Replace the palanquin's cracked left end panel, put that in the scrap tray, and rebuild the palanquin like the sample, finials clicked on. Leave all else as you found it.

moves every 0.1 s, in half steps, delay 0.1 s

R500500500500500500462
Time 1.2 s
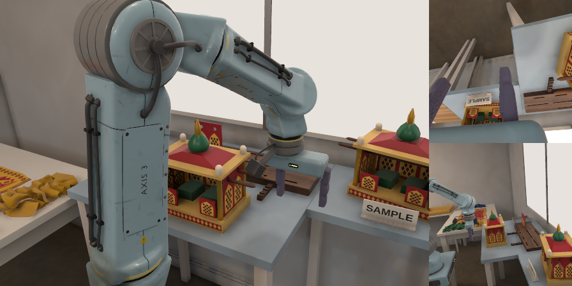C524 R530600405501600500415500552072e474517355

R495498507500496500500
R489494517500492500500
R475488535500484500500
R460482557500476500500
R449474572500468500500
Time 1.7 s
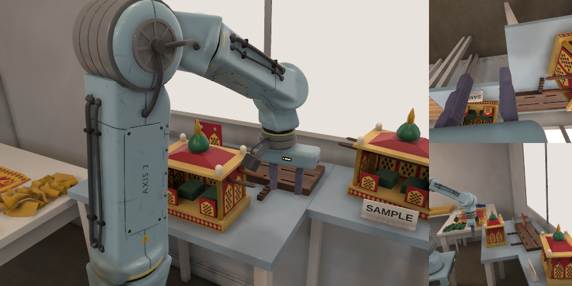C524 R526598411501600500410501544034e474517356

R446472579500464500500
R443470581500464500500
R443468582499464502500
R443466581499462502500
R443466581502462501500
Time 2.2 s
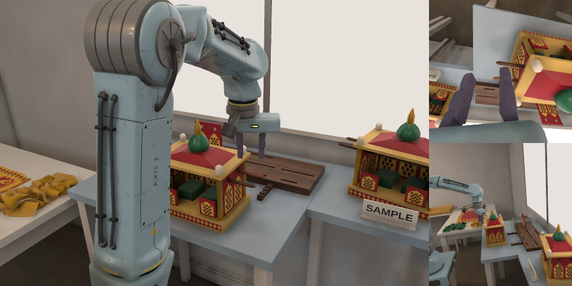C524 R511589433500600499401500512034e475518362

R443468581502464501500
R443470581500464500500
R443474581500464500500
R443476582502464501500
R446482579501466503500
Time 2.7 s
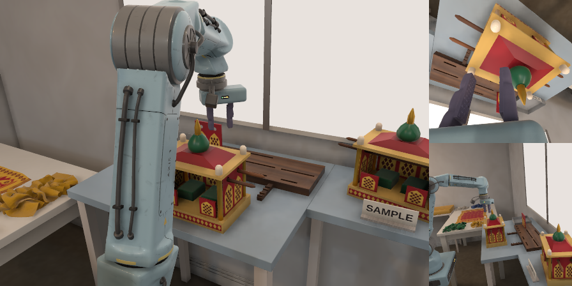C524 R495581456501600500403501476034e478521375

R448488576499466502500
R458492561500472500500
R471496540502482501500
R485498520502492501500
hold
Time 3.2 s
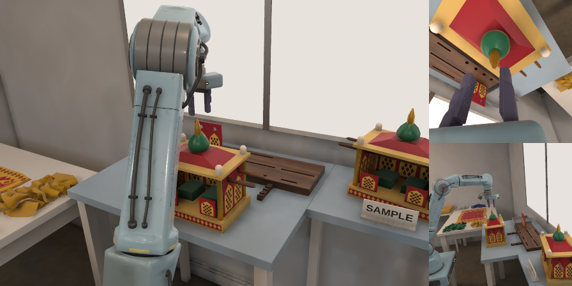C524 R484578472500600500412500453034e480527390

hold
hold
hold
R500510500
R502522501
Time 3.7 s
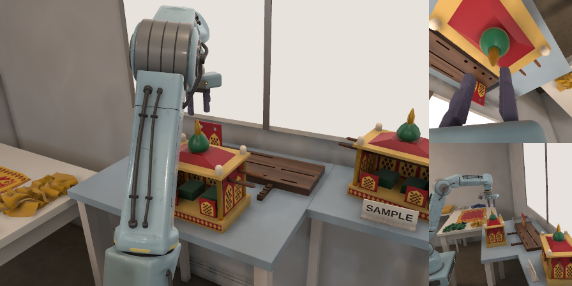C524 R484578472500600500412500453034e480527391

R502538501
R500548500
R498548499
R500540500
R502524501
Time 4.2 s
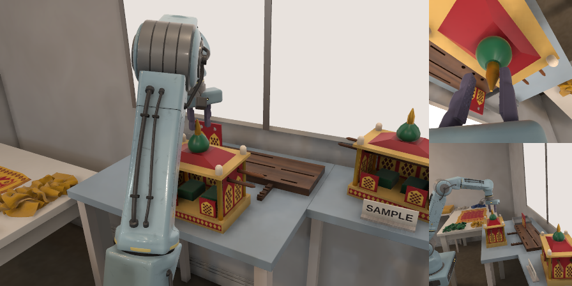C524 R484590472500600500412500453034e481527392

R502510501501500498500
R502502501
hold
R500500500500500500466
R500500500
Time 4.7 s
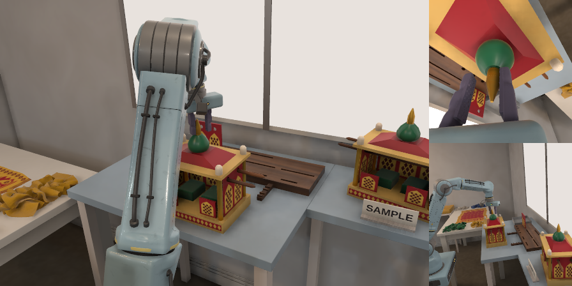C524 R484592473501600501412501453034e481528392

hold
hold
hold
hold
hold
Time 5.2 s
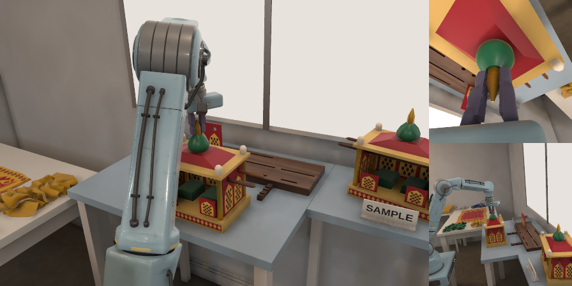C524 R484592473501600500412501453016e481528392

R500496500
R500492500
R500486500
R500480500
hold
R500490500
hold
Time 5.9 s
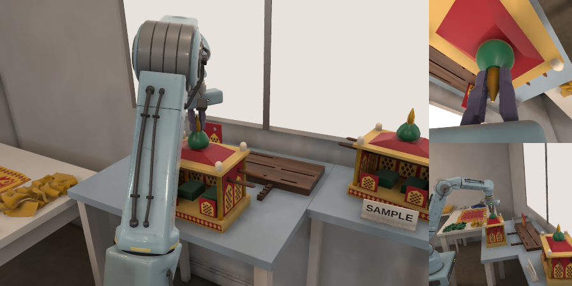C524 R484589473501600500412501453016e481528392

hold
hold
hold
R498490499e502494501
R498478499e502482501
R500466500e500468500
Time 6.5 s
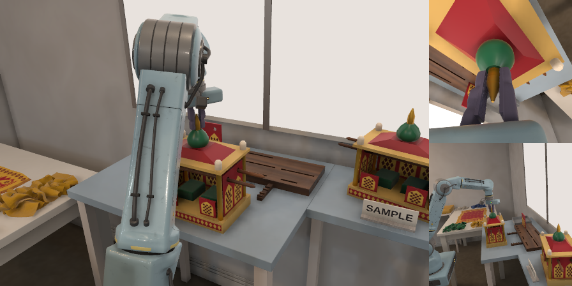C524 R484587473500600500412501453016e481526392

R500456500e500460500
R500446500e498458499
R501448498e498460499
R501456498e500460500
R500458500e500460500
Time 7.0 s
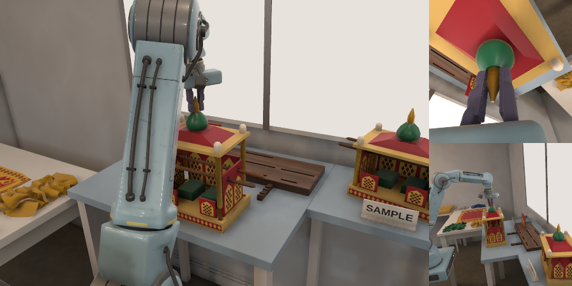C524 R484575473500600500412501453016e481517392

R500458500e500460500
R500458500e500460500
R501458498e500460500
R501458498e500460500
R500458500e500460500
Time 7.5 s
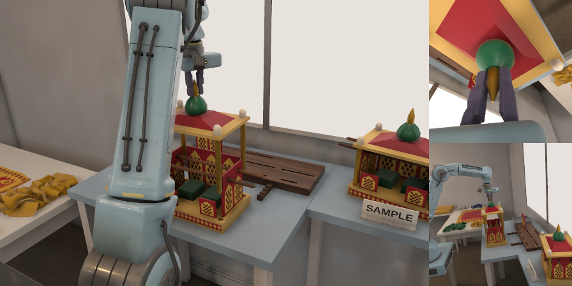C524 R484563473500600500412501453016e481504392

R500458500e499460502
R500458500e498460499
R500456500e498460499
R500460500e500460500
R500470500e502460501
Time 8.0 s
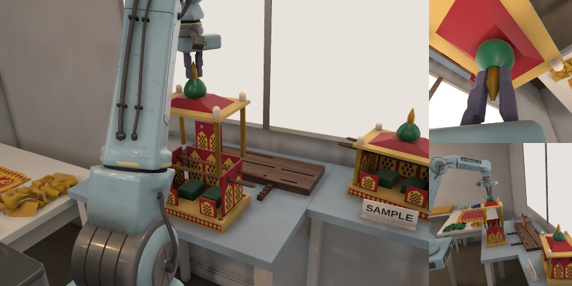C524 R484554473501600500412501453016e481495392

R499482497e502474501
Re500492500
R500496500
hold
hold
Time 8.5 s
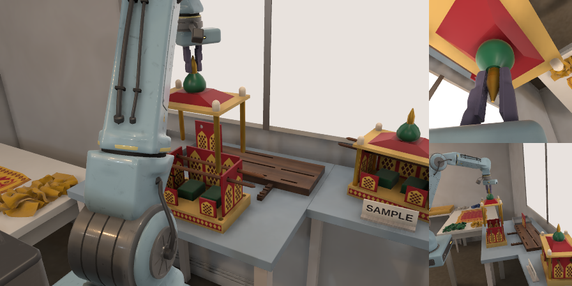C524 R484551473500600500412501453016e481490392

hold
hold
B500504500
B500515500
B500530500
B500543500
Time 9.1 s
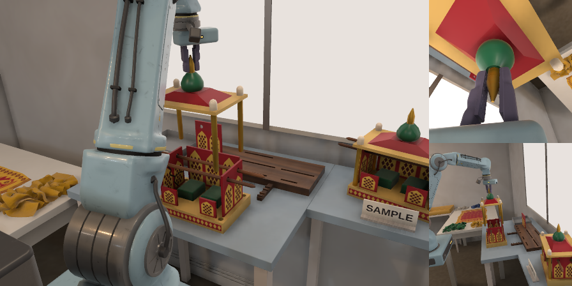C524 R481551475500600500412501453016e479490393

B500551500
B500551500
B500545500
B500533500
B500518500
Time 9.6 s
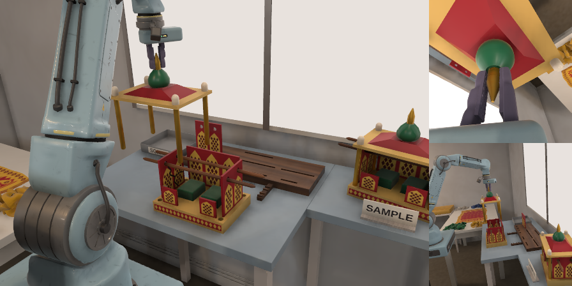C524 R458551489501600500412501453016e457490406

hold
hold
hold
hold
hold
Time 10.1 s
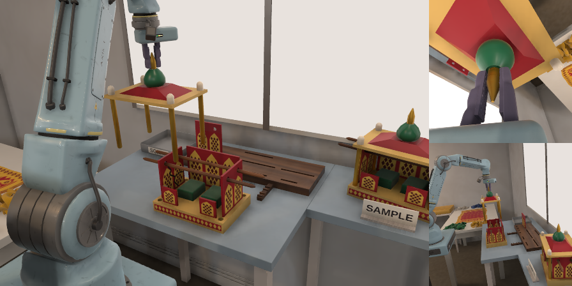C524 R457551490501600500412501453016e453490409

hold
hold
R490496503
R479496509
R459498516
R443498522
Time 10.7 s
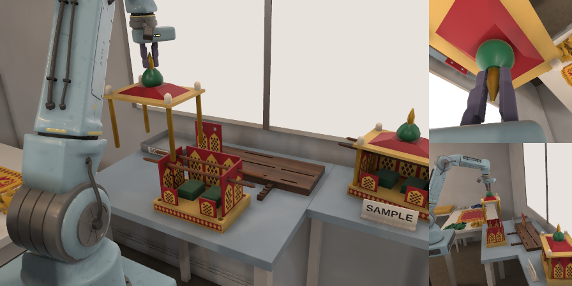C524 R454551491501600500412501453016e453490410

R423496531
R407496538
R397498540
R400502539
R410514535
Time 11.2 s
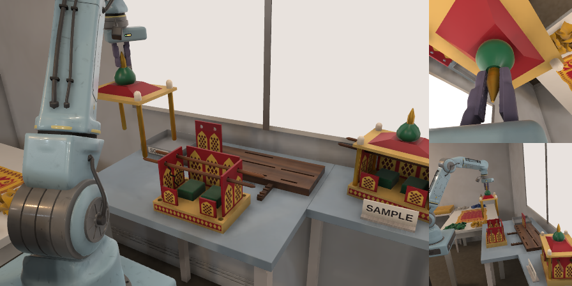C524 R432551500501600500412501453016e445495419

R425532530
R449556520
R469578511
R488596504
R496602500
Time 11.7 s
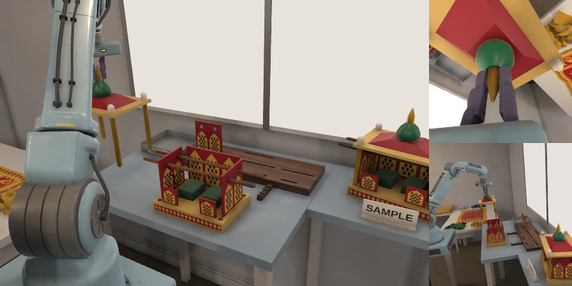C524 R414564507501600501412501453016e438502430

R501596498
R501584498
R503562499
R501542498
R501526498500500500500
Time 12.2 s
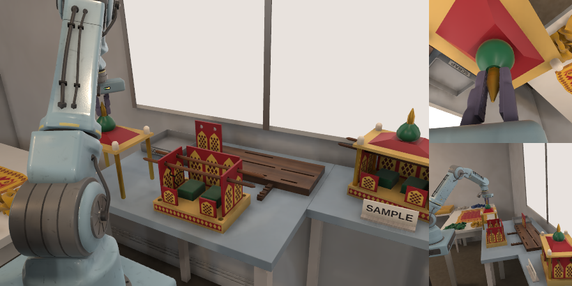C524 R414589507500600501412501453016e439507436

R501516498
hold
R500502500500500500518
hold
R498502499
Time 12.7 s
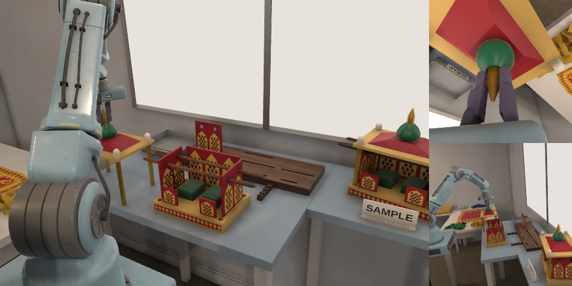C524 R414593507500600501412501453017e439509437

hold
hold
hold
R501488498
R501472498
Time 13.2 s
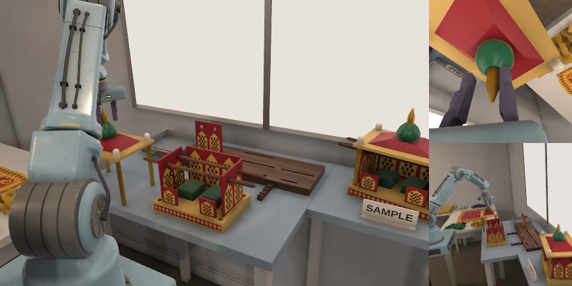C524 R414593507500600500412500453034e439509437

R500448500
R503434499500500500488
R519442490500498500500
R540462482500494500500
R565486473498490499500
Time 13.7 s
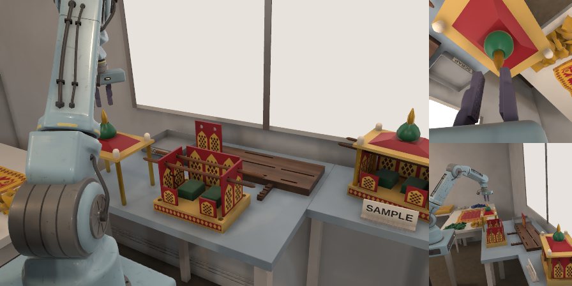C524 R417580505500600501412501452022e440504432

R583500465500488500500
R592508460500488500500
R594510456500488500500
R593510458500488500500
R595510459500488500500
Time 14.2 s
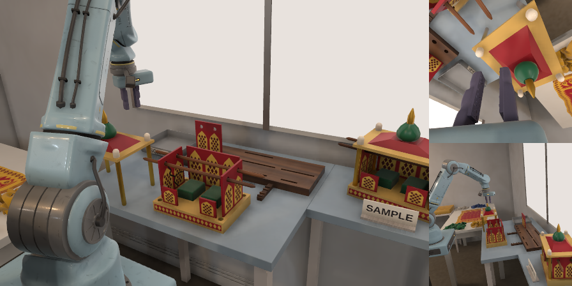C524 R440580495500600501419501442022e451497422

R595514459500488500500
R595514459500488500500
R595514459500488500500
R595514459500488500500
R594518461500486500500
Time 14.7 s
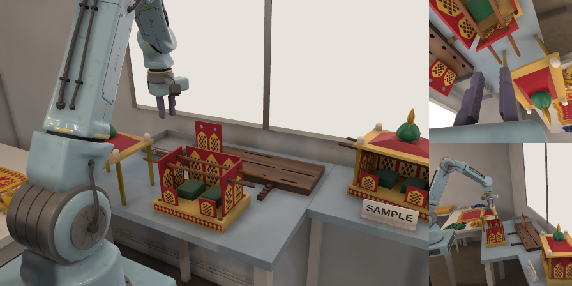C524 R466584483500600501426500433022e461493413

R592524460500486500500e546504478
R589528461500488500500e547506480
R589534461500488500500e545510484
R587540462501488498500e548514489
R584544463501488498500
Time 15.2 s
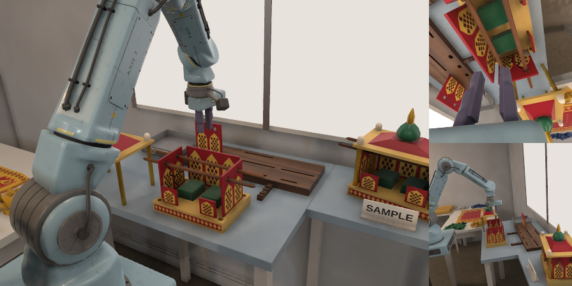C524 R494593471500600500436500423022e476495406

R582550464500486500500
R578556467500486500500
R572556471500488500500
R563552474500490500500
R542540481501494498500
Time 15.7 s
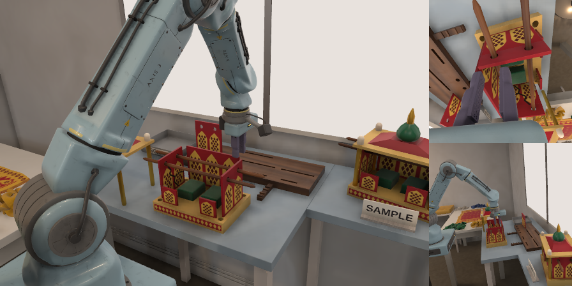C524 R513606463500600500445500417022e488501406

R524526488501496498500
R511512494
hold
hold
hold
R499510502
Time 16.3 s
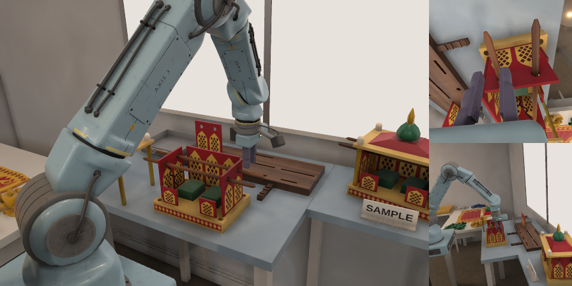C524 R518611460500600500447501415022e494505406

R500524500
R500534500498498499500
R502534501
R501524503
R501512503
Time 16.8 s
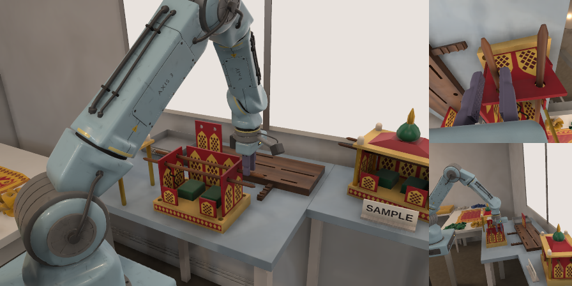C524 R518618461501600500448500415022e496508409

hold
hold
R500500500500500500478
hold
hold
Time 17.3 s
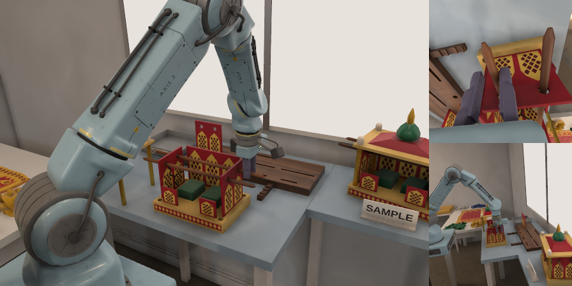C524 R518619461501600500448500415021e496509410

hold
hold
hold
R503498499
R512496492
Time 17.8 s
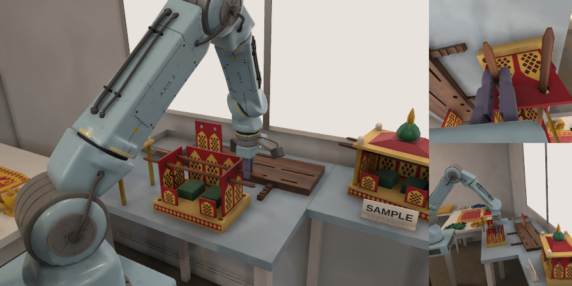C524 R518619461501600500448500415008e496509409

R526496485
R549498470
R571500458
R585500450
R589500446
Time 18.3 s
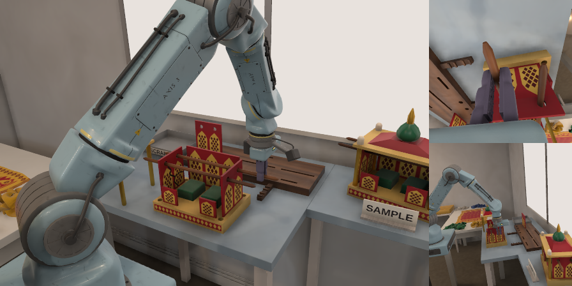C524 R528619454501600500448500415008e501510404

R592500445
R592500445
R591500446
R592502445
R592500443
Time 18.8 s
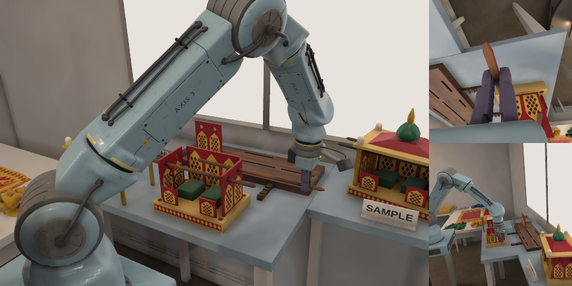C524 R553619439501600499448500415008e512515393

R590500444
R589500446
R587502451
R573504469
R555506497
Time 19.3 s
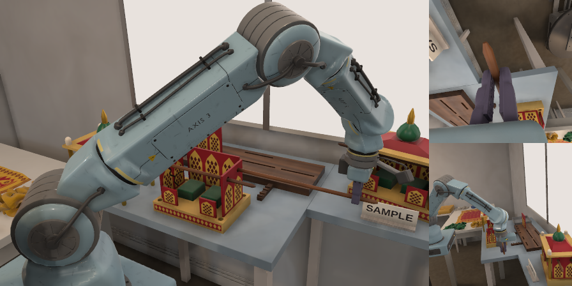C524 R578619424500600499448500415008e522525384

R541514536500500500500
R529522572
R508528592
R483530595
R456532586
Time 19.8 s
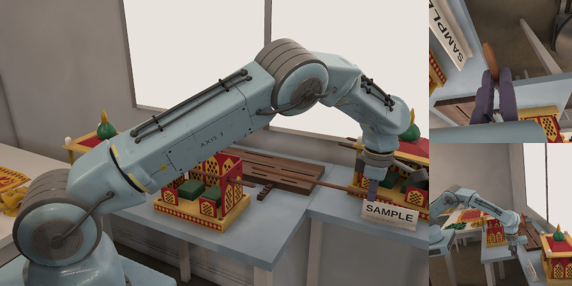C524 R588623436500600499448499415008e527539394

R436532573
R422530563
R417528561
R416530563
R422528565
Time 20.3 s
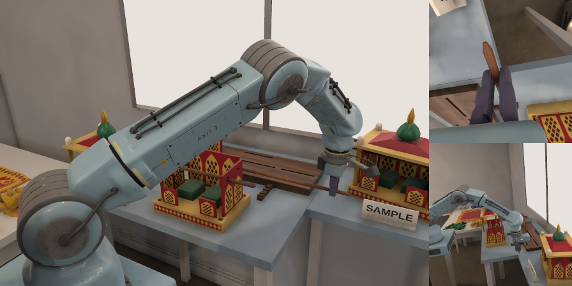C524 R570632457501600499448500415008e522539407

R424528570
R427526572
R434526572
R442522567
R461516549
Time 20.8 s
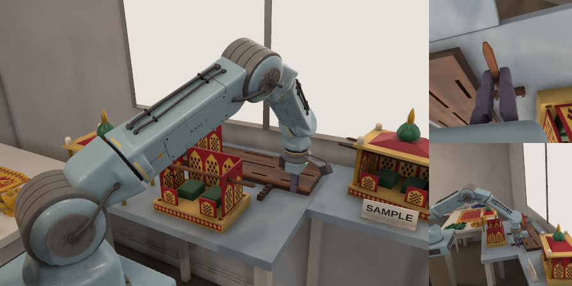C524 R550640476501600500448500415008e514541421

R477510530
R490504513
hold
R500500500
hold
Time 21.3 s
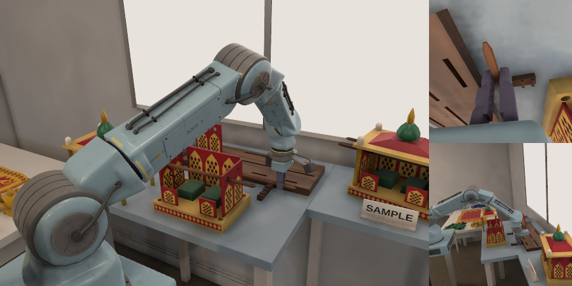C524 R544642484501600500448500415008e511544427

R500502500
R500508500
R500514500
R500522500
R500522500
R500516500
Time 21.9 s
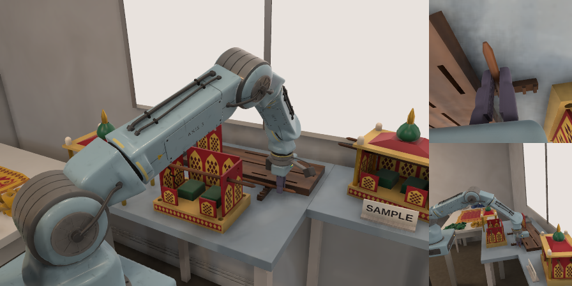C524 R544646484501600499448500415008e511546427

R500508500500498500514
hold
hold
hold
hold
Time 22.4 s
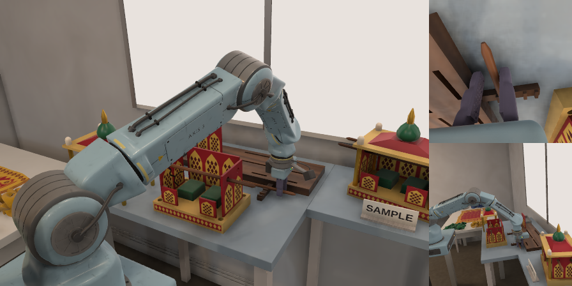C524 R544648484501600499448500414022e512547428

hold
hold
hold
hold
hold
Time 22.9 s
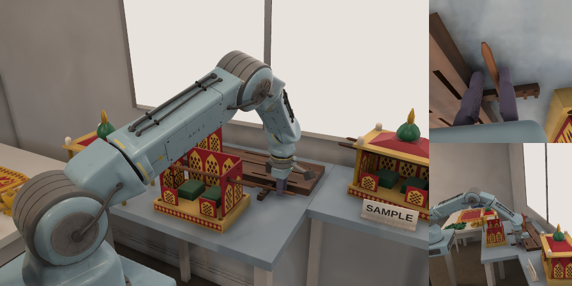C524 R544648484501600500448500414022e512547428

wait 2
R498488499
R497474497
R492458493
R485446483
R468440467
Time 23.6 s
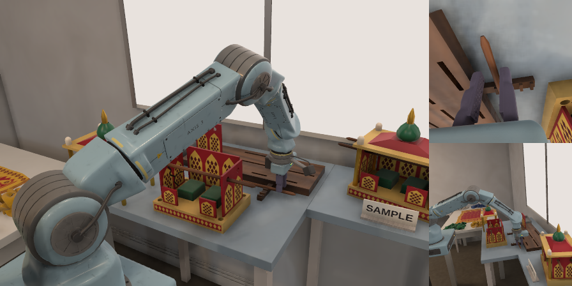C524 R543642483501600500448500414022e511543426

R452442453
R448438447
R449434449
R450430454500502500500
R449430451
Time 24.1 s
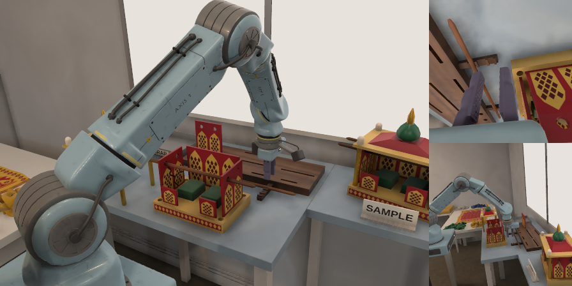C524 R532625471501600500448500414022e503521416

R445440443
R442454440
R443472438
R449488440
R464500457
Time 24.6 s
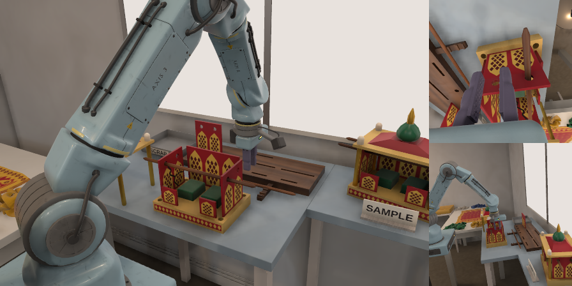C524 R516611455501600500448501415022e491502403

R478504474
R490504487
hold
hold
hold
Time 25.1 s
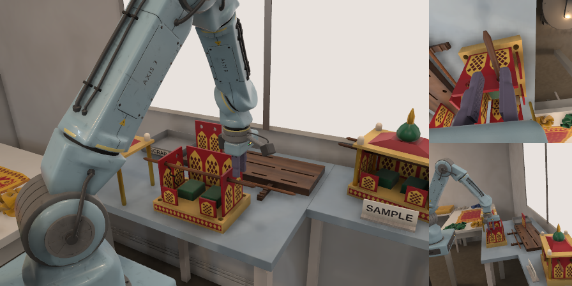C524 R510611449501600500448500415022e488499400

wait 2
R499512502
R499524502
R502534501
R502536501
R499524502
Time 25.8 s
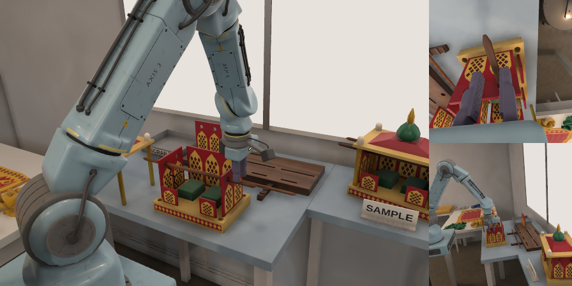C524 R511616449501600500448500415022e490501403

R501510503
hold
hold
R500500500500500500478
hold
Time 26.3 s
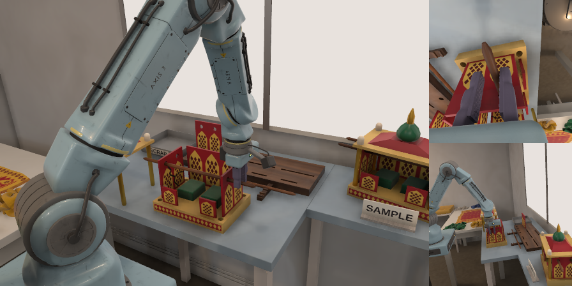C524 R511619449501600500448500415022e492503405

hold
hold
hold
hold
R503500499
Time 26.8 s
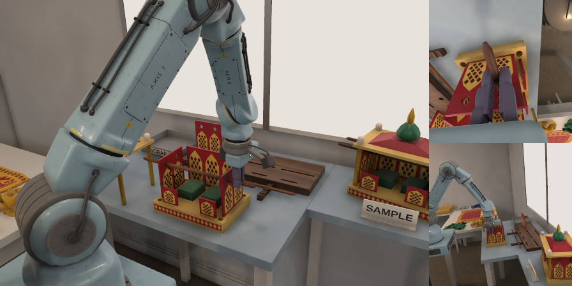C524 R511619449501600500448500415008e492503405

R511498494
R526496485
R551498469
R572500456
R586500449
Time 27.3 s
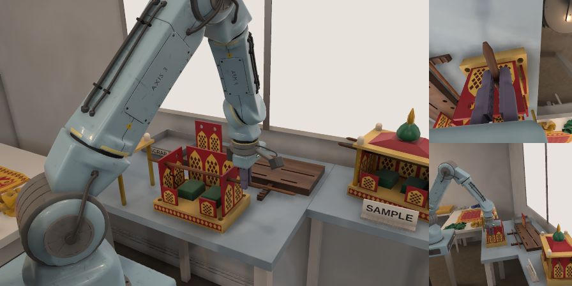C524 R517619446501600500448500415008e495503401

R592498445
R592500443
R592500443
R594500443
R594500443
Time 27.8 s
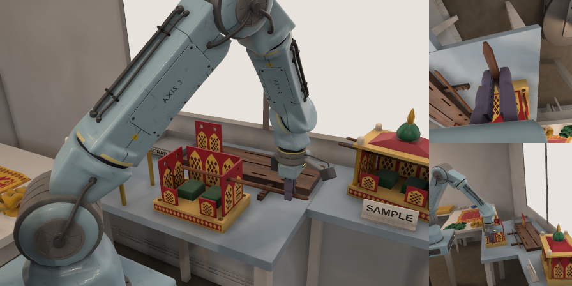C524 R542619430500600500448500415008e506508389

R594500445
R594500445
R592502445
R585500450
R567490473
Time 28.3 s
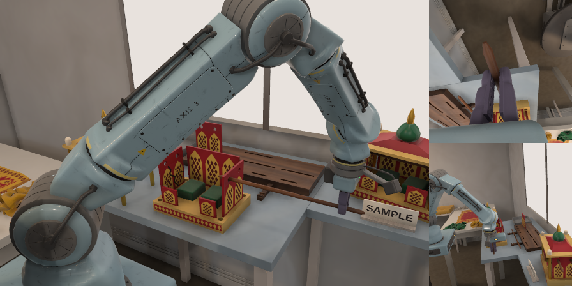C524 R568619415500600499448500415008e517516378

R550478503
R538462539
R529452568
R517456591
R506470602
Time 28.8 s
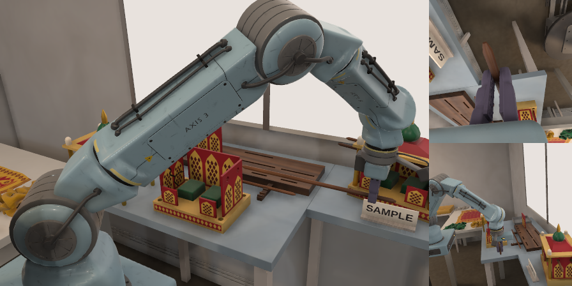C524 R581611419501600499448500415008e520522381

R490492604
R474514602
R460532592
R452544586
R445550577
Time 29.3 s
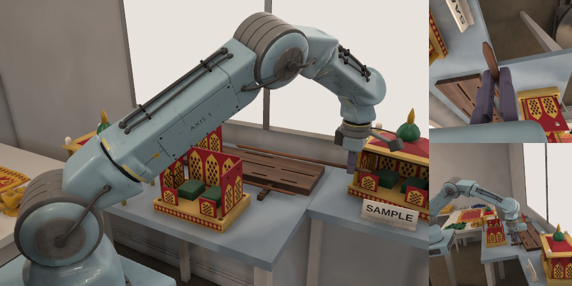C524 R577611446501600499448500415008e520528398

R438556572
R434558566e490520539
R430558556
R425560547
R420560543
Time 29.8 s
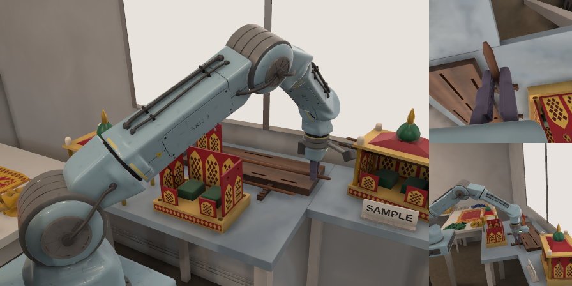C524 R560626465501600499448500415008e517534411

R423558536
R429552527
R448538517
R468524511
R485510505
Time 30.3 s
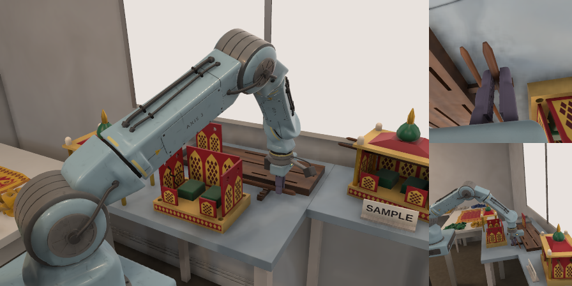C524 R541641475501600500448500415008e512536421

hold
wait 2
R500500500
hold
R500504500
R500512500
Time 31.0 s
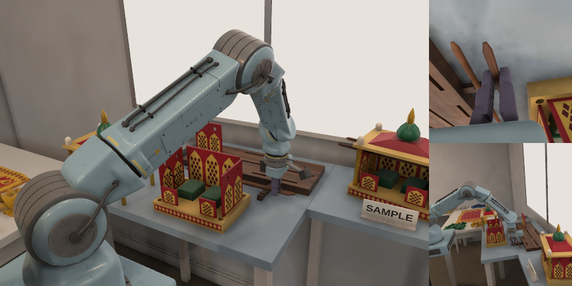C524 R539642475501600500448500415008e511537422

R499518502
R499522502
R500522500
hold
R500504500500500500514
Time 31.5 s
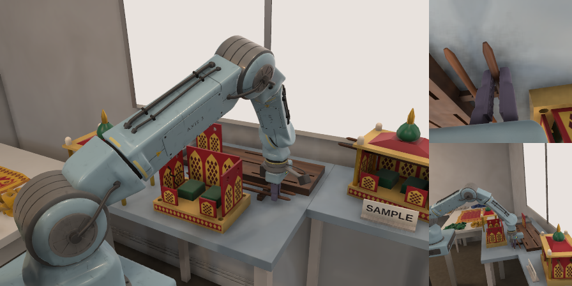C524 R539647475501600500448500415008e512540423

hold
hold
hold
hold
hold
R499486497
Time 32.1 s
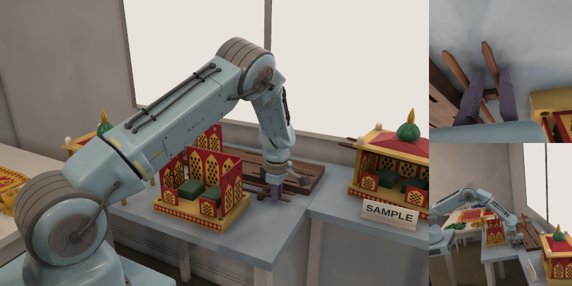C524 R539647475501600500448500415022e512540423

R498470499
R491452505502506501503
R484442513502514501500
R474440522504522502500
R464446531506528502500
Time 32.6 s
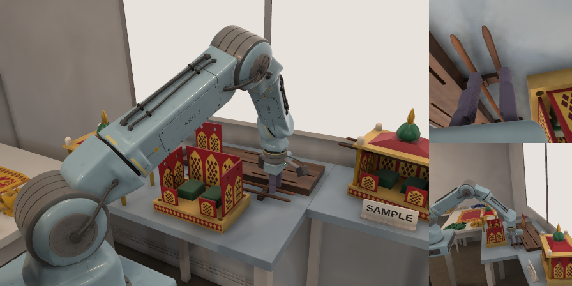C524 R537638476501600501443501418025e509533421

R458448535507534503500
R456446534508536501500
R453450531508534501500
R450454527506534502500
R446454521506536502500
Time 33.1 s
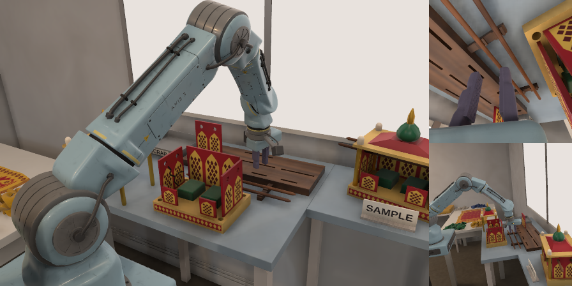C524 R526623485500600508421505439025e499522422

R443456518508536501500
R440458514508534501500
R440462510507534503500
R435464506507536503500
R432464503508536501500
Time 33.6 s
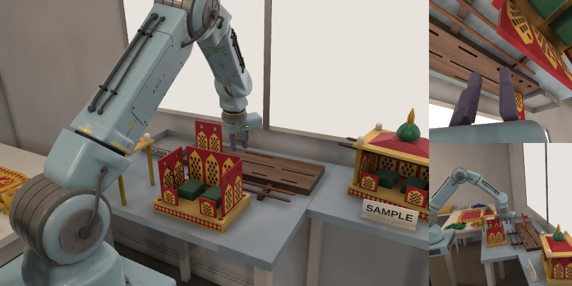C524 R510611490502599515405507469025e486511422

R431470500506536500500
R432476498506534502500
R431484495507534503500
R432488492508536501500
R431494489508536501500
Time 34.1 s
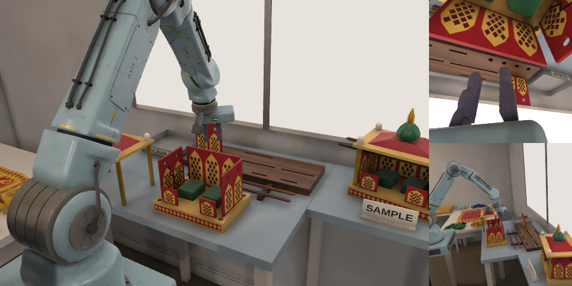C524 R489604489507597522400506507025e465499420

R429500488507534503500
R431508485506534502500
R433512484506534500500
R433516484506534500500
R440516482506530500500
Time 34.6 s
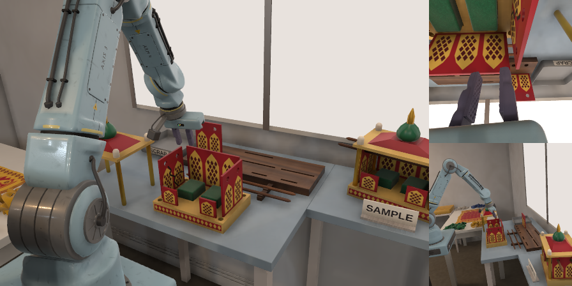C524 R472604486513596525407503536025e450496420

R458514487504522502500
R475508492504514502500
R488504497
R496502498
hold
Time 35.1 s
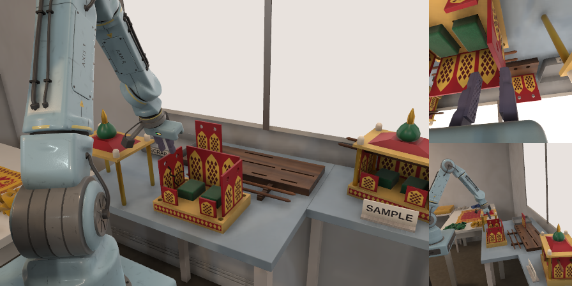C524 R461607483517595527415500553025e438495421

hold
R499510502
R499524502
R499534502
R500536500
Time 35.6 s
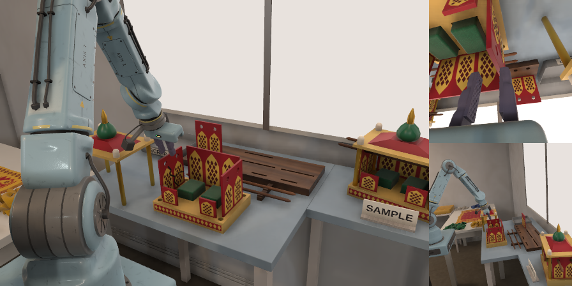C524 R461610483517595527415500552025e438497423

R501524498
R503510499
hold
hold
R500500500500500500475
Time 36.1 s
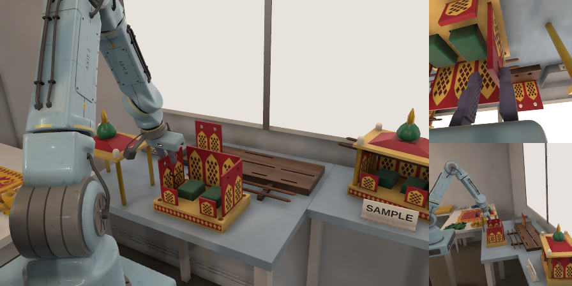C524 R462615483517595527415500552025e439499427

hold
hold
hold
hold
hold
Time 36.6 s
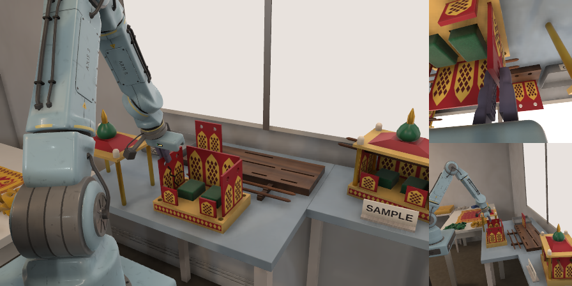C524 R462615483517595527415500552006e439499427

R500498500
R500486500
R499474502
R500464506500498500500
R498460514501494498500
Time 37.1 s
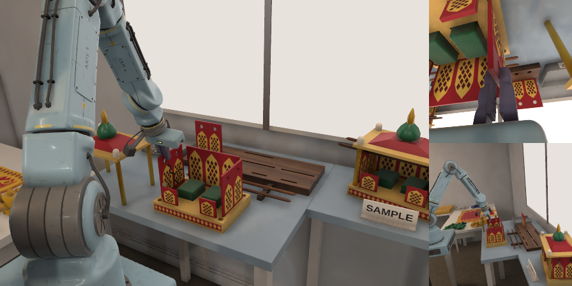C524 R462612483517595526415500553005e439498425

R499472530503484493500
R499490545505478487500
R499500556506474485500
R498500562506470485500
R500498565505468483500
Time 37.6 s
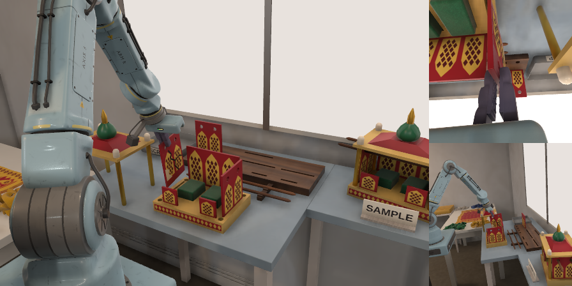C524 R461607493520593532408506538005e437498425

R498500564505468483500
R496500563507468483500
R498500564507470483500
R497500566505470483500
R495502565505468483500
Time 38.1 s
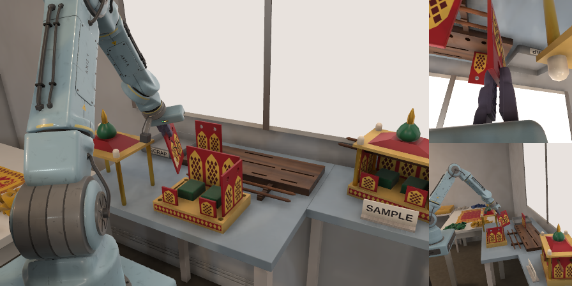C524 R461607511523587543403521510005e435505433

R498504562506468485500
R498504562506470485500
R498504562507470483500
R494506562507468483500
R496506563507468483500
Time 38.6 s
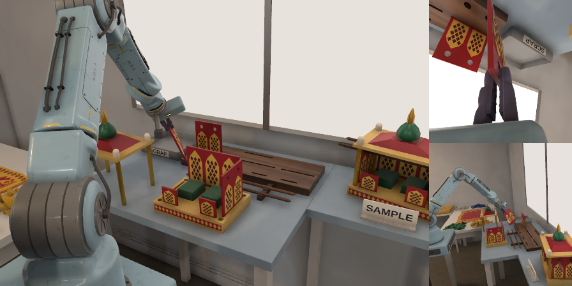C524 R460607528522582553408536483005e437513441

R498508562507470483500
R497508561504470484500
R497510561504468484500
R499510560507468483500
R497512561507468483500
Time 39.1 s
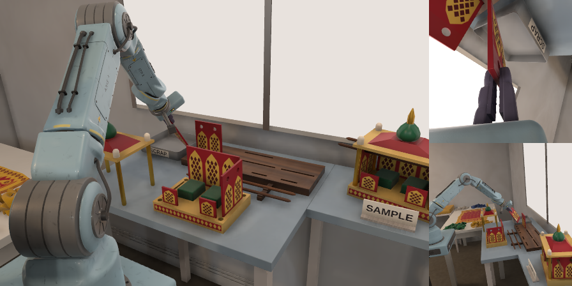C524 R459610547516575564427552457005e444525450

R494512562507468483500
R497514561507470483500
R497516561506468485500
R497516559506468485500
R499514556506470485500
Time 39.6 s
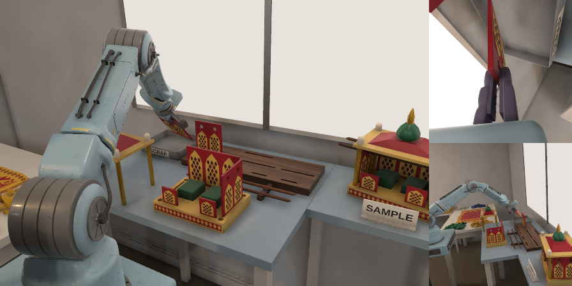C524 R457614563508570570449564442005e453538456

R495514550505474487500
R498512536504482491500
R502506522502488494500
R498500510
hold
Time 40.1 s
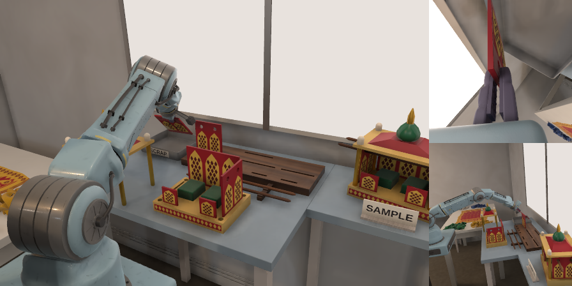C524 R457617574501568574470570436005e462554460

hold
hold
R501514498501500498500
R503530499
R502540501
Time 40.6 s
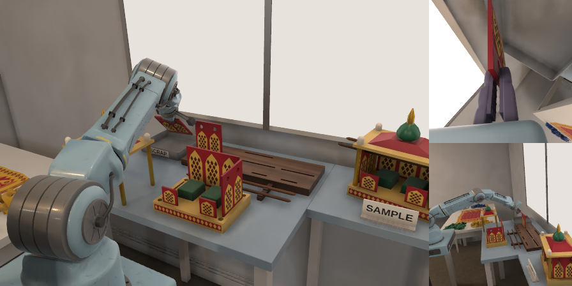C524 R457619574501567574471571436005e462555461

R503540499502500501500
R501526498
R498512499500500500510
hold
hold
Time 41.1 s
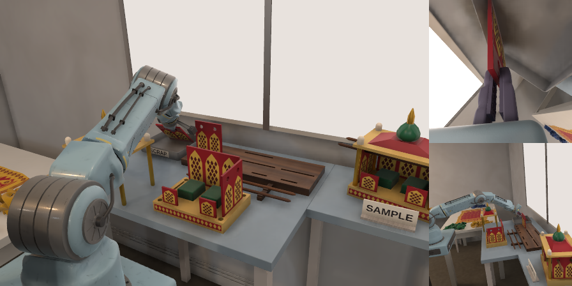C524 R458626574501567574470571436008e461559462

hold
R500502500500500500520
R498506495497500501500
R494512489492500503500
R492520484484500507500
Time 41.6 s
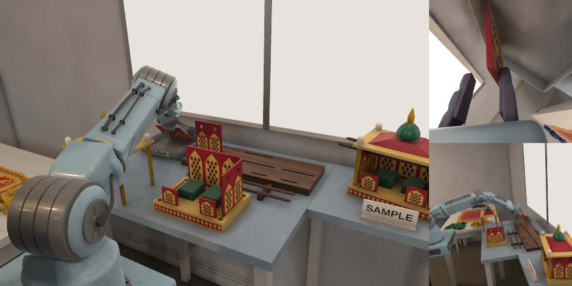C524 R457627574500568573470570435036e461560462

R489528480481500510500
R489532478481500510500
R489534478479498509500
R492538482478498511500
R495538487480500511500
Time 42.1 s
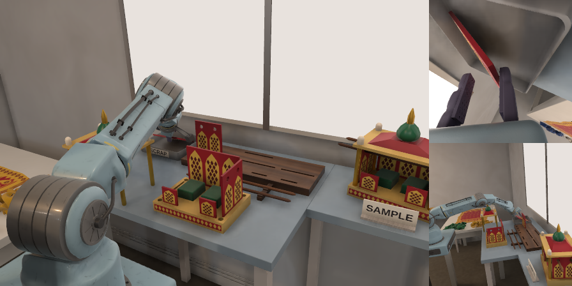C524 R454637568493581558465552422036e465567462

R495540487481500510500
R496538490480500507500
R499534493482500508500
R498526495486500507500
R500514496
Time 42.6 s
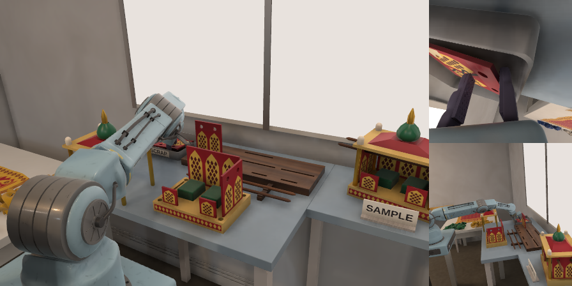C524 R453646565487589544461537415036e462577464

hold
hold
R500500500
hold
R500498500
R502490496
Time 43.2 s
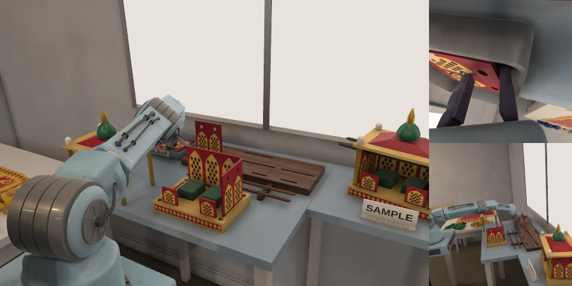C524 R453647565486589543461535415036e461580464

R503480493
R505468489
R505456487500500500488
R510432485498502499500
R520412482496504500500
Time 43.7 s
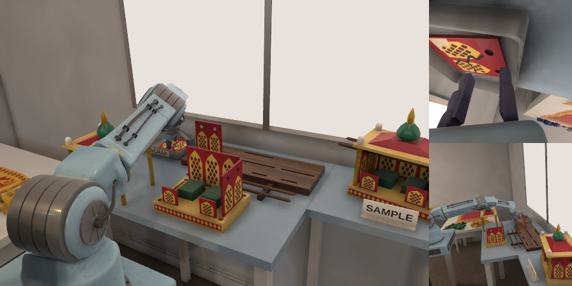C524 R454638562486589543461535415033e465571463

R535404482493504501500
R554410483491506501500
R571422479489508500500
R583438471487508499500
R593458467489508500500
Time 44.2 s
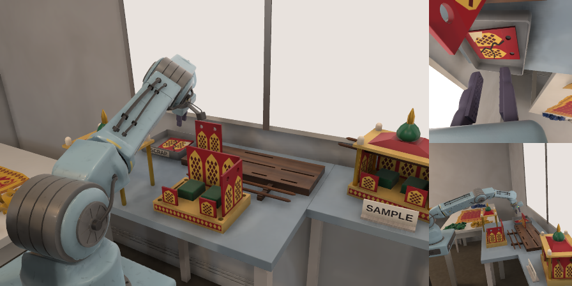C524 R468614557489592537455528415024e471555458

R599474465489508500500
R599486465489506500500
R589496467491506501500
R566502475493506501500
R541502484
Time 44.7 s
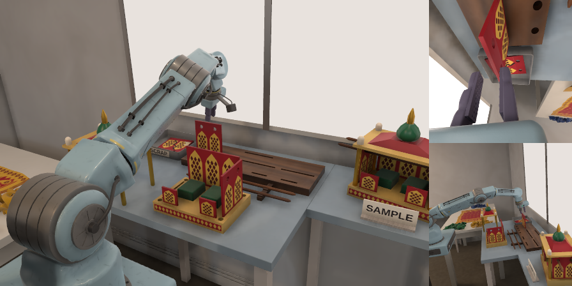C524 R494609547491595529449520416024e481553453

R517502494
R505500498498500499500
hold
R497502501
hold
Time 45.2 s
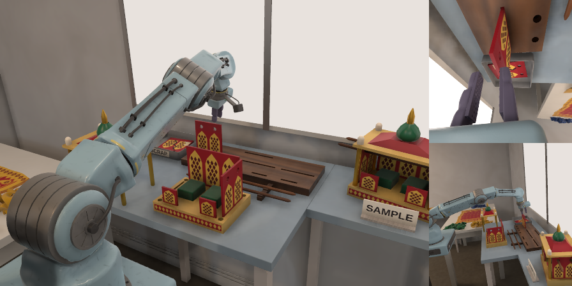C524 R498609546491596527449519416024e483555453

hold
R501512503
R503524503
R502536505
R504538506
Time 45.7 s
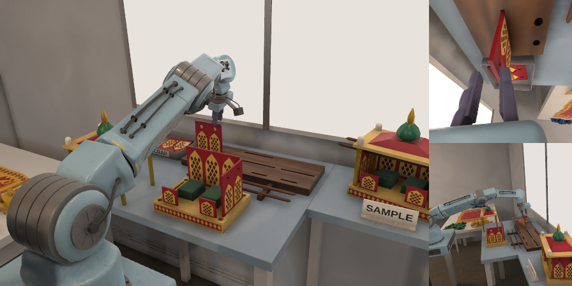C524 R498613546491596527449519416024e482557454

R504526506
R503510503
R502502501
hold
R499500502500500500476
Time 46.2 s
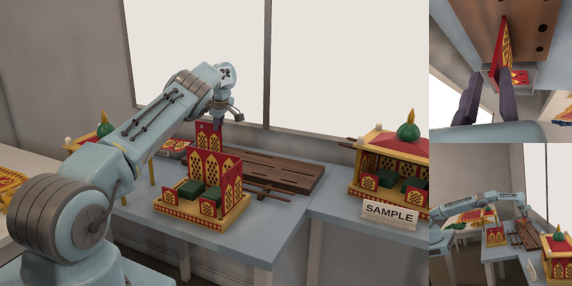C524 R498618547491596527449519416024e482562455

hold
R500500500
hold
hold
hold
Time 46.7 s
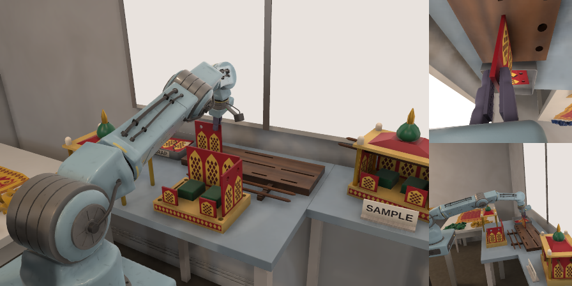C524 R498618547490596527449518416008e482562455

R502496501
R501488498
R497478492e520462482
R489472480
R483466474503502497500
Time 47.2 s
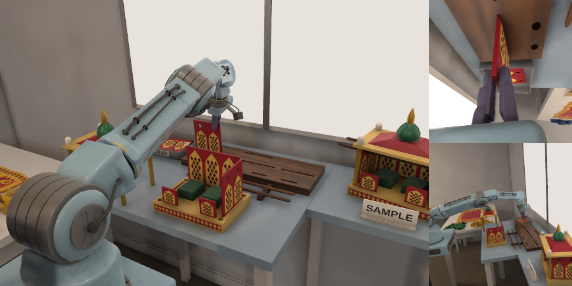C524 R497615545490596526448517416006e483559454

R483462474503506499500
R477468467500514504500
R472482456499524508500
R467488448498532510500
R464492444498534510500
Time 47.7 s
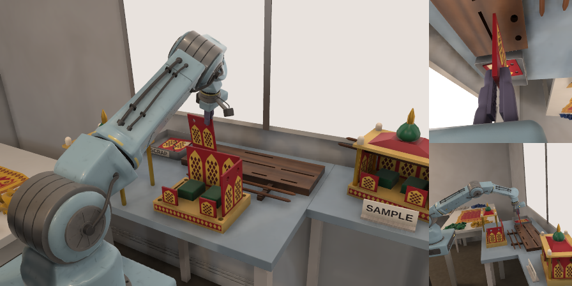C524 R491608535491596528437516424005e488539444

R465494443498536510500
R463494442498536510500
R462492444500536511500
R462494446498536510500
R460494445497536512500
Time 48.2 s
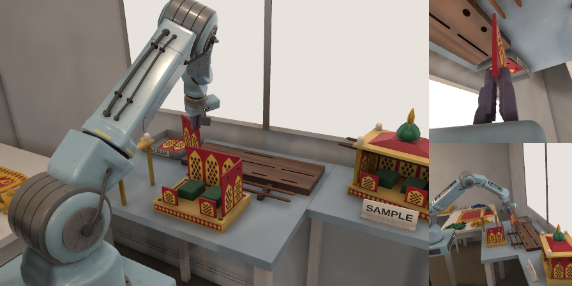C524 R481607520492595531414509451005e486521433

R457494446497536512500
R458494448498536510500
R456496450498534510500
R454496449498534510500
R456496450498536510500
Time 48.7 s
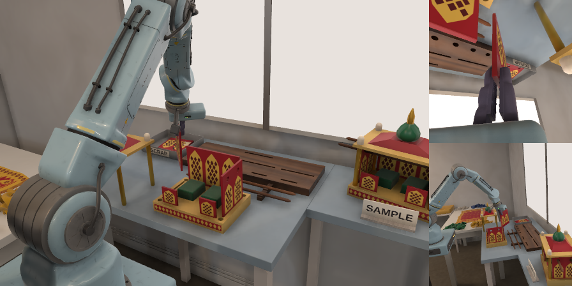C524 R469605505493594532402499482005e477508425

R456496450500536511500
R462498450498536510500
R473498450498536510500
R482498449498536510500
R495498448498534510500
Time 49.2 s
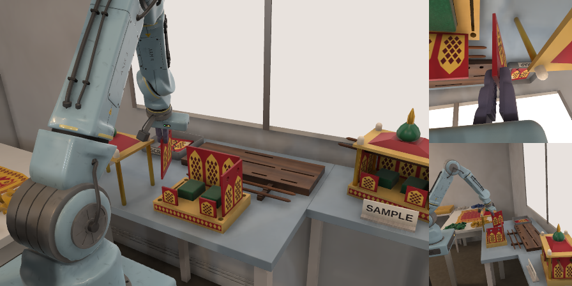C524 R459605491495594534402489517005e464498419

R508500449498534510500
R518502451498534510500
R525504454498532510500
R523508464499524508500
R515514478500512504500
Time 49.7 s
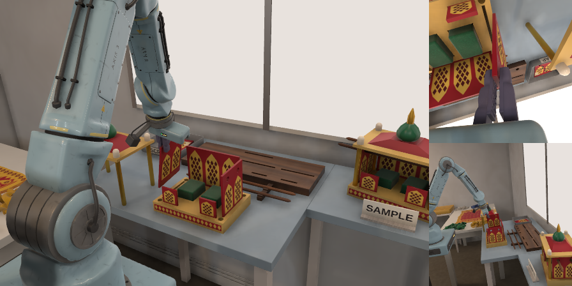C524 R462605478497594534414480547005e461493412

R507514492500506500500
R503508499500502500500
hold
hold
hold
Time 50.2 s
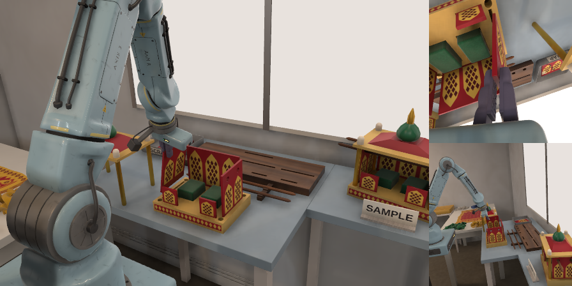C524 R464607476497594534416479550005e463493412

R502512501
R502524501499500497500
R502522501
R500512500
R501506498
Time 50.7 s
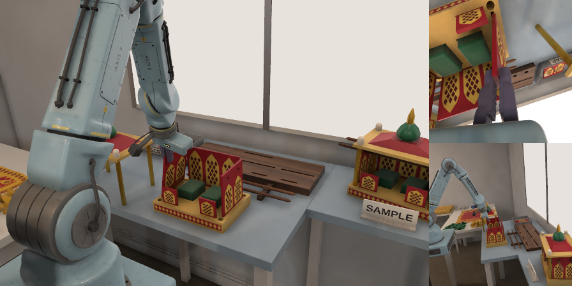C524 R464612476498594534416480551005e463495415

R500504500
R501502498
R502504496
R502504494
hold
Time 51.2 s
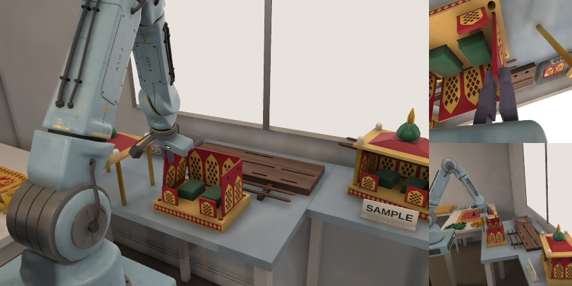C524 R464612476498594534416480550005e463495415

R499504497496500498500
R495502502495500496500
R491502505492500493500
R488502508489500489500
R487504510487500488500
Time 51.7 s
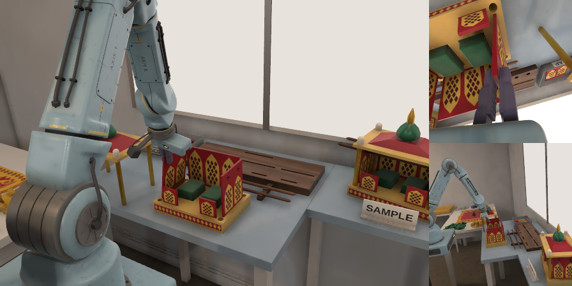C524 R463612476502595530415485551005e459495417

R488504513487500488500
R488504514487500488500
R487504516487500488500
R491502511492500493500
hold
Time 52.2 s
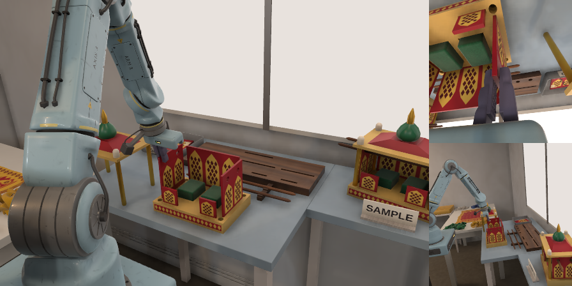C524 R460613480512597519415500552005e445497423

hold
hold
hold
R500506500
R501512498
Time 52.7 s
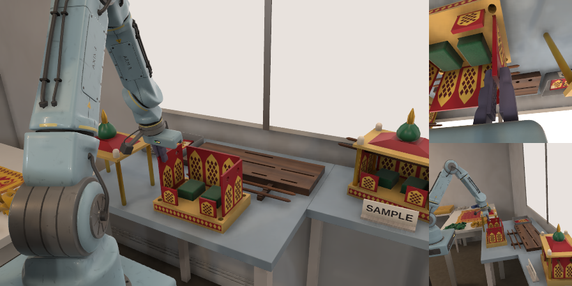C524 R460613480512597519415501552005e444497424

R500512500
R500508500500500500516
hold
R498502499
R497500501
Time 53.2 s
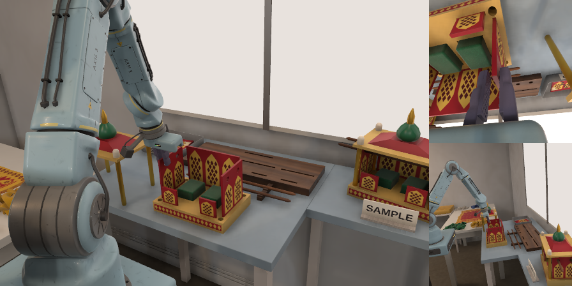C524 R460616480512597519415501552019e444499426

hold
hold
hold
R500486500
R502472501
R509460499500496500500e517482470
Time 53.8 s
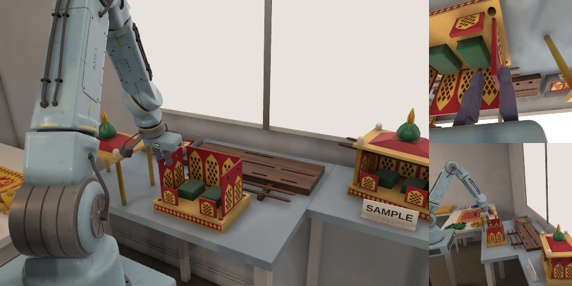C524 R459615480512597519415501552022e444498425

R522454500498490499500
R544462498496480498500
R561476499496472498500
R576482499496466500500
R580484496496464500500
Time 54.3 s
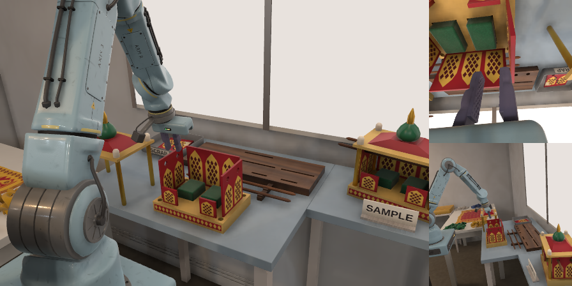C524 R468605480511598518408503539022e452494417

R580486494494464500500
R580490494494464498500
R581492492494464498500
R582494490494464500500
R581500492494464500500
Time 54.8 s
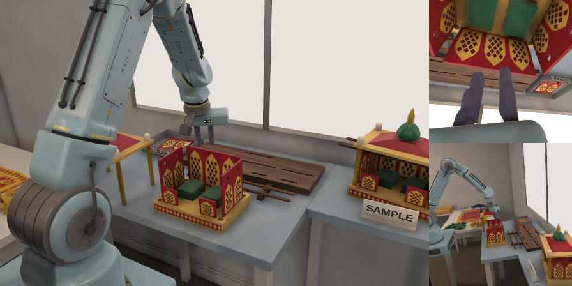C524 R490601478506599515400505506022e470496413

R577506492494464498500
R572512493496464498500
R569520494496464498500
R565530494494464500500
R558538496494466500500
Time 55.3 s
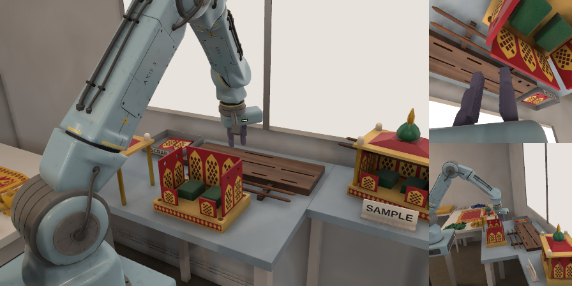C524 R512604476502599511404505471022e486503411

R555546499494466498500
R550554499494464498500
R546560497496464498500
R542566498496464498500
R539570499494466498500
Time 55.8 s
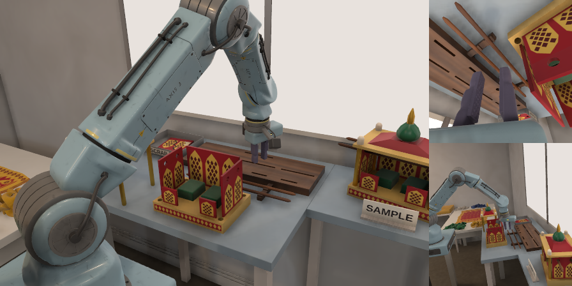C524 R526617475500600506420504441022e500516414

R538572502494466500500
R537568500496466500500
R533562498496470498500
R524544499497478497500
R514528502498488499500
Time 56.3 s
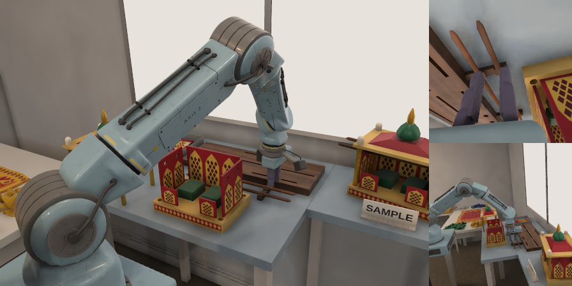C524 R537636475500600500443500418022e511532418

R506512500500494500500
hold
hold
hold
R502510501
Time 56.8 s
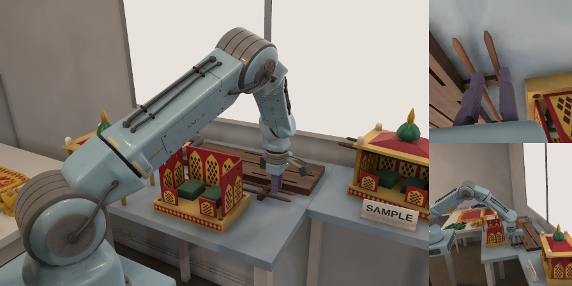C524 R539640475500600499448500414022e512536419

R502524501
R500534500
R500536500
R502524501
R501512503
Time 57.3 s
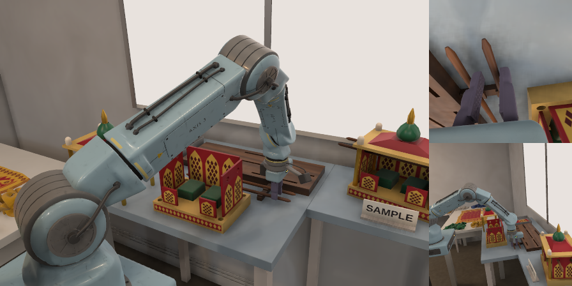C524 R539647475500600499448500415022e514541421

hold
hold
R500500500500500500478
hold
hold
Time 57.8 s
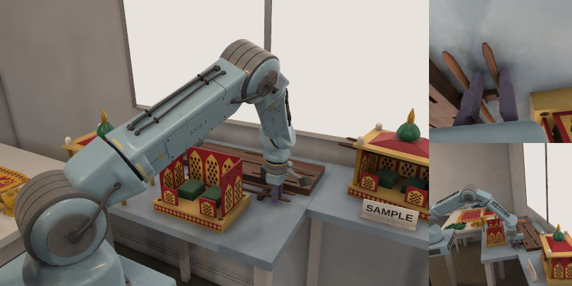C524 R539648475500600500448500415022e514541421

hold
hold
hold
R500496500
R500486500
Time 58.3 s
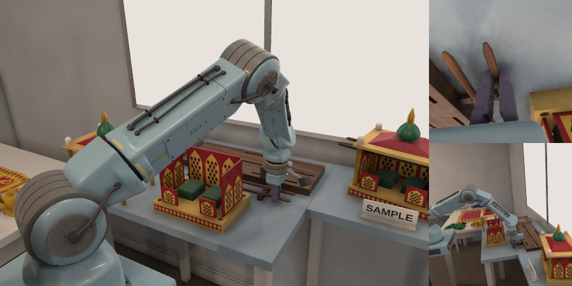C524 R539648475500600499448500415008e514541421

R503476499
R513468490
R530464480
R552468463
R570476451
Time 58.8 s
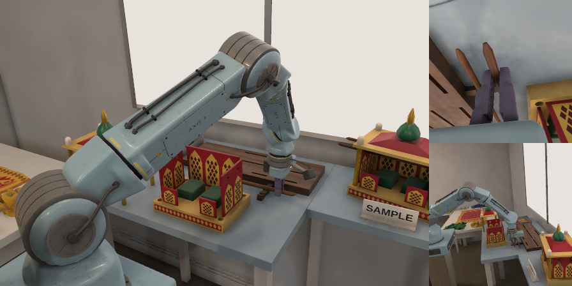C524 R544640472501600499448500415008e515537416

R581478444
R581478444
R582478443
R582480443
R582482443
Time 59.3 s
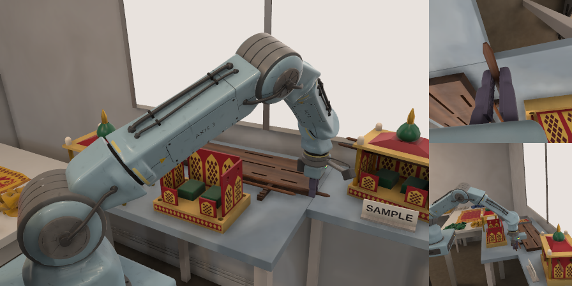C524 R566634456500600499448500415008e523538404

R581480440
R574478435
R568476428
R548476418
R525472411
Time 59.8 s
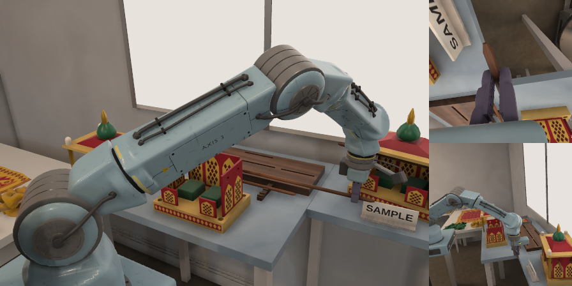C524 R584628440500600499448499415008e528541395

R497470406e492450423
R476472410
R466474415500502500500
R462476428
R472484447500500500500
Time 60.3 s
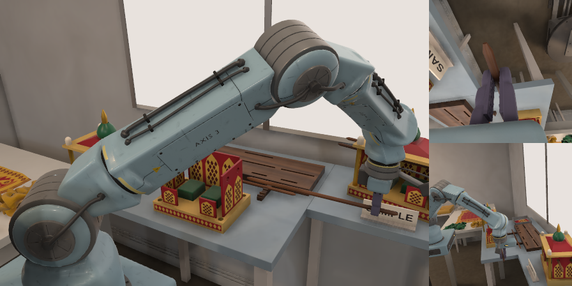C524 R583621416501600499448500415008e525528376

R483492467
R493498486
hold
hold
hold
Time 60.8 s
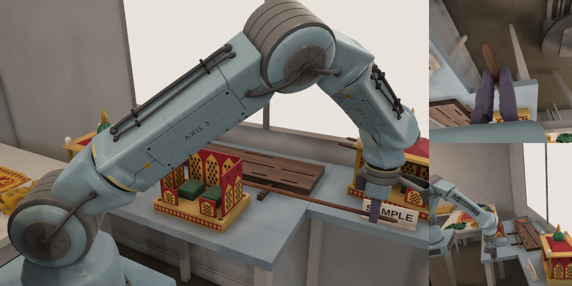C524 R578619407501600499448500415008e522522370

hold
R490500504
R478500511
R468498519
R463500522499500502500
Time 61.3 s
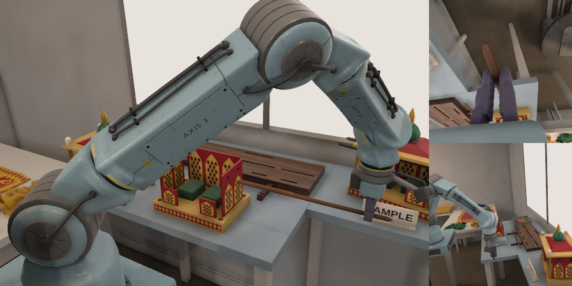C524 R575618409501600499448500415008e521521371

R468500519
R477498514
R486500507
hold
hold
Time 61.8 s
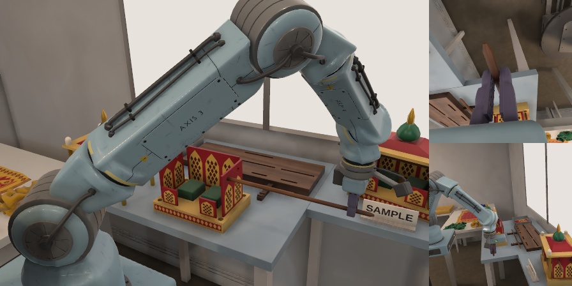C524 R569619413500600499448499415008e518518374

hold
R491500507
R476502516
R456500528
R439500538
R422500548
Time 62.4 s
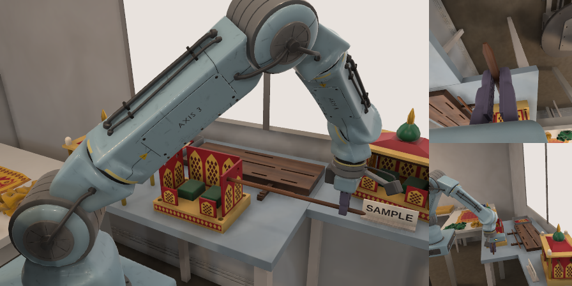C524 R564619416500600499448499415008e516516376

R414498551
R409498554
R411500554
R413500553
R419500549
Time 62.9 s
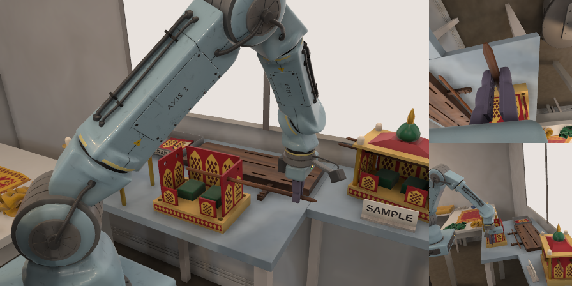C524 R541619431500600499448500415008e507508386

R431500543
R437500537
R434500540
R428502544
R439502538
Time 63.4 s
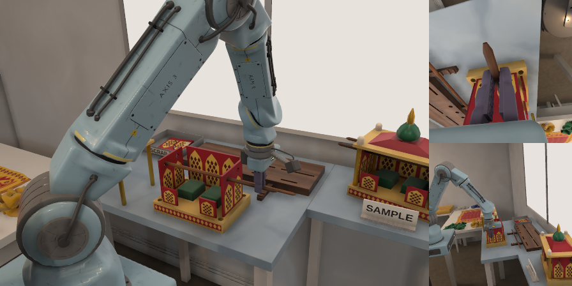C524 R521619443500600500448500415008e499505396

R457502526
R478502512
R491500505500500500514
R497500501
hold
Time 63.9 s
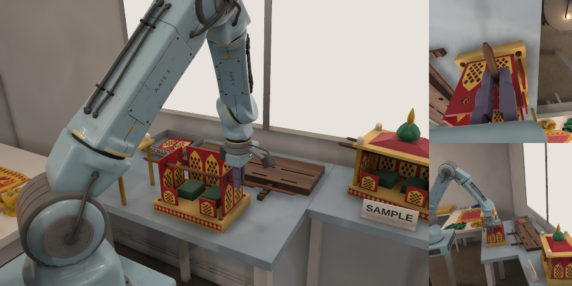C524 R511619449500600499448500415011e494504402

hold
hold
hold
R500488500
R500474500
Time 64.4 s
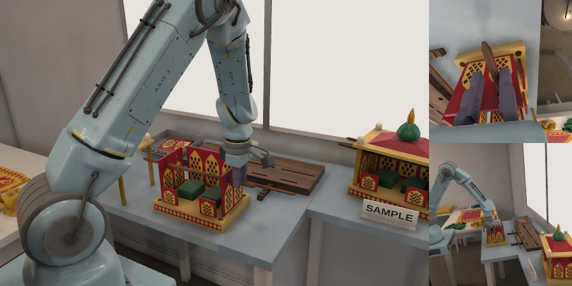C524 R511619449500600499448500415022e494504402

R505462504
R512462513
R530480532
R547504549
R557530562
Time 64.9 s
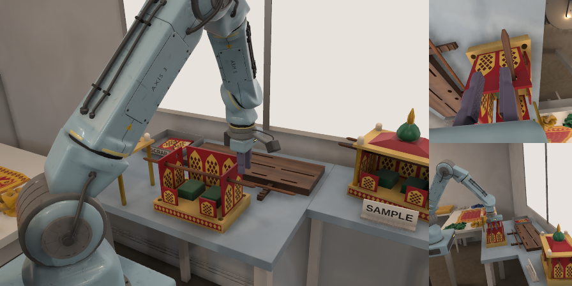C524 R515612454501600500448500415022e493502400

R557546566
R555554566
R557560562
R556562558
R557564556
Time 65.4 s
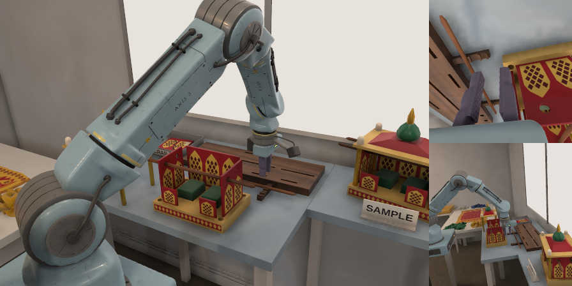C524 R531625471500600499448499415022e505520413

R555562551
R549556544
R535540531
R520524519
R510510508
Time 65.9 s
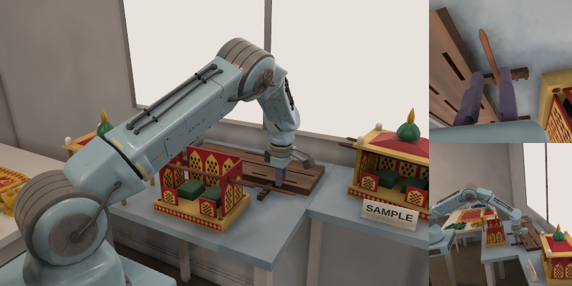C524 R543639483500600499448499415022e512541423

hold
hold
hold
R500512500
R500524500
R500534500
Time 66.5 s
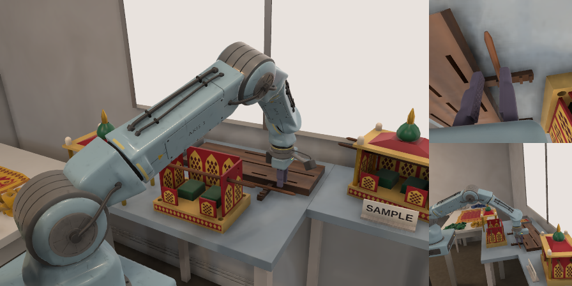C524 R544640483501600499448500415022e512543424

R500536500
R502524501
R501510503
hold
hold
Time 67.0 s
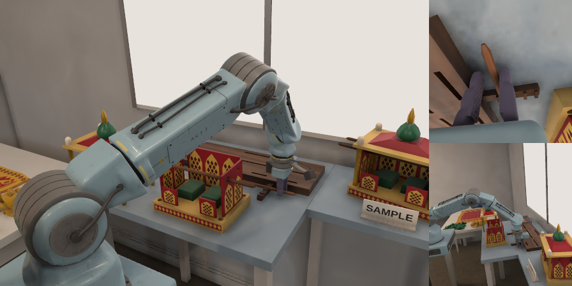C524 R544647483500600499448500415022e513548426

R502500501500500500478
hold
R500500500
hold
hold
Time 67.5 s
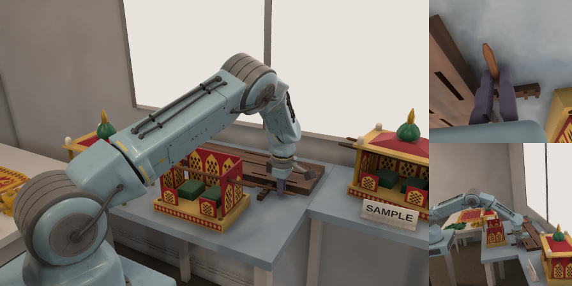C524 R544648484501600499448500415009e513548426

hold
R500498500
R500488500
R502476496
R510466487
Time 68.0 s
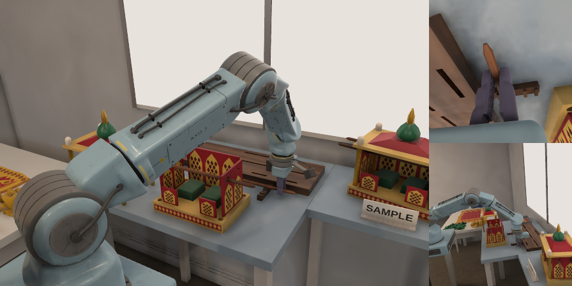C524 R545645483501600499448500415008e513546425

R520462472
R537466450
R553472433e530478443
R562476428
R566476428
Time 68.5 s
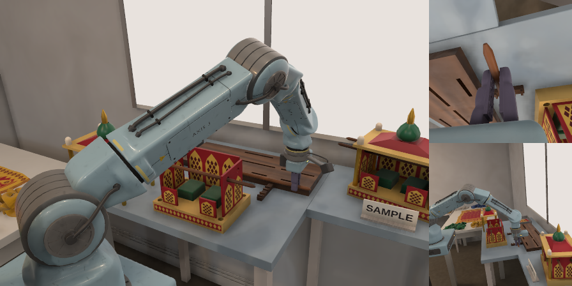C524 R554637471501600499448500415008e517540416

R570474429
R572474430
R574476435
R575476438
R572476434
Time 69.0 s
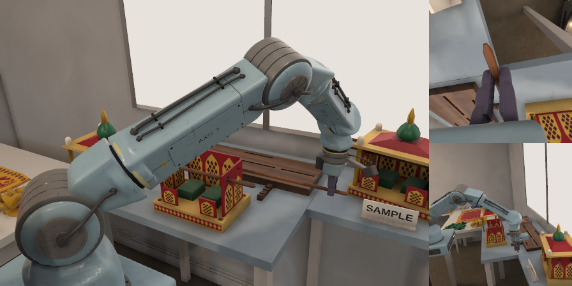C524 R574630452500600499448499415008e524539402

R567474430
R552472420
R535470413
R513470415
R498474421
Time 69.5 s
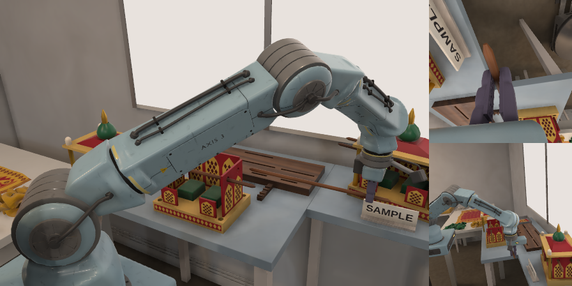C524 R588622430500600499448499415008e528538390

R489482442
R490490466
R495496487
R498498495
hold
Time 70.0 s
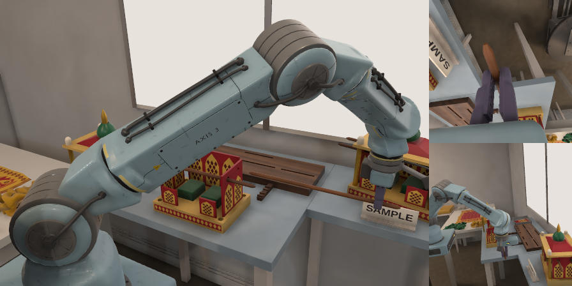C524 R586619419500600499448499415008e526530380

hold
R493500508
R481500514
R470500520
R463500522
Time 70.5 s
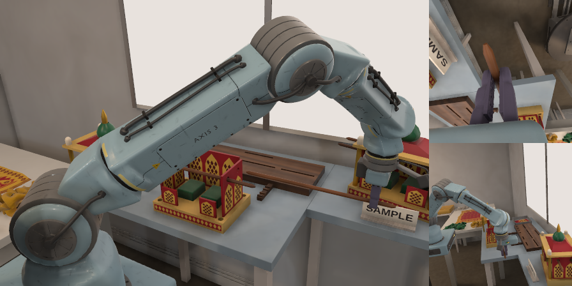C524 R583619421500600499448499415008e525529381

R468498519
R477498514
R486500507
hold
R500500500
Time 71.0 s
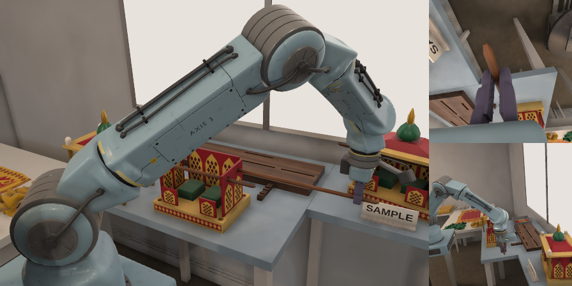C524 R576619425500600499448499415008e522525383

hold
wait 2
R489500506
R474502515
R456500529
R437500539
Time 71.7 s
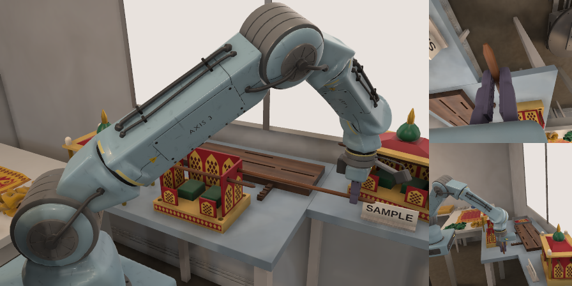C524 R573619427500600499447499415008e520522384

R420500547e474474522
R414498551
R413498553
R413500555
R414500551
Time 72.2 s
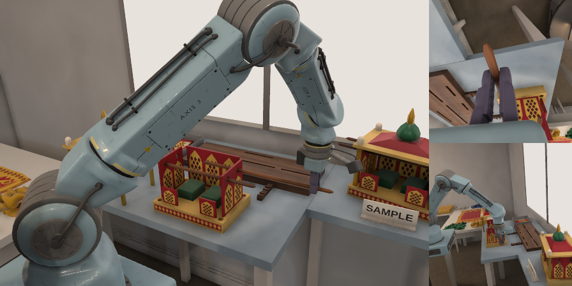C524 R553619439501600499448499415008e513516391

R420500547
R431500543
R437500539
R434500540
R429500542
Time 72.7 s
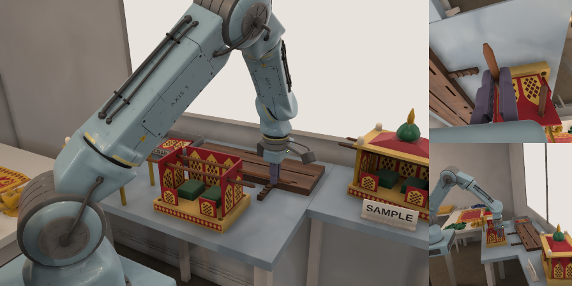C524 R532619452500600499447500415008e505512400

R439502538
R457502526
R478502512
R491502507500500500514
R497500501
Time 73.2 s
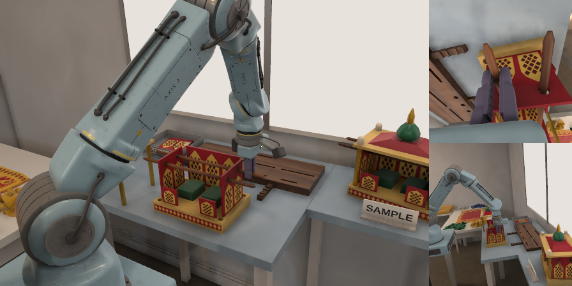C524 R518619461501600499448500415008e499510407

hold
hold
hold
hold
hold
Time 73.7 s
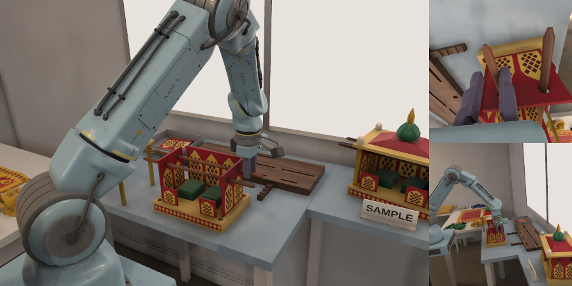C524 R518619461501600499448500415022e499510408

hold
R500488500
R498472499500500500512
R488452504500506500500
R475440509500512500500
R455436520500520500500
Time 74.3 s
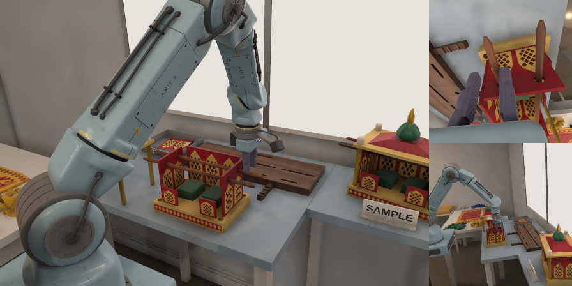C524 R517613461501600499446500416032e496507406

R439442527500530500500
R431446532500534500500
R428450533500536500500
R425454534500536500500
R425458536500536500500
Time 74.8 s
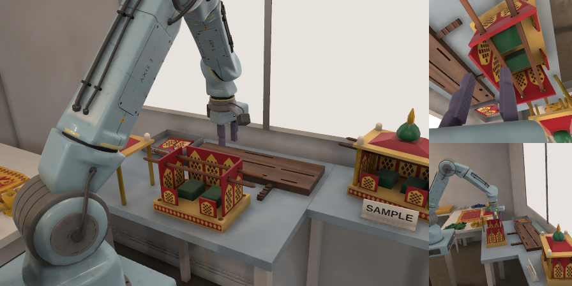C524 R501597468501600500425501434034e482498406

R422460537499536502500
R420464538499534502500
R419468540500534500500
R417472540500536500500
R415476539500536500500
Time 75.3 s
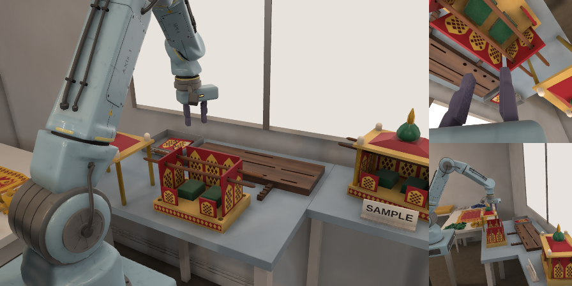C524 R479587479500600500407500463034e468494410

R415480539500536500500
R414482541500536500500
R412484540500536500500
R412484540500534500500e466512529
R414484541500534500500
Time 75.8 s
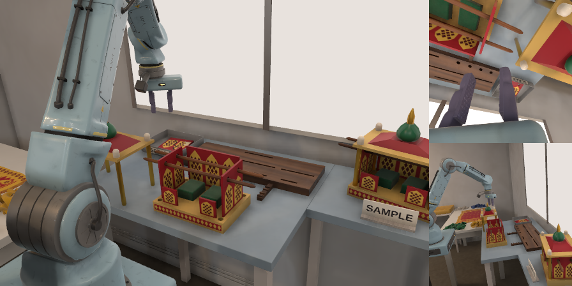C524 R455581490501600500400501497034e456494417

R414490543499536502500
R410494541500536500500
R411498539500536500500
R413500538500536500500
R418506538500534500500
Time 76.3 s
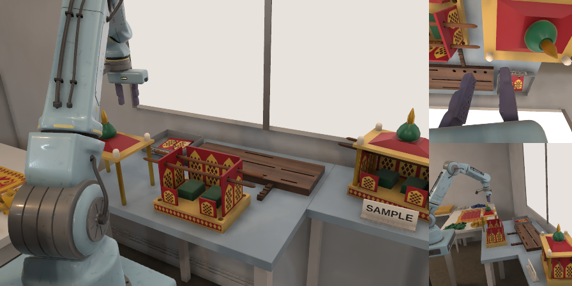C524 R431578501501600500405500530034e445499426

R426510533500530500500
R447508524500520500500
R468504515500512500500
R487502505
R496502500499502502500
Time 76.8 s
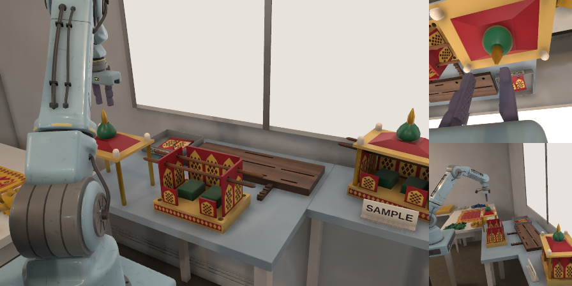C524 R414580509501600500415501552034e434506434

R500500500
hold
R500500500
R500510500
R502522501
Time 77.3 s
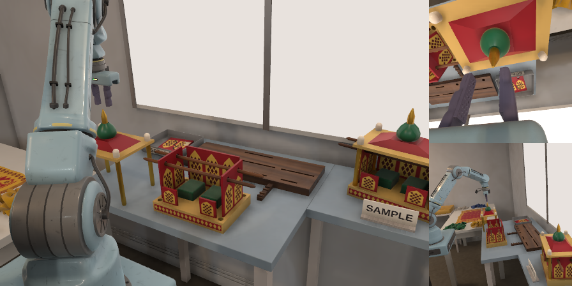C524 R413580509500600500415500553034e434506434

R502538501
R500548500503500499500
R500550500
R501540498500500500500
R503522499
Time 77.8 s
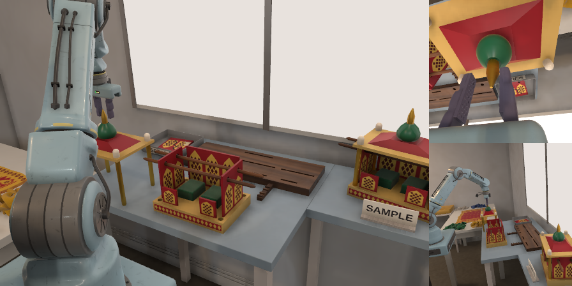C524 R413590509501600501415500553034e434509437

R503510499
hold
hold
R500500500500500500466
hold
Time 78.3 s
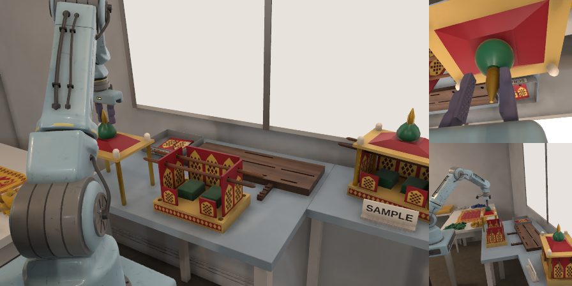C524 R414594509500600500415500553034e434509438

hold
hold
hold
hold
R500498500
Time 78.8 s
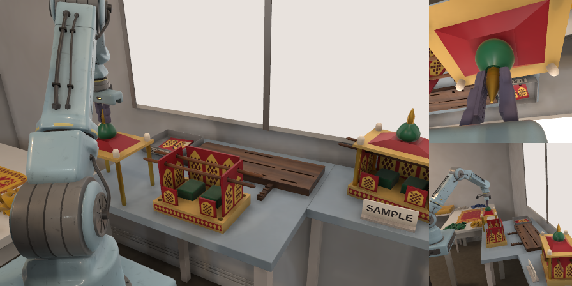C524 R414594509500600500415500553016e434509438

R500492500
R500480500
R500460500
R500440500
R500418500
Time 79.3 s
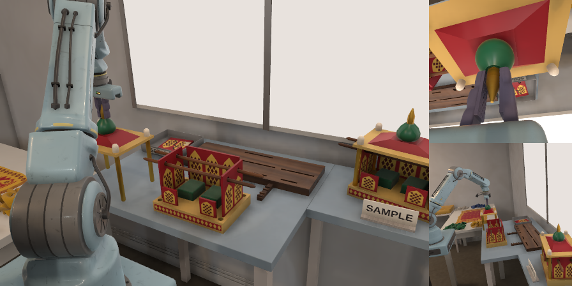C524 R414588509500600500415500553016e434508436

R500404500
R500398500
R505398498
R516406493
R529422486
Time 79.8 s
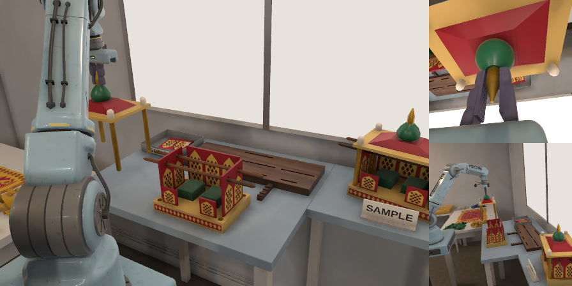C524 R415560508500600500415500553016e434502429

R551444475
R569464468
R583480460
R589492456
R592496453
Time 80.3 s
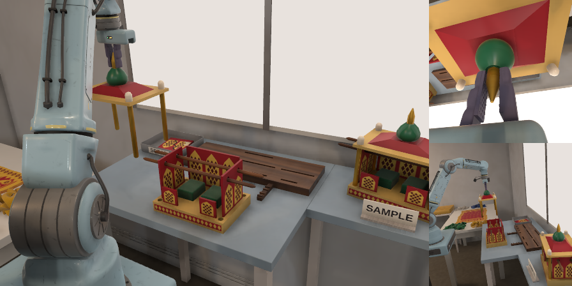C524 R432551501500600501415500553016e440496421

R592496453
R592498453
R594498454
R594496456
R591496457
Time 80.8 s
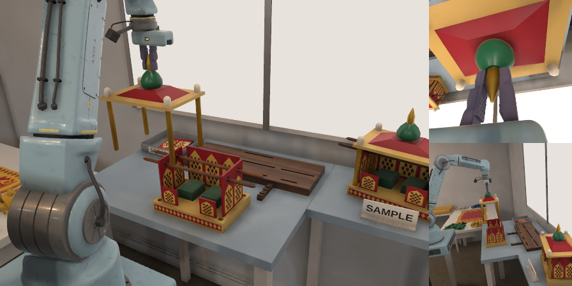C524 R458552488500600500415500553016e449489409

R591496457
R584496459
R573496465
R556496473
R537496483
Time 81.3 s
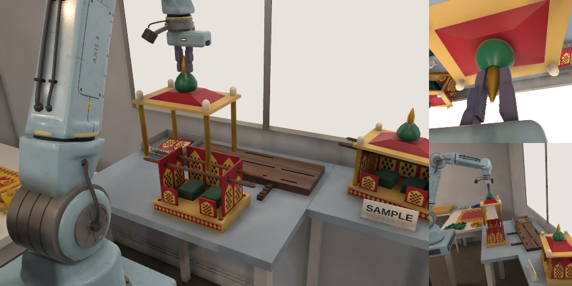C524 R482551476500600500415500553016e455487401

R522498489
hold
R503496499
hold
hold
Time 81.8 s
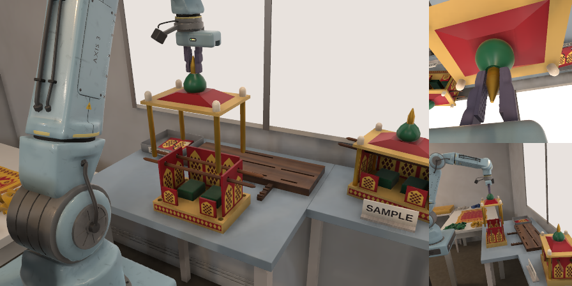C524 R484551475500600500415500553016e456486400

hold
R500504500
R501514498
R501528498
R499542497
R498560499
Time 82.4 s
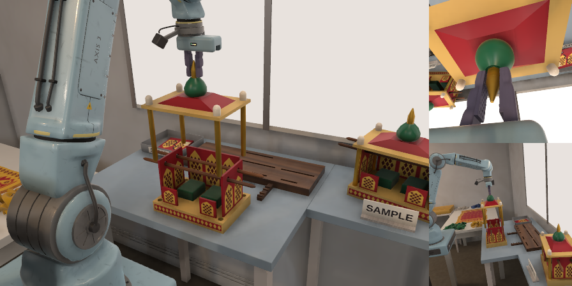C524 R485555475500600500415500553016e456487401

R500574500e518510518
R500578500
R501578498
R498564499
R498548499
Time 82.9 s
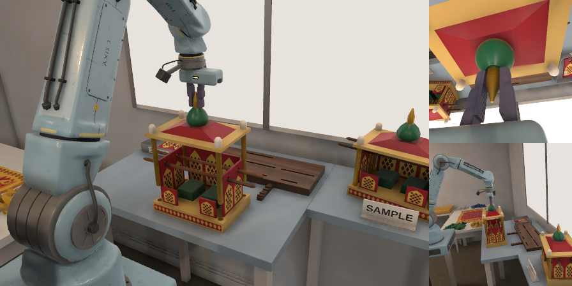C524 R485576475500600500415500553016e460490406

R500530500
R500516500
R500506500
hold
hold
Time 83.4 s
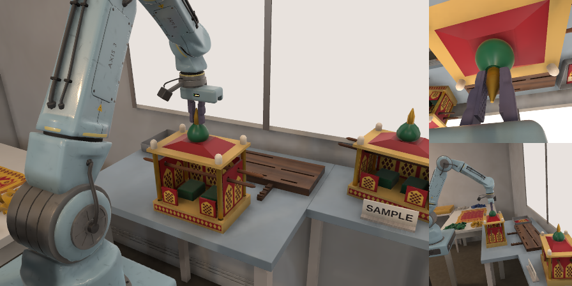C524 R485585475500600500415500553016e462492409

hold
R501496498
hold
R501500498
R500502500
R500502500
R500502500
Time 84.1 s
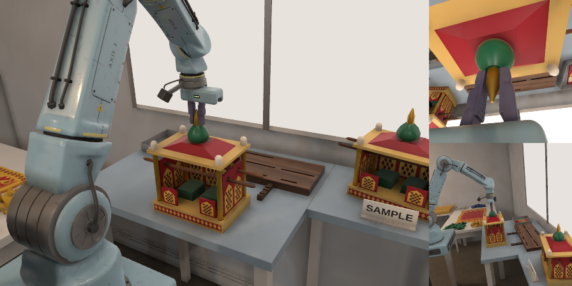C524 R485585475500600500415500553016e462492409

hold
hold
hold
hold
R500510500
R499522497
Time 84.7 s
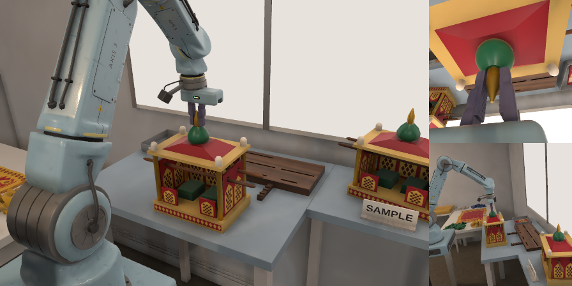C524 R485586475500600500415500553016e462492410

R499526497
R500522500
R500512500
R500506500500500500540
R498502499500500500540
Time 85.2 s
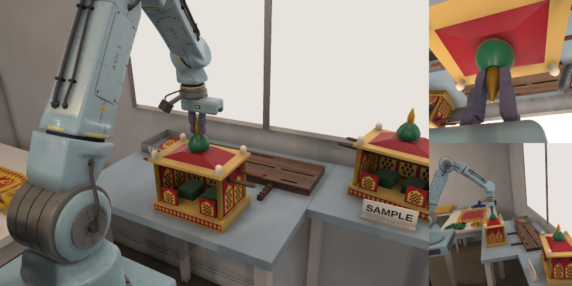C524 R485592475500600500415500553016e463494412

R498502499500500500540
R500500500500500500540
R500500500500500500533
hold
hold
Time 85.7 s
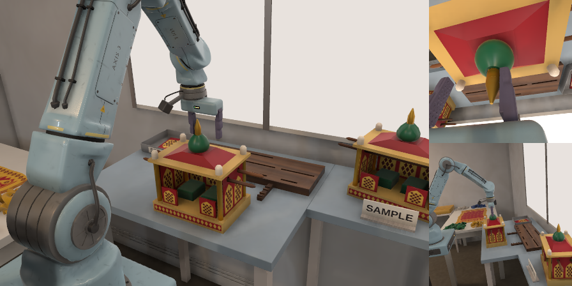C524 R484592475500600500415500553072e463494412

hold
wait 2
R500486500
R497470501
R494444498
R490426492
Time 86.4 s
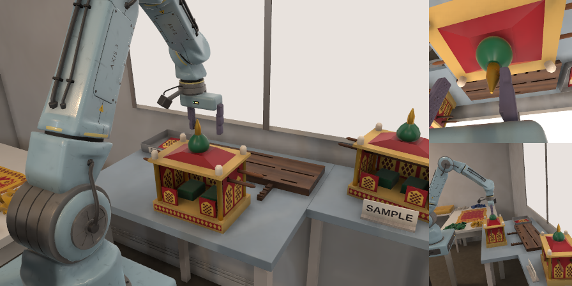C524 R484588475500600500415500553072e462493411

R479426472
R470442457
R473460461
R485476474
R494490489
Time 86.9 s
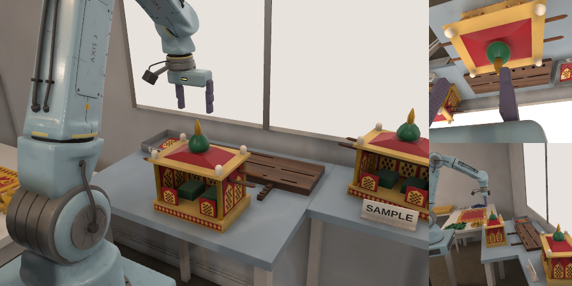C524 R478572467501600500415500553072e455486398

hold
hold
hold
hold
hold
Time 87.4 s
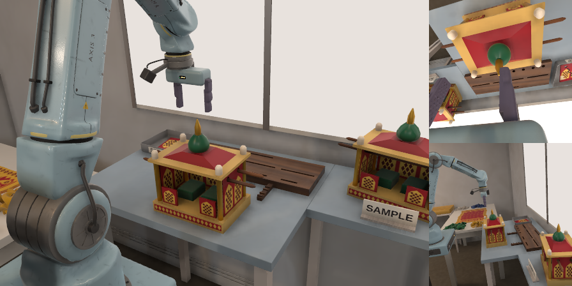C524 R478571466500600500415500553072e454485396

hold
hold
hold
hold
hold
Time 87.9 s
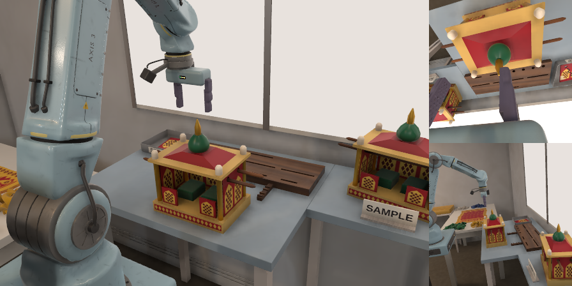C524 R478571466500600500415500553072e454485396

done
